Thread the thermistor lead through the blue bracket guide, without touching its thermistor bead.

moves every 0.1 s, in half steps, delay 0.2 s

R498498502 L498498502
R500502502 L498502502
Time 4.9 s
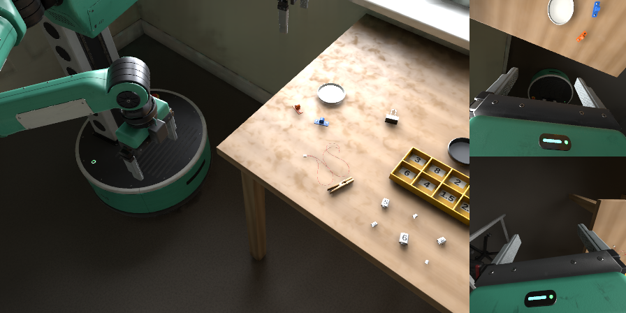C553 R446685387500600500553500584110e353642384 L530682494500600500448500415110e523638586

R500512502e506516499 L500514502e500518496
R498528502e506532499 L500530502e500534496
R498542502e504544500 L500544502e500544498
R500550502e504546500 L498550502e500548498
R500548502e506546499 L498548504e500550498
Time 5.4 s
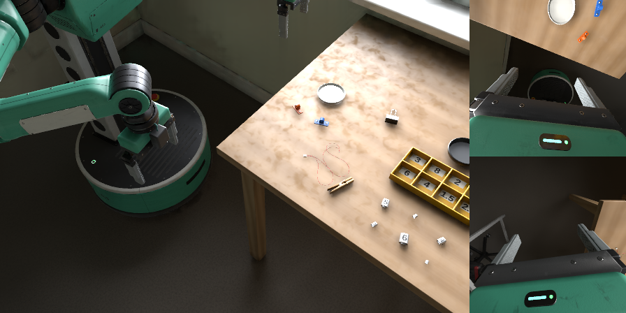C553 R446690387500600500553500585110e353646384 L530687494500600501448500415110e523642586

R498544502e504546500 L498546502e500548498
R498542504e504546500 L498544502e500548496
R498540504e506546499 L498540502e500546496
R500540502e506546499 L500540502e500546496
R500542502e506546499 L500542502e500546496
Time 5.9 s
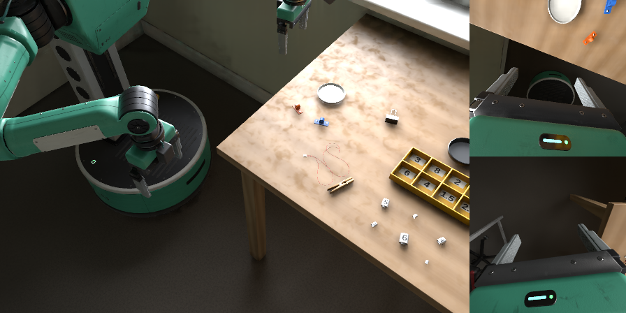C553 R446704387500600500553500585110e353658384 L530701494500600501448500415110e523655586

R500534502e506542499 L500534502e500542496
R498520502e506532499 L498520502e500530496
L498506502
hold
hold
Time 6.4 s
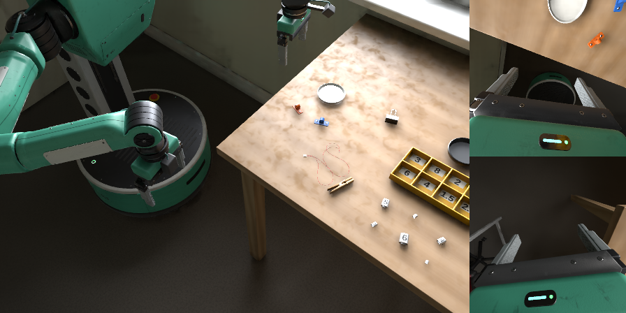C553 R446712387500600500553500585110e353670384 L530709494500600501448500415110e523666586

hold
hold
R513500509502510500500 L489502487495500494500
R532500515504522500495 L476506468490498485500
R557500522506538499500 L462512444485498473500
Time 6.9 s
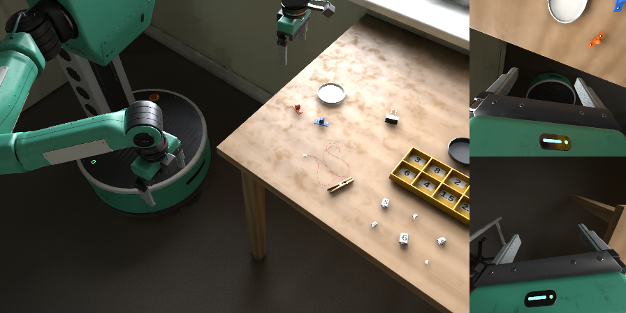C553 R446712387500600500554500584110e353670384 L530709493500600500448500415110e523666586

R580502532508552499500 L450516423478496466500
R593504538510562499500 L442520414476496464500e491498439
R599504540510566499495e594500512 L445526417478496466500
R603502539510568499500 L455536436485498475500
R601500540512568499500 L467542459491500487500
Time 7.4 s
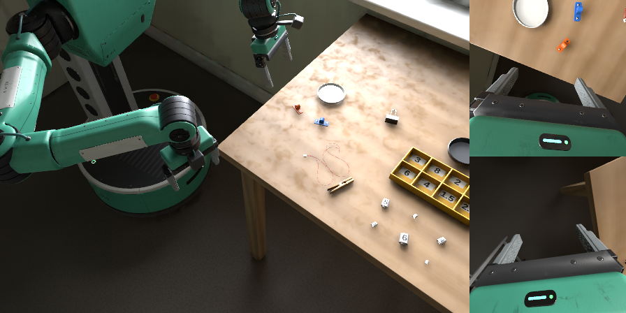C553 R466714395502600507586495551100e370671385 L518714474528595485451500413110e522666576

R601504542512566499500 L482540478495500494500
R605504541510568497496 L491526489
R603502539510568497500 L496512498498500500500
R603502539510568497497
R603502537510568497500
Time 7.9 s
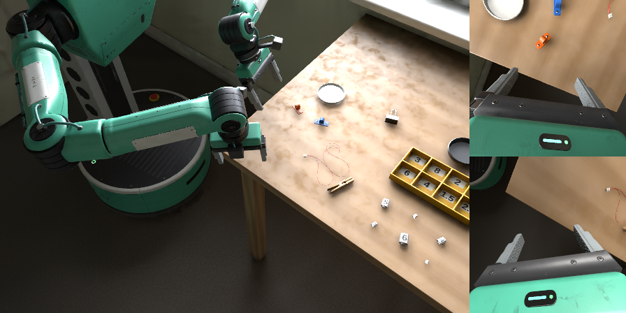C553 R494715406509599514599492488096e394671391 L512724465537591480451500413110e520670565

R602502535510568497500
R602504535512568499500
R602504535512566499497
R598506534508562497500
R594510532506556497500
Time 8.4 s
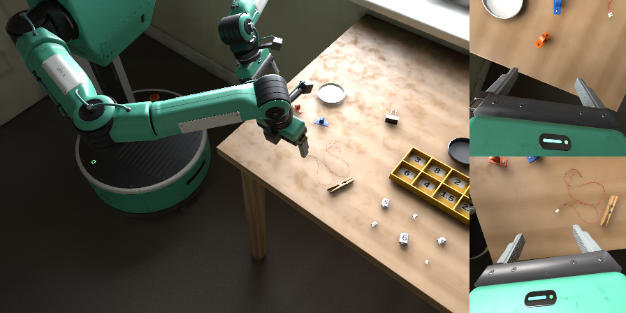C553 R523716416520597516572497430090e416672404 L512724465537591479451500413110e520670565

R579518528506542497500
R565528523504526498500
R550534515500512498500
R539532512
R527524509
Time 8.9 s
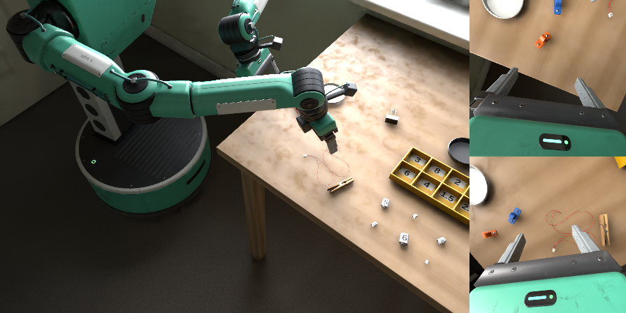C553 R546723424526596512539501408090e439674426 L512724465537591479451500413110e520670565

R515516506
R504506502
R498500500
hold
hold
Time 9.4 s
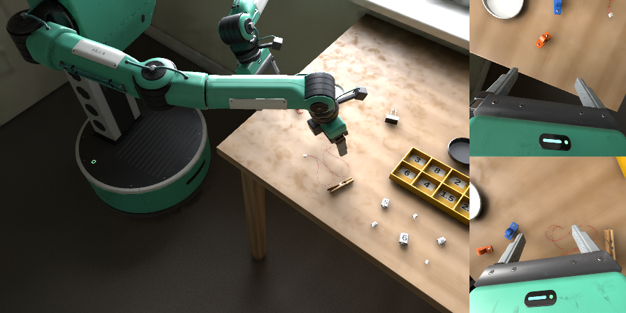C553 R551727425526596512539500408090e444675435 L512724465537591479451500413110e520670565

hold
hold
R492496503
R490496503
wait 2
L498498502
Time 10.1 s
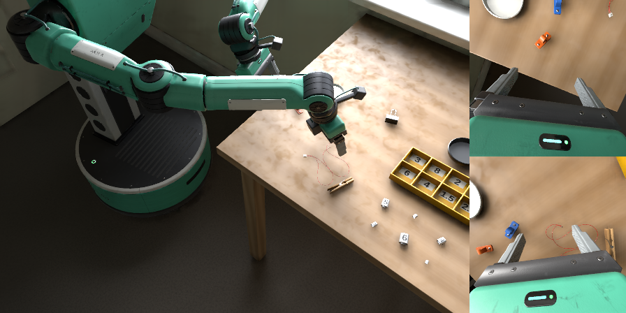C553 R550727425527596511539500408090e443675433 L512724465537591479451500413110e520670565

R496498502500500500486
R496498502500506500500
R498498500500514500483
R500500498500528500500
R500502498500542502486
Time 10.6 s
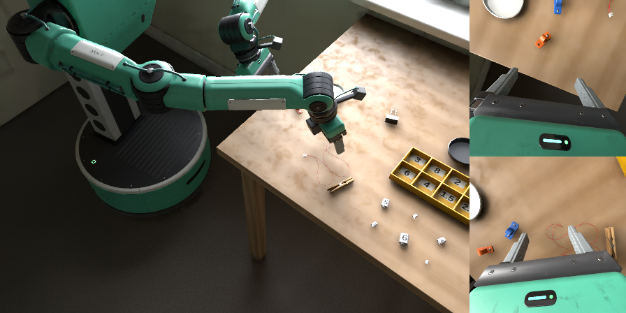C553 R550727425527596511536500407066e443675433 L512724465537591479451500413110e520670566

R500504498500554502500
R500504498500560502487
R500506498500562502500
R502504498500562502496 L498498500
R500504496500560502500
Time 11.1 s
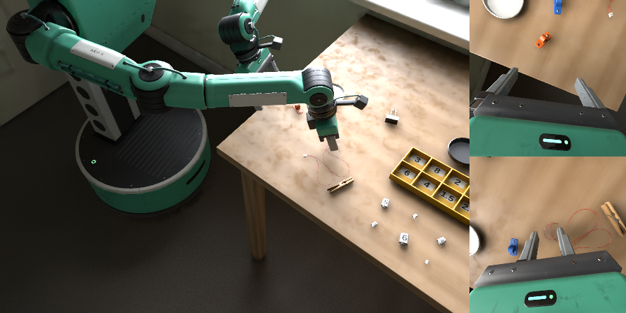C553 R552729424527596496484501401036e443675433 L512724465537591479451500413110e520670566

R498504498500554502500
R498502498498542502500
R498500500500528500500
R496498500500514500500
hold
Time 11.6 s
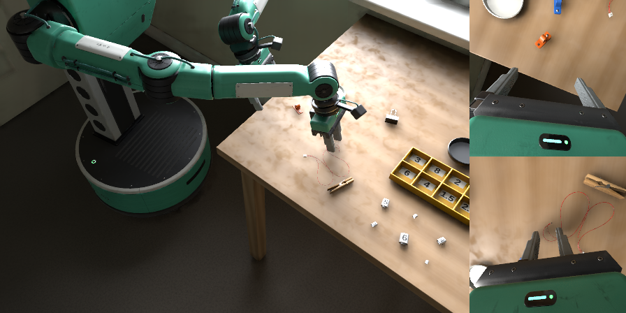C553 R552730424522596485443501418032e447674440 L512724466537591479451499413110e520670565

hold
R496498502500500500491
R496500502
R496502502
R496502502
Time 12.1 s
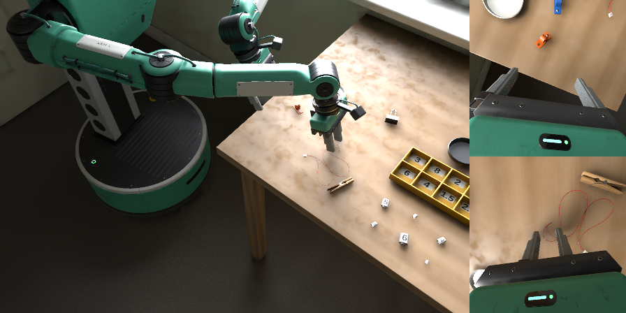C553 R552730423521597485441500419022e447674441 L512724465537591479451500413110e520670565

R494502503
R494504503
R494506501
R496506500
R496498500
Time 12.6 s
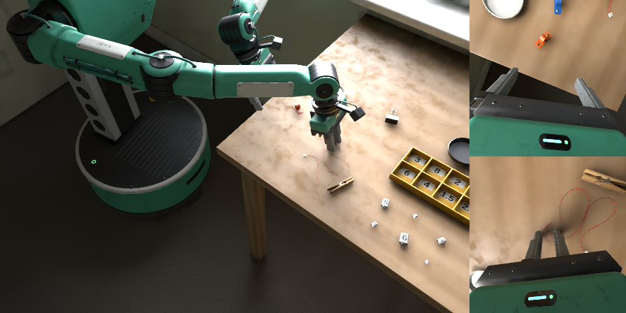C553 R552731424521596485441500419023e447675441 L512724465537591479451500413110e520670565

hold
hold
hold
hold
hold
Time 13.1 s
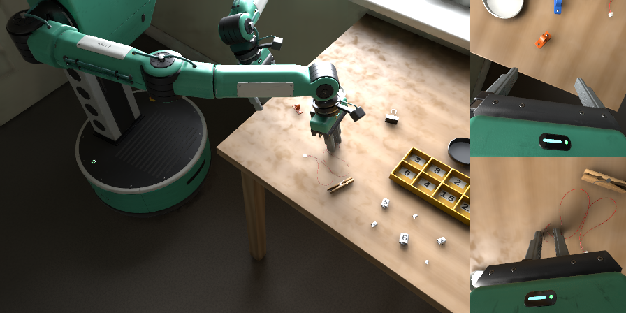C553 R552731424521597485441500419023e447675441 L512724465537591479451500413110e520670565

R496498502500500500477
hold
hold
hold
hold
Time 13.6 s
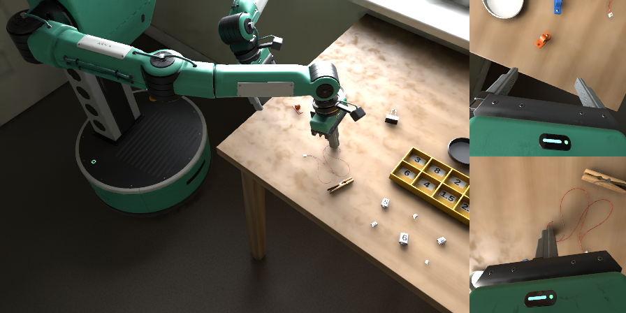C553 R552731424521597485441500419000e447675441 L512724465537591479451500413110e520670565

R494498501
hold
hold
R496494500
R496490502500496498500
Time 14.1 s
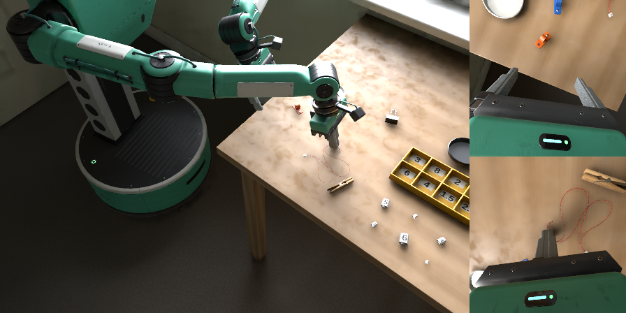C553 R552731424521597485441500419000e447675441 L512724465537591479451500413110e520670565

R494482505500484498500
R492476505500470500500
R491474509500456500500
R491476513500450500500
R493480509500458498500
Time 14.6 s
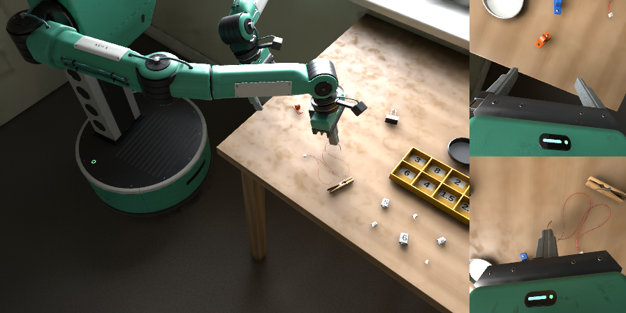C553 R552728424524596488455500410000e446674438 L512724465537591479451500413110e520670565

R495486507500472498500
R494492503500486500500
hold
hold
hold
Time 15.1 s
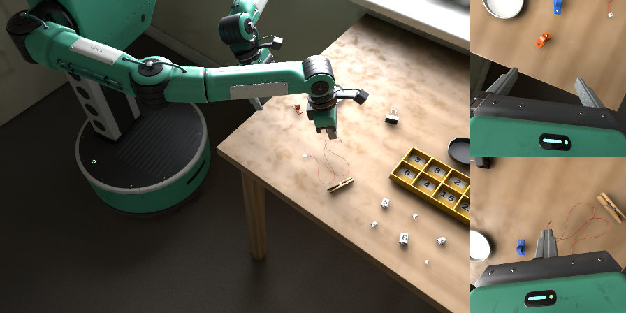C553 R551724426526596495482500402000e443672433 L512724465537591479451500413110e520670565

R496496504500490500500
R493492509498476498500
R489488513496458496500
R488484515496442496500
R488484519495432494500
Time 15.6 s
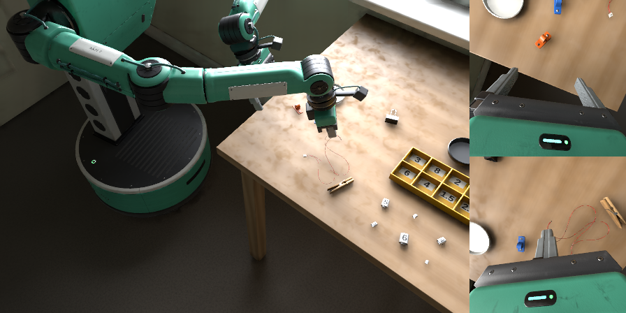C553 R550723427527596497495499400000e442672431 L512724465537591479451499413110e520670565

R486482522495428494500
R484482520493428495500
R484482522493428495500
R486486520493428495500
R486490518491426495500
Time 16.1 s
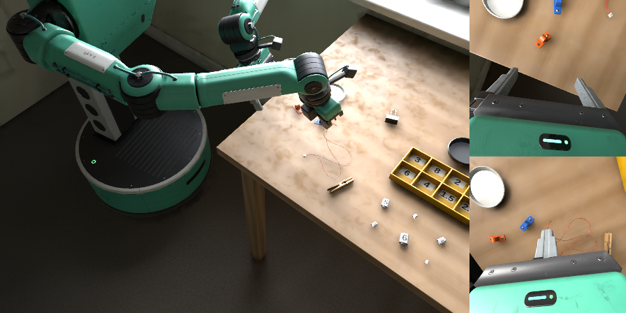C553 R547719432528595511557492418000e438672426 L512724465537591479451500413110e520670565

R487498513490428497500
R489506507488430497500
R492516503485430496500
R492522499483428496500
R492522497483430496500
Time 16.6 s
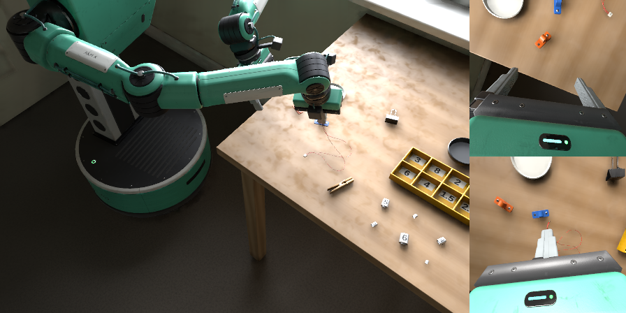C553 R545720436520596519597484481000e440673428 L512724465537591479451500413110e520670565

R494522497485434496500
R494522501487444495500
R494520501490458497500
R496514502494476499500
R498508504
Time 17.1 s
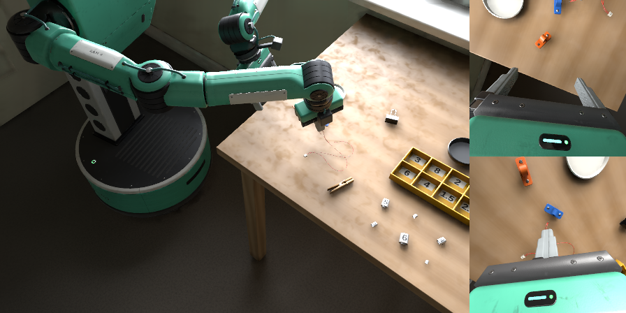C553 R544726435513598516592482534000e442675432 L512724465537591479451500413110e520670565

hold
hold
R496498500
hold
hold
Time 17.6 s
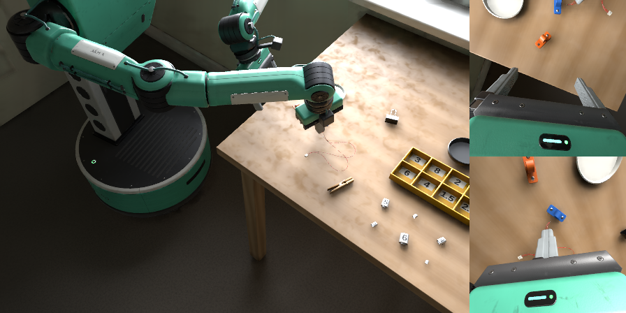C553 R544728435512598515589482541000e443676434 L512724465537591479451500413110e520670565

hold
hold
R492496503
R484492504500500502500
R476492503503504508500
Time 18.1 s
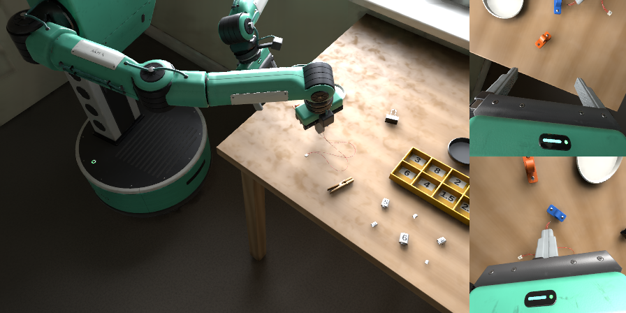C553 R544728435513598515590482541000e443676433 L512724465537591479451500413110e520670565

R468492503508508515500
R464494504510512521500
R462498506512514523500
R464502506510512521500
R470506505508508517500
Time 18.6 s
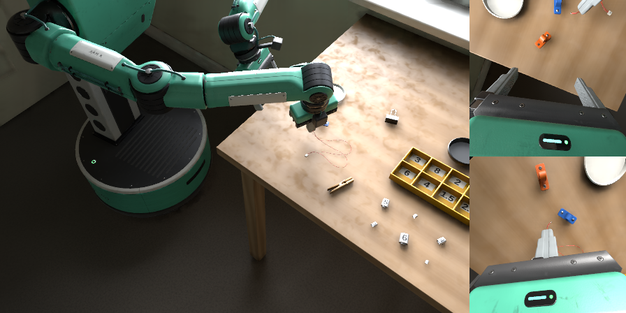C553 R537727436501598520594492533000e442675432 L512724465537591479451500413110e520670565

R478510504505506510500
R484512502
R490508501
R492504501500500500522
hold
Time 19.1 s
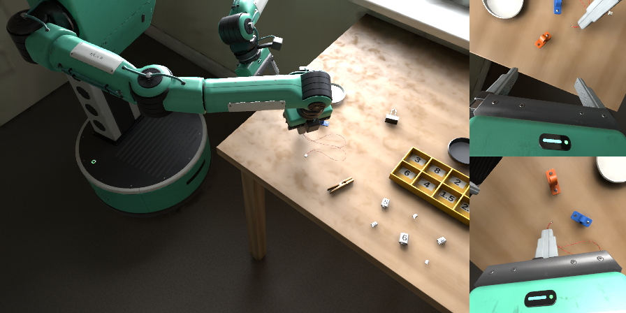C553 R531730437493596526596500527000e442677431 L512724465537591479451500413110e520670565

hold
hold
R498498502500500500510
R498494502
R496490502498498500515
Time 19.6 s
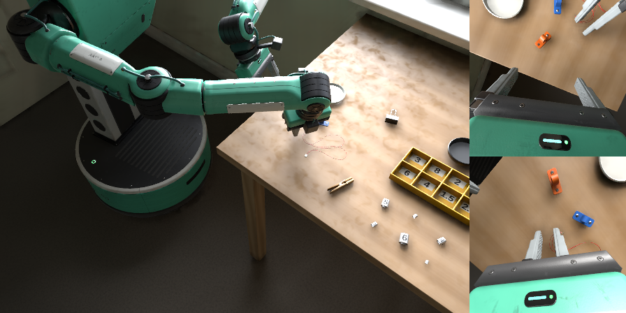C553 R531730437493596526596500527031e441678430 L512724465537591479451500413110e520670565

R496486498494496499500
R499486494490496497514
R501490490485492494500
R501494490479488492504
R503496488477488490500
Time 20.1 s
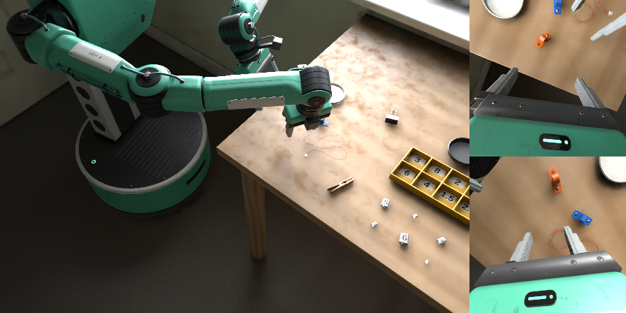C553 R531728436494598520595500530061e441676430 L512724465537591479451500413110e520670565

R503498488477488492500
R501498490483490494500
R500498496489494495500
hold
R498498500
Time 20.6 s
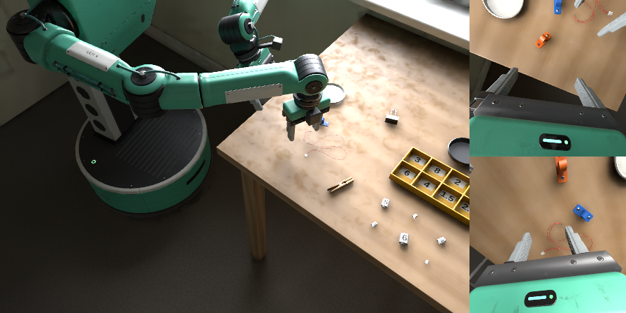C553 R532727433499600501592500540065e439673427 L512724465537591479451500413110e520670565

hold
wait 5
R500498502
hold
R498498500
hold
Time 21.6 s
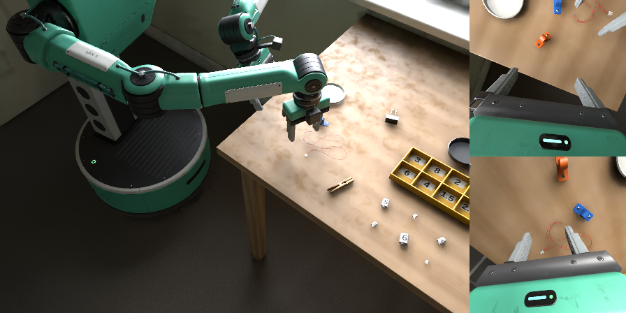C553 R533727432500600500591500540065e439673427 L512724465537591479451500413110e520670565

R496500500500508500460
R498502500500520500460
R500504498500530500466
R500504498500534500500
R500504500500534500500
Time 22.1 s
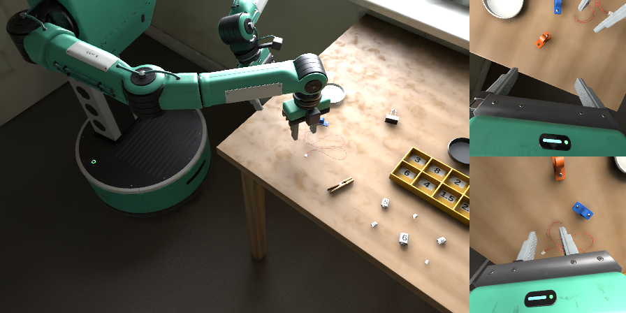C553 R533728432500600500594500534033e439673427 L512724465537591479451500413110e520670565

R498502500500532500500
R498502498500532500500
R500504498500534500500
R500504500500532500500
R498504500498528500500
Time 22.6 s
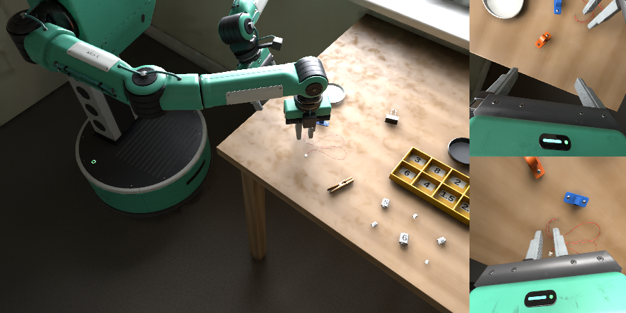C553 R533729431500600500600500502021e439674427 L512724465537591479451500413110e520670565

R498506498498520500500
R498508500500508500500
R498508500
R498508500
R498508500
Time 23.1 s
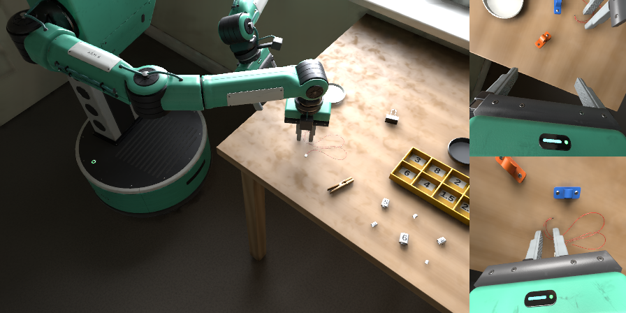C553 R533732431500600500598500481021e440675428 L512724465537591479451500413110e520670565

R498498500
hold
hold
hold
hold
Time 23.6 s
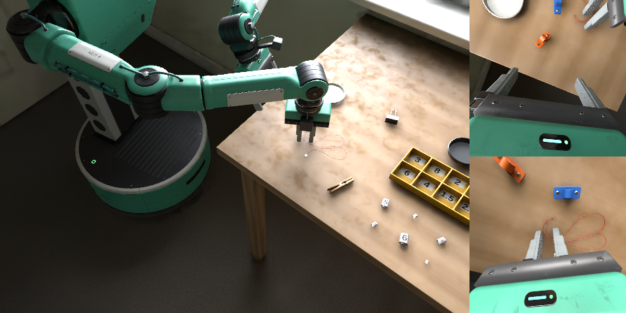C553 R534732431500600500598500481020e440675428 L512724465537591479451500413110e520670565

hold
R496498500500500500479
hold
hold
hold
hold
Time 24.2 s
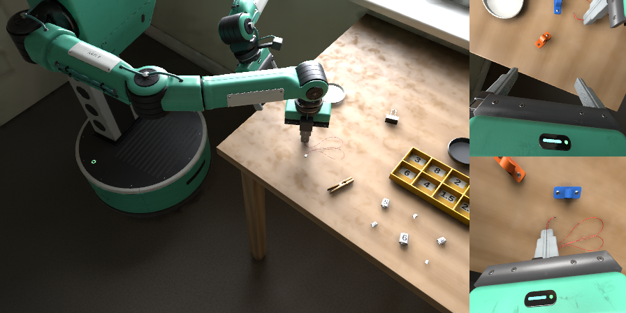C553 R534732431500600500598500481000e440675428 L512724465537591479451500413110e520670565

hold
R498492502
R500484502
R504476502500492498500
R508474501498482498500
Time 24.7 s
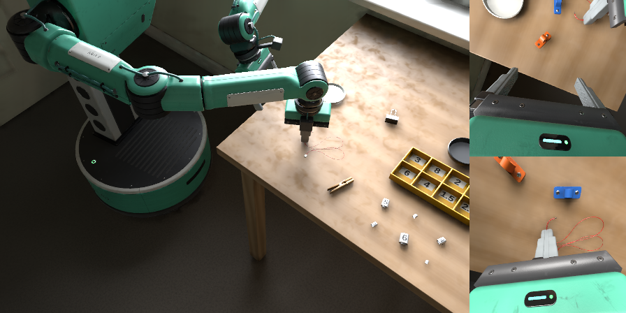C553 R534732431500600500598500481000e440675428 L512724465537591479451500413110e520670565

R512480501498466496500
R516488502497452494500
R520494502495444492500
R522498502493440491500
R522500502495436490500
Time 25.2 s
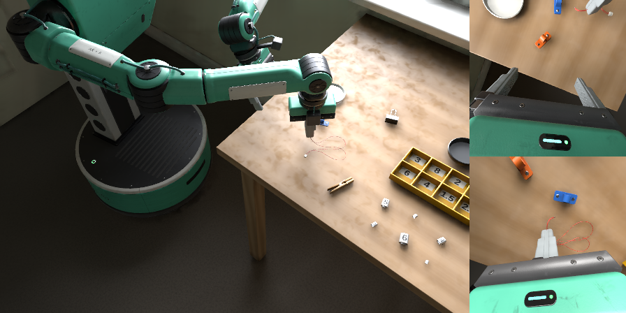C553 R537727431502600499600498506000e442673431 L512724465537591479451500413110e520670565

R523500504495434490500
R523498504495436490500
R523498504495440492500
R519500506495450492500
R513502509495462494500
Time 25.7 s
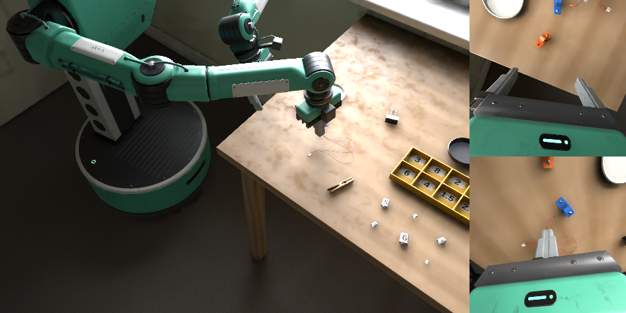C553 R544727432512599498579492561000e444673434 L512724465537591479451500413110e520670565

R507502507498478496500
R503502506500490498500
R498500504
hold
hold
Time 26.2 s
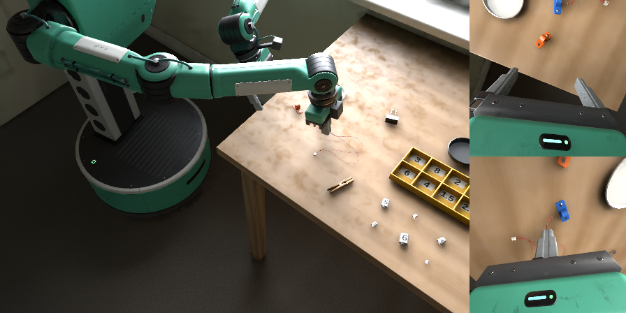C553 R548728433516599500556491583000e446674438 L512724465537591479451500413110e520670565

hold
hold
hold
R498498500504500498500
R498498500510498495500
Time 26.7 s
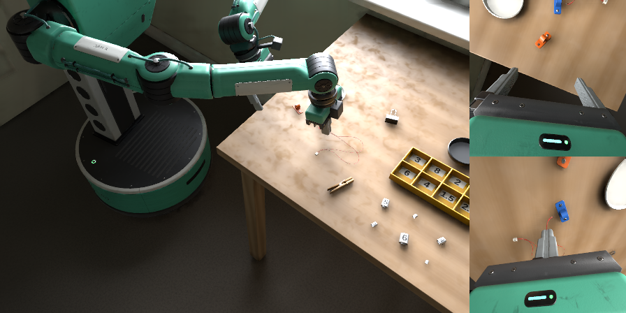C553 R548728433516599500556491583000e446674438 L512724465537591479451500413110e520670565

R496500502519496492500
R498498502527496489500
R498498502531496489500
R498498504531494487500
R500498504531494487500
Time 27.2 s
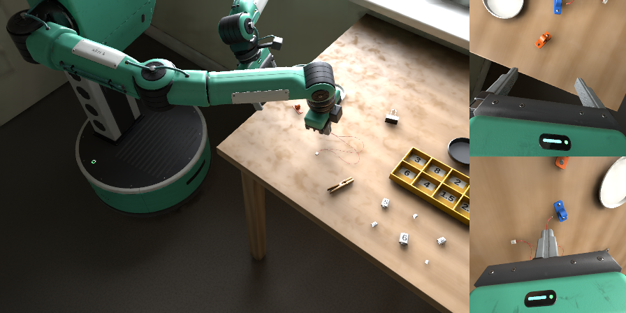C553 R548728434522596516553475581000e443677433 L512724465537591479451500413110e520670565

R500500502529496487500
R498498502523498489500
R496498502513498495500
R496496504506498497500
hold
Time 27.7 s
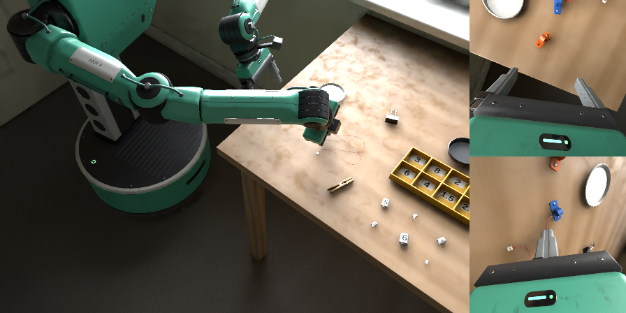C553 R549729434530587539546451574000e440682429 L512724465537591479451500413110e520670565

R496498502
hold
hold
hold
hold
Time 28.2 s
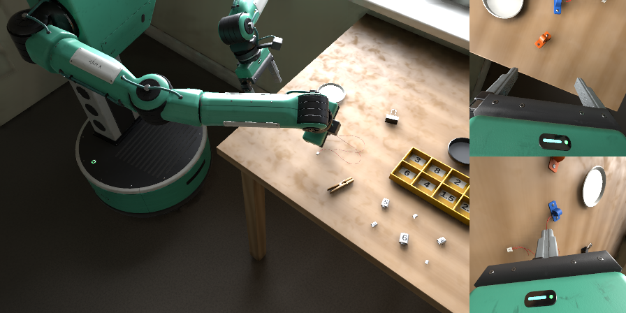C553 R549729434530586542544448573000e440683430 L512724465537591479451500413110e520670565

hold
R498496504
R499496506
R499496506
R499496506
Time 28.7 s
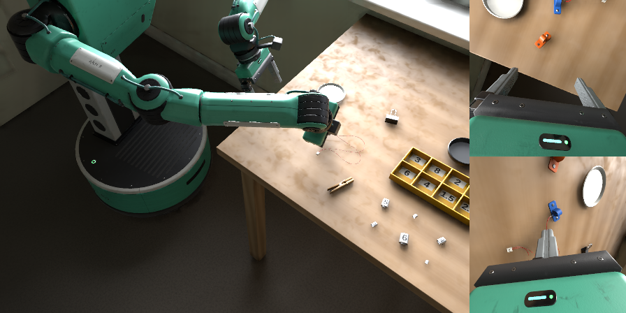C553 R549729435530586542544448573000e441683430 L512724465537591479451500413110e520670565

R499496508
R499496508
R499498508500502502500
R499498508502504502500
R497498508
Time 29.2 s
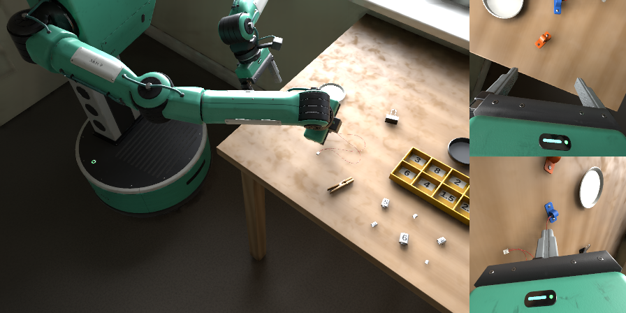C553 R550728436530586542545448573000e441682431 L512724465537591479451500413110e520670565

R496498504500502502500
R496498502
hold
hold
hold
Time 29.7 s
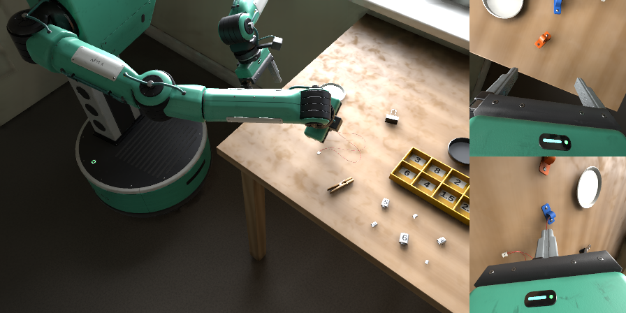C553 R550728438530586542547449572000e442682432 L512724465537591479451500413110e520670565

hold
hold
R494498503
hold
hold
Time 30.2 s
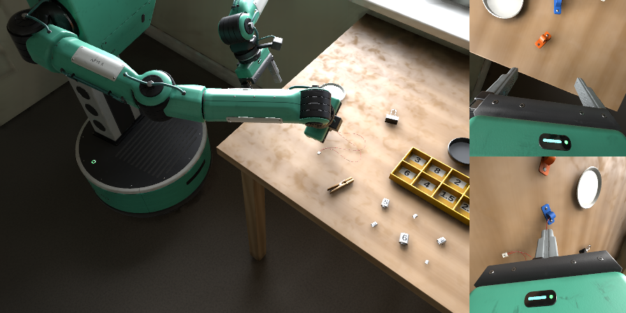C553 R550728438530586542547449572000e442682432 L512724465537591479451500413110e520670565

hold
hold
hold
R496498502500504502500
R494498505500510504500
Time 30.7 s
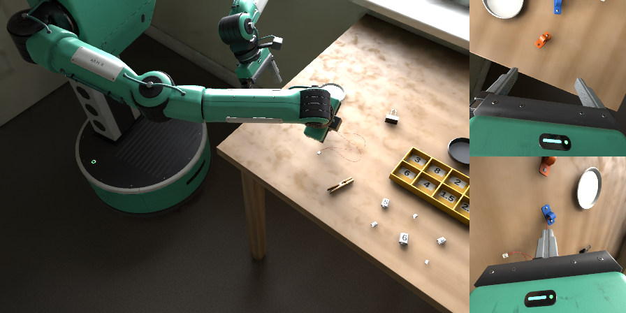C553 R550729438530586542547449572000e442682431 L512724465537591479451500413110e520670565

R494498505501518510500
R492500503501526514500
R492500505501528514500
R492500503501530514500
R492500503502532516500
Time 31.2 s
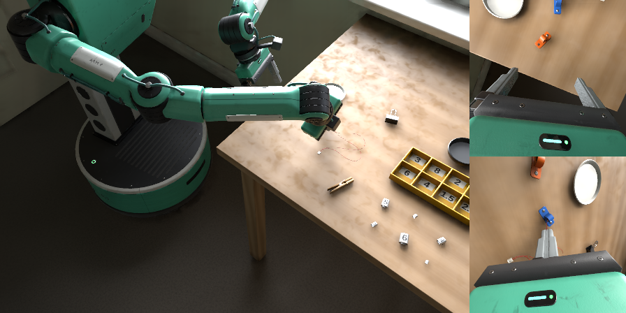C553 R549729438529588537564453561000e440682430 L512724465537591479451500413110e520670565

R490500503500532516500
R490500503499532514500
R490498503499532514500
R490500503499532514500
R492500505501532514500
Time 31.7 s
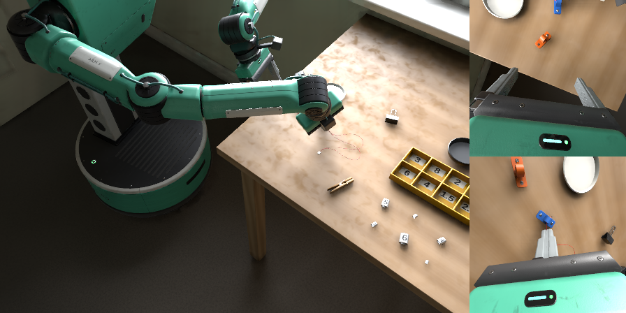C553 R548730439527592530584463540000e440681429 L512724465537591479451500413110e520670565

R492500505501532512500
R492498505501534512500
R492498505501532510500
R493498507499528508500
R494498505499522506500
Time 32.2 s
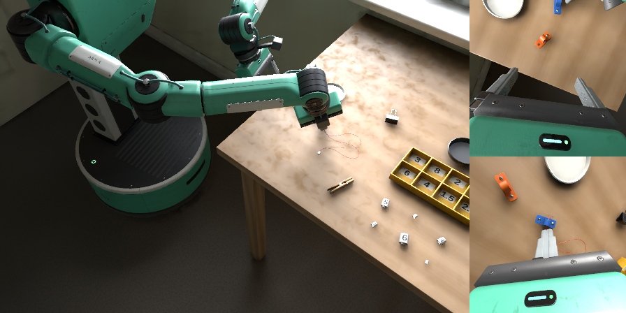C553 R547730440524595523596474510000e440679428 L512724465537591479451500413110e520670565

R496498502500514504500
hold
hold
R496498502500500500500
hold
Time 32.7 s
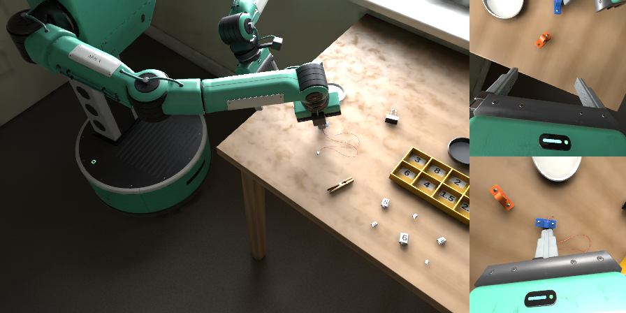C553 R546730440523596519597478497000e440678428 L512724465537591479451500413110e520670565

hold
R498498500
hold
hold
hold
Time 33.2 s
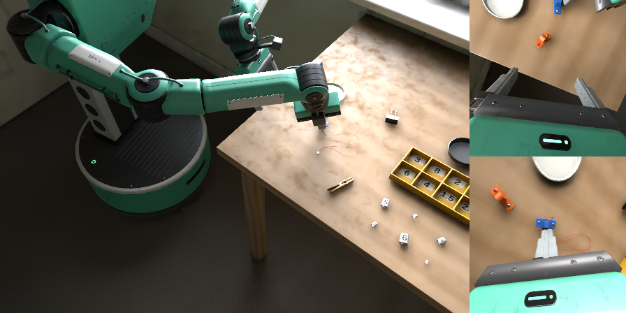C553 R546730440523596519597478497000e440678428 L512724465537591479451500413110e520670565

hold
hold
hold
hold
hold
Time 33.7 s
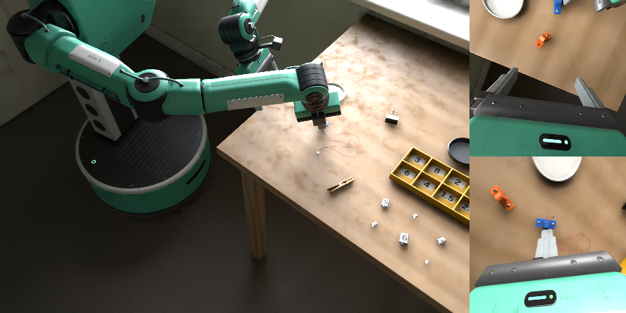C553 R546730440523596519597478497000e440678428 L512724465537591479451500413110e520670565

R496498500500500500522
hold
hold
hold
R498496500500500500507
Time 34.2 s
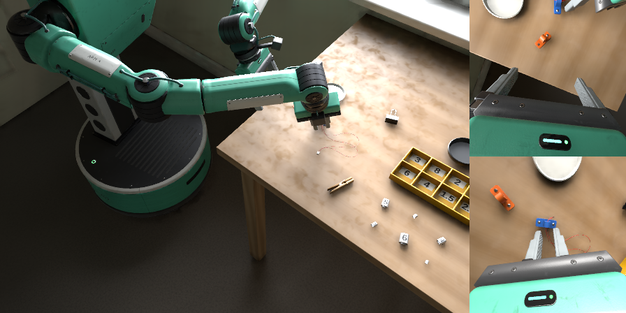C553 R546730440522596519597478497022e440678428 L512724465537591479451500413110e520670565

R498494498
R498492496498500500512
R495490492494500503500
R495490488489500507512
R494490485483500512500
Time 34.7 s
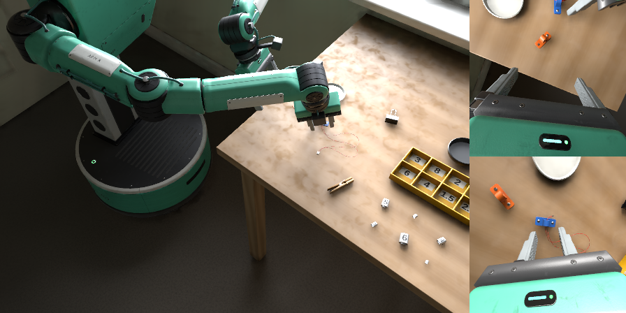C553 R546729440522596518598478497041e440678428 L512724465537591479451500413110e520670565

R494492485481500512500
R494494485479500512500
R495496487481500512500
R495494492487500509500
R496496496490500505503
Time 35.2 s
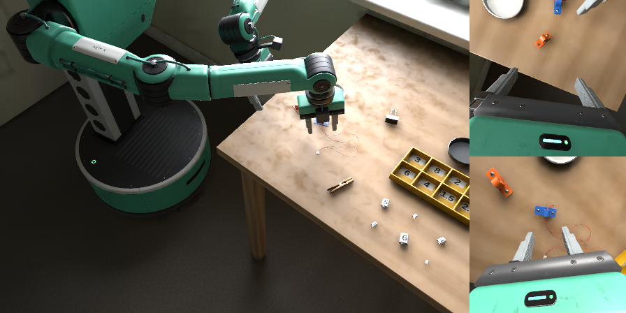C553 R545727435510599501599490500053e446673438 L512724465537591479451500413110e520670565

R496498498
hold
hold
hold
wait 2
R496498500500494500464
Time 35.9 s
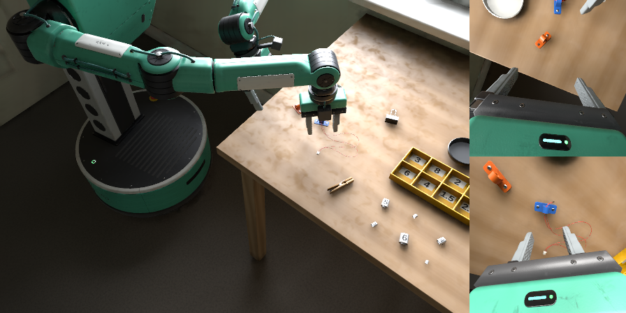C553 R545727434508600497600492500056e447672440 L512724465537591479451500413110e520670565

R498498500498488500500
R500500502498480500500
R500500502498472500500
R500500500496468498500
R500500500496466498500
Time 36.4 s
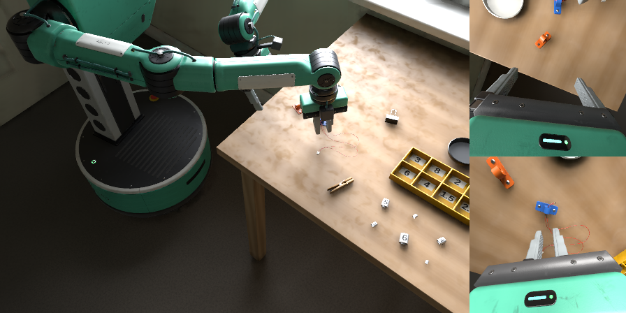C553 R546727434508600497599492512020e448672442 L512724465537591479451500413110e520670565

R500502500496470500500
R500506502498476500500
R498510502498486500500
R496512502500492498500
R496510502
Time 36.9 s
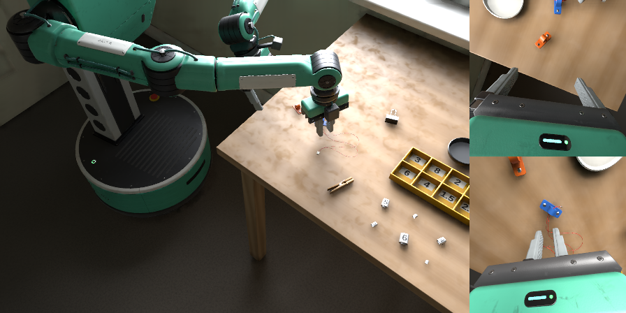C553 R547729434509600496592493538020e448673443 L512724466537591479451499413110e520670565

R496506498500500500500
R496502500
hold
hold
R494498501500500500480
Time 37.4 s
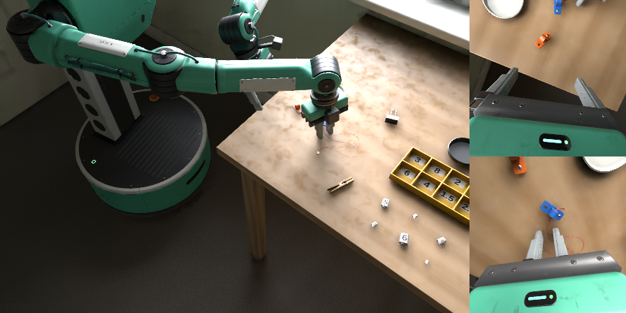C553 R547731434509599496591493540020e448675444 L512724466537591479451499413110e520670565

hold
hold
hold
R494496503500502498500
R494496505500506498500
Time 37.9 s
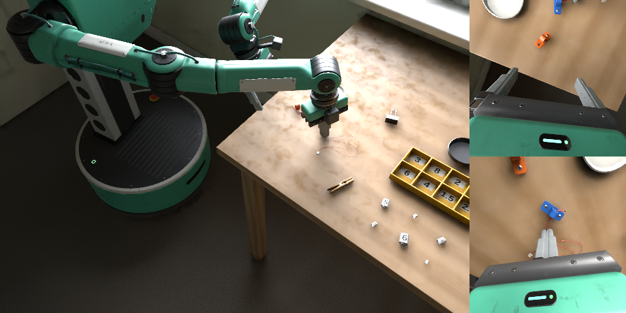C553 R547732434509600496591493540000e448675444 L512724465537591479451500413110e520670565

R494496505500512500500
R493496509502520500500
R491496511502524500500
R491496509502524500500
R493496509502520498500
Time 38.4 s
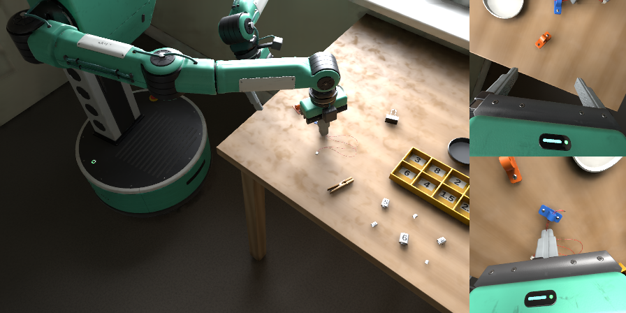C553 R547731436509599496595492529000e448674442 L512724466537591479451499413110e520670565

R495498507502516498500
R496498504502508500500
R496498502
hold
hold
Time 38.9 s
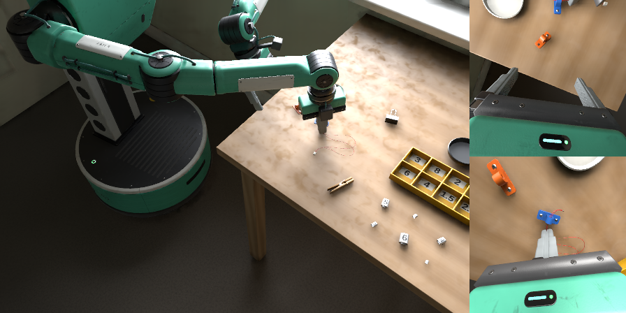C553 R546731437509599496598491515000e447674440 L512724465537591479451500413110e520670565

hold
R496498500500502500500
hold
R496498502500504500500
R496496504502510500500
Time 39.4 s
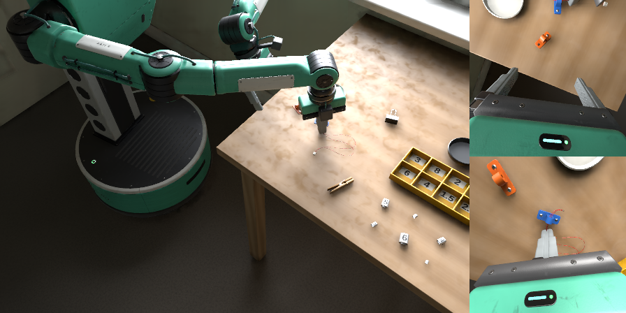C553 R546731437509599496599491514000e447674440 L512724465537591479451500413110e520670565

R495496509502520498500
R495496511502528498500
R495498511502530500500
R495498511504528500500
R495498507502520500500
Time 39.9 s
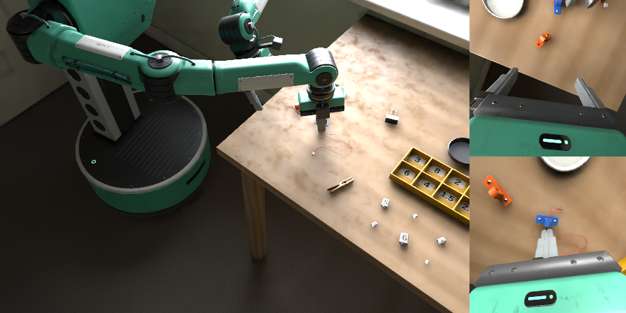C553 R546731439509599496600490497000e446674440 L512724465537591479451500413110e520670565

R494496503502512500500
R496496502
R496498502500502498500
hold
hold
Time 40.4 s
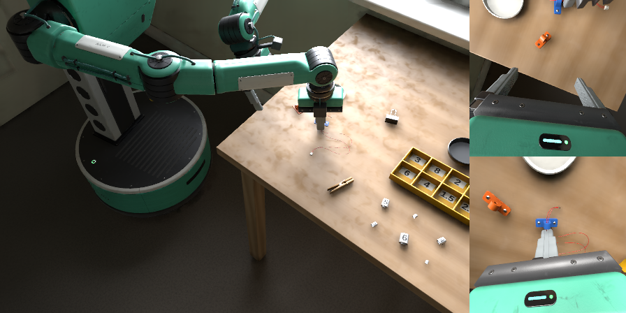C553 R545731440509600496598490484000e446674439 L512724465537591479451500413110e520670565

hold
R498498500500500500530
hold
hold
hold
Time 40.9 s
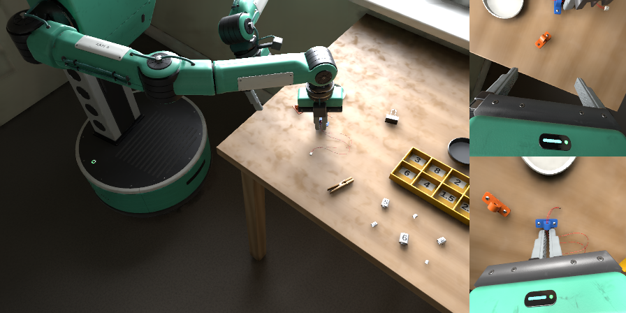C553 R545731440510599496598490483018e446674439 L512724465537591479451500413110e520670565

R496496500500500500505
R496494500
R496490500500500500503
R496486502
R498480502502504500503
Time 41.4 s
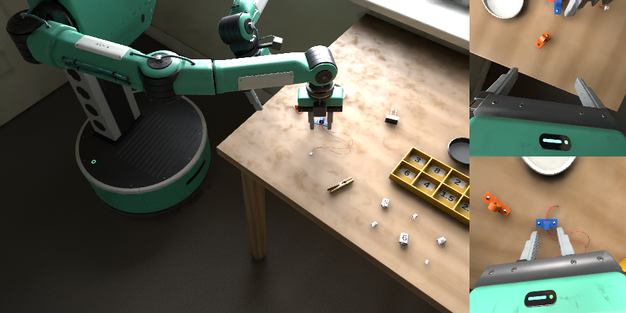C553 R545730440509599496598490483038e446674439 L512724465537591479451500413110e520670565

R498480504506510497500
R501484508510516497504
R501490512512522497500
R504494516514526497503
R503496514516528496500
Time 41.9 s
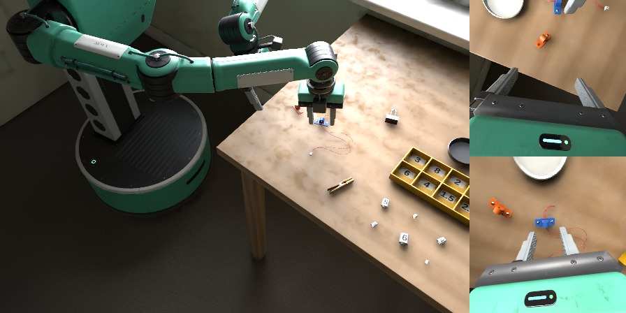C553 R546726441511599500596490474045e446672439 L512724465537591479451500413110e520670565

R503496514518530496503
R503496514518530496500
R504494516515528494503
R503494514515528494500
R503494512516530496500
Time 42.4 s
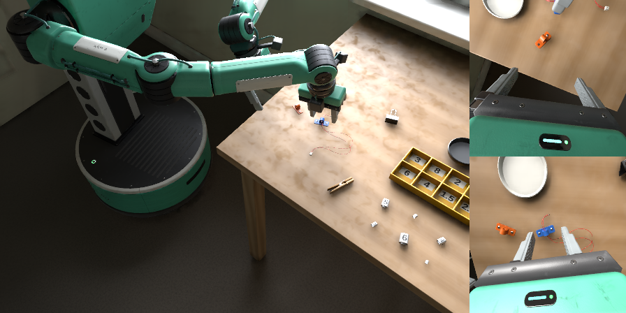C553 R548726445516598512585493447054e445674437 L512724465537591479451500413110e520670565

R503496514516528496500
R503496514516526496500
R503496510512520497500
R501496506508514497500
R498496504
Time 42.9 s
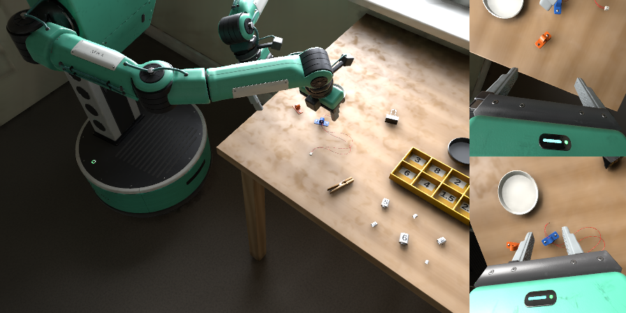C553 R550725449524595521567499426054e443676432 L512724465537591479451500413110e520670565

hold
hold
R498498502
R498498502500500500462
R496498500500498500500
R496500500500492500500
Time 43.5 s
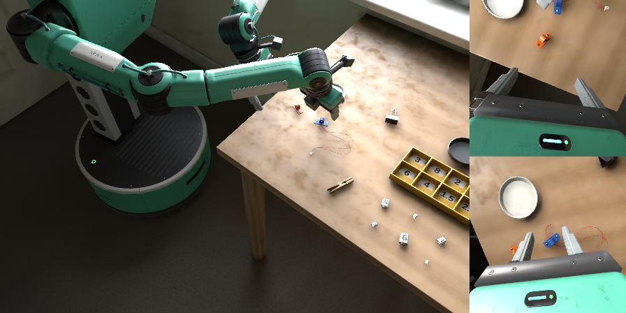C553 R550725449526594522565500424054e442676432 L512724465537591479451500413110e520670565

R494502503498484502500
R494506505494474505500
R494508503492470505500
R492508503494472503500
R492510501496480502500
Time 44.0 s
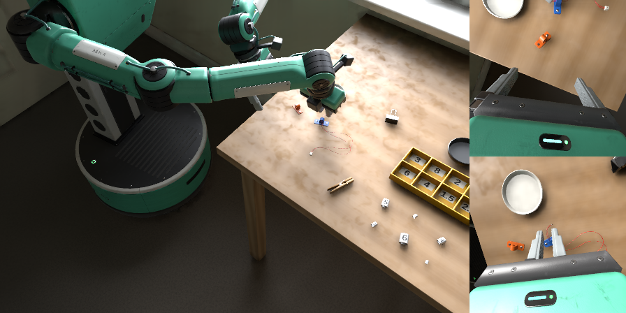C553 R550726450520595523575500434016e444676435 L512724465537591479451500413110e520670565

R494514501498490502500
R496514500498496500500
R496508500
R496502500500500500500
R496500500
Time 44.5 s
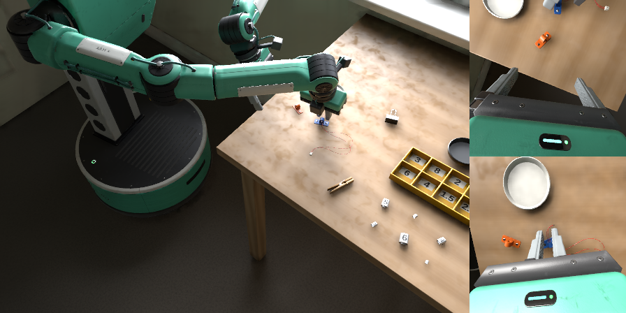C553 R549730450515596523583500445016e447677440 L512724465537591479451500413110e520670565

hold
R496498500500500500484
hold
hold
R498498502
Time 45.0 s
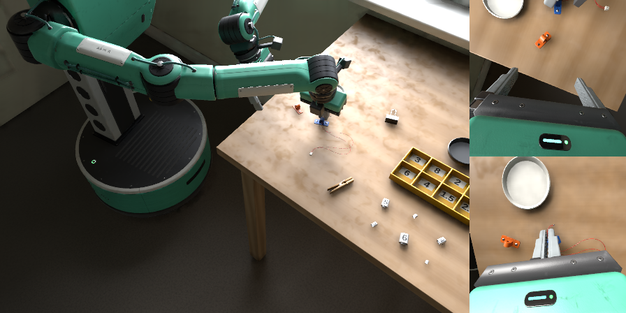C553 R549730449515596523583500445000e447678440 L512724465537591479451500413110e520670565

R499496506502504498500
R501496510504508498500
R503496510506510495500
R503496510506510495500
R503496508504508498500
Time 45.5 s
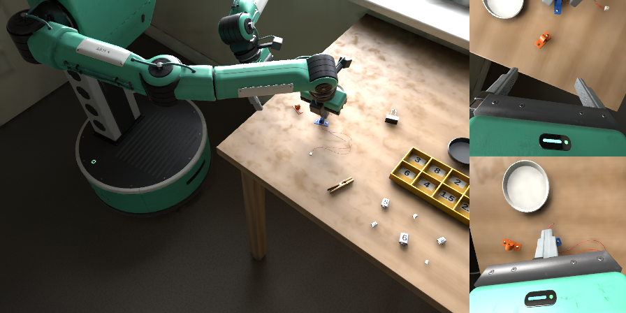C553 R550730451517596524581500441000e447678440 L512724465537591479451500413110e520670565

hold
hold
R496498500
hold
hold
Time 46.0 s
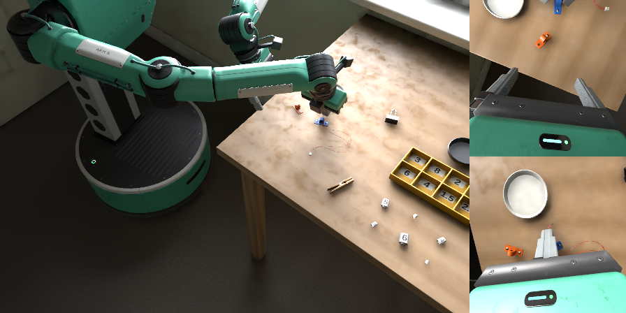C553 R551730452520595525578500438000e446678439 L512724465537591479451499413110e520670565

hold
hold
hold
R498498502500506498500
R502498504502512498500
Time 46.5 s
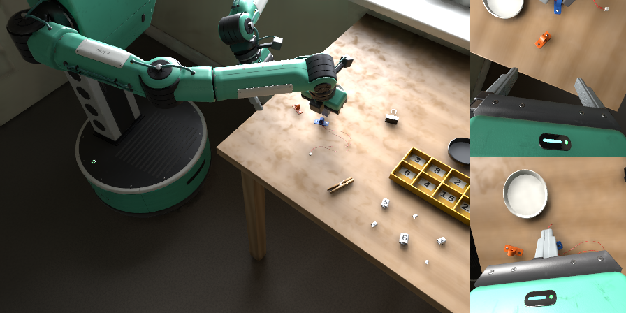C553 R551730452520595525578500438000e446678439 L512724465537591479451500413110e520670565

R506496503502518498500
R509496507502524498500
R511496507504530496500
R511496505504534496500
R513496505504534496500
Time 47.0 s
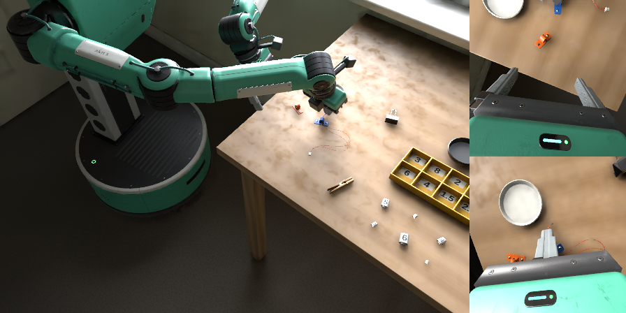C553 R553730453526594523567500426000e445679438 L512724465537591479451499413110e520670565

R517496506504534496500
R519498506502534496500
R521498506502534496500
R523496506502534496500
R525496503500534496500
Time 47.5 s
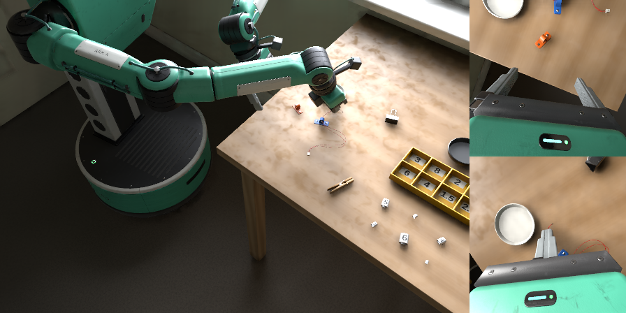C553 R559730455537592515537500407000e445678437 L512724465537591479451500413110e520670565

R525498503500534496500
R524498501502534496500
R516498502500534498500
R510498501500534500500
R502498500500532500500
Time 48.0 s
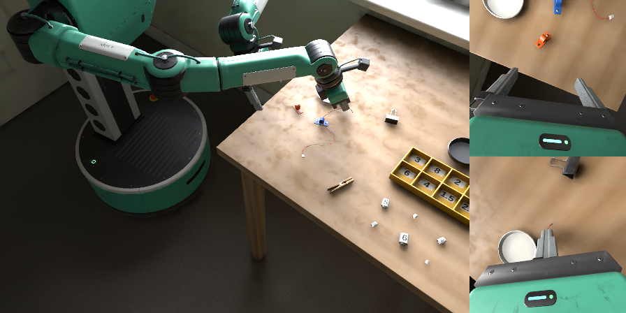C553 R565730455542591504508500400000e448677444 L512724465537591479451500413110e520670565

R494498497500530500500
R492498497500522500500
R494498497500514500500
R494500501
hold
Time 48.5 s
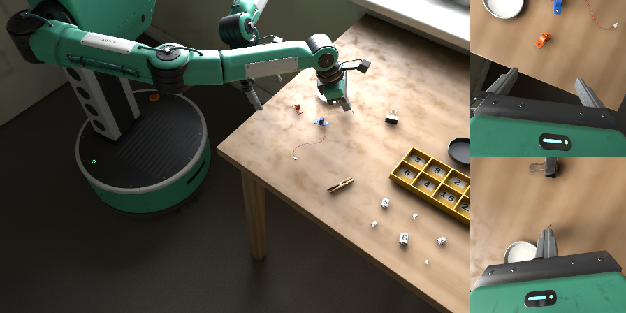C553 R566730455542591493482500402000e450676448 L512724465537591479451500413110e520670565

hold
hold
hold
hold
hold
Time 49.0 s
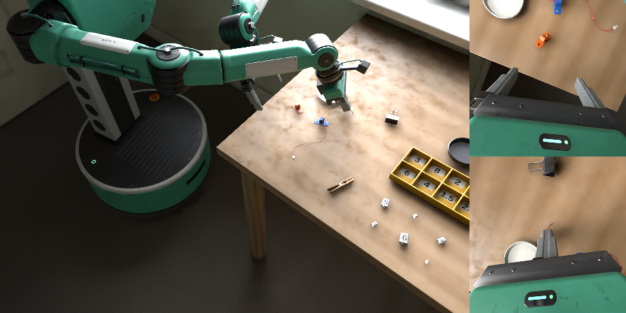C553 R566730455541591492480501402000e450676447 L512724466537591479451499413110e520670565

R496496500500500500520
hold
hold
hold
hold
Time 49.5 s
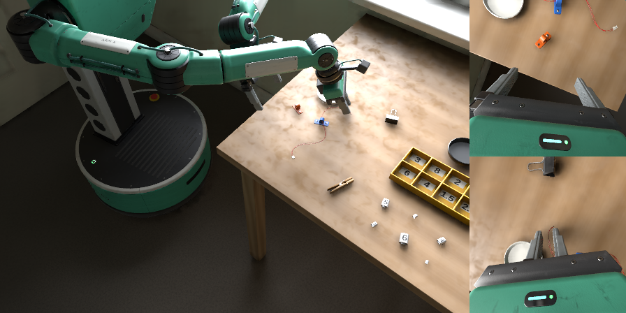C553 R566730455541591492480501402020e450676448 L512724466537591479451499413110e520670565

R496494500
R494486501500500500511
R490472501
R488458501500500500533
R486442503
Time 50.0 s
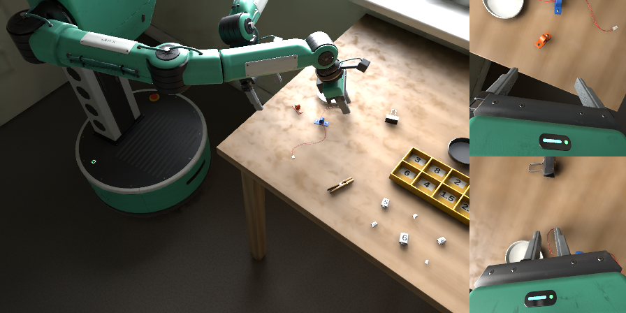C553 R565728455541591492480500402031e450675447 L512724466537591479451499413110e520670565

R484430504500500500518
R484422502
R484420504
R486432501
R490454501
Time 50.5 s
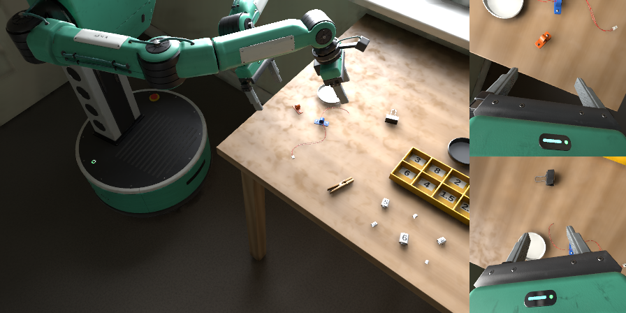C553 R562711455541591492480500402070e448666443 L512724465537591479451499413110e520670565

R494476501
hold
hold
hold
hold
hold
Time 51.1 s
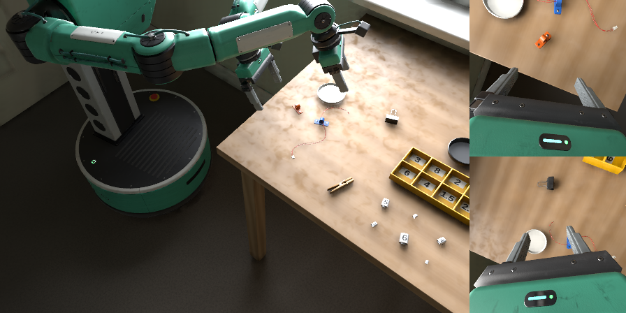C553 R561702456541591492480500402070e447661441 L512724465537591479451499413110e520670565

R498498500
hold
hold
hold
hold
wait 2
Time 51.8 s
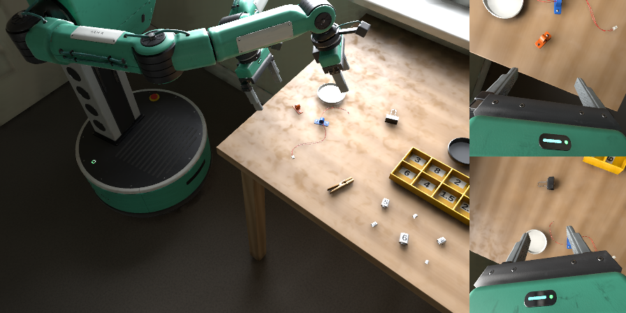C553 R561702456541591492480500402070e447661442 L512724465537591479451499413110e520670565

hold
hold
hold
hold
hold
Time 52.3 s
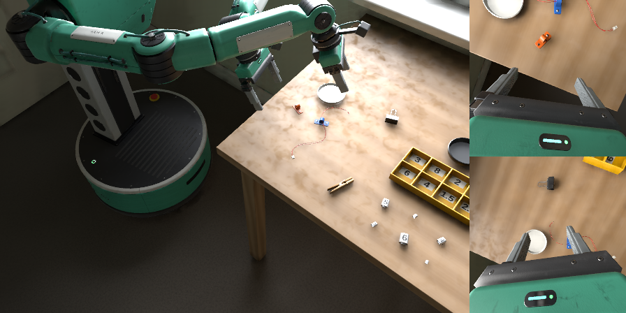C553 R561702456541591492480500402070e447661442 L512724465537591479451499413110e520670565

done
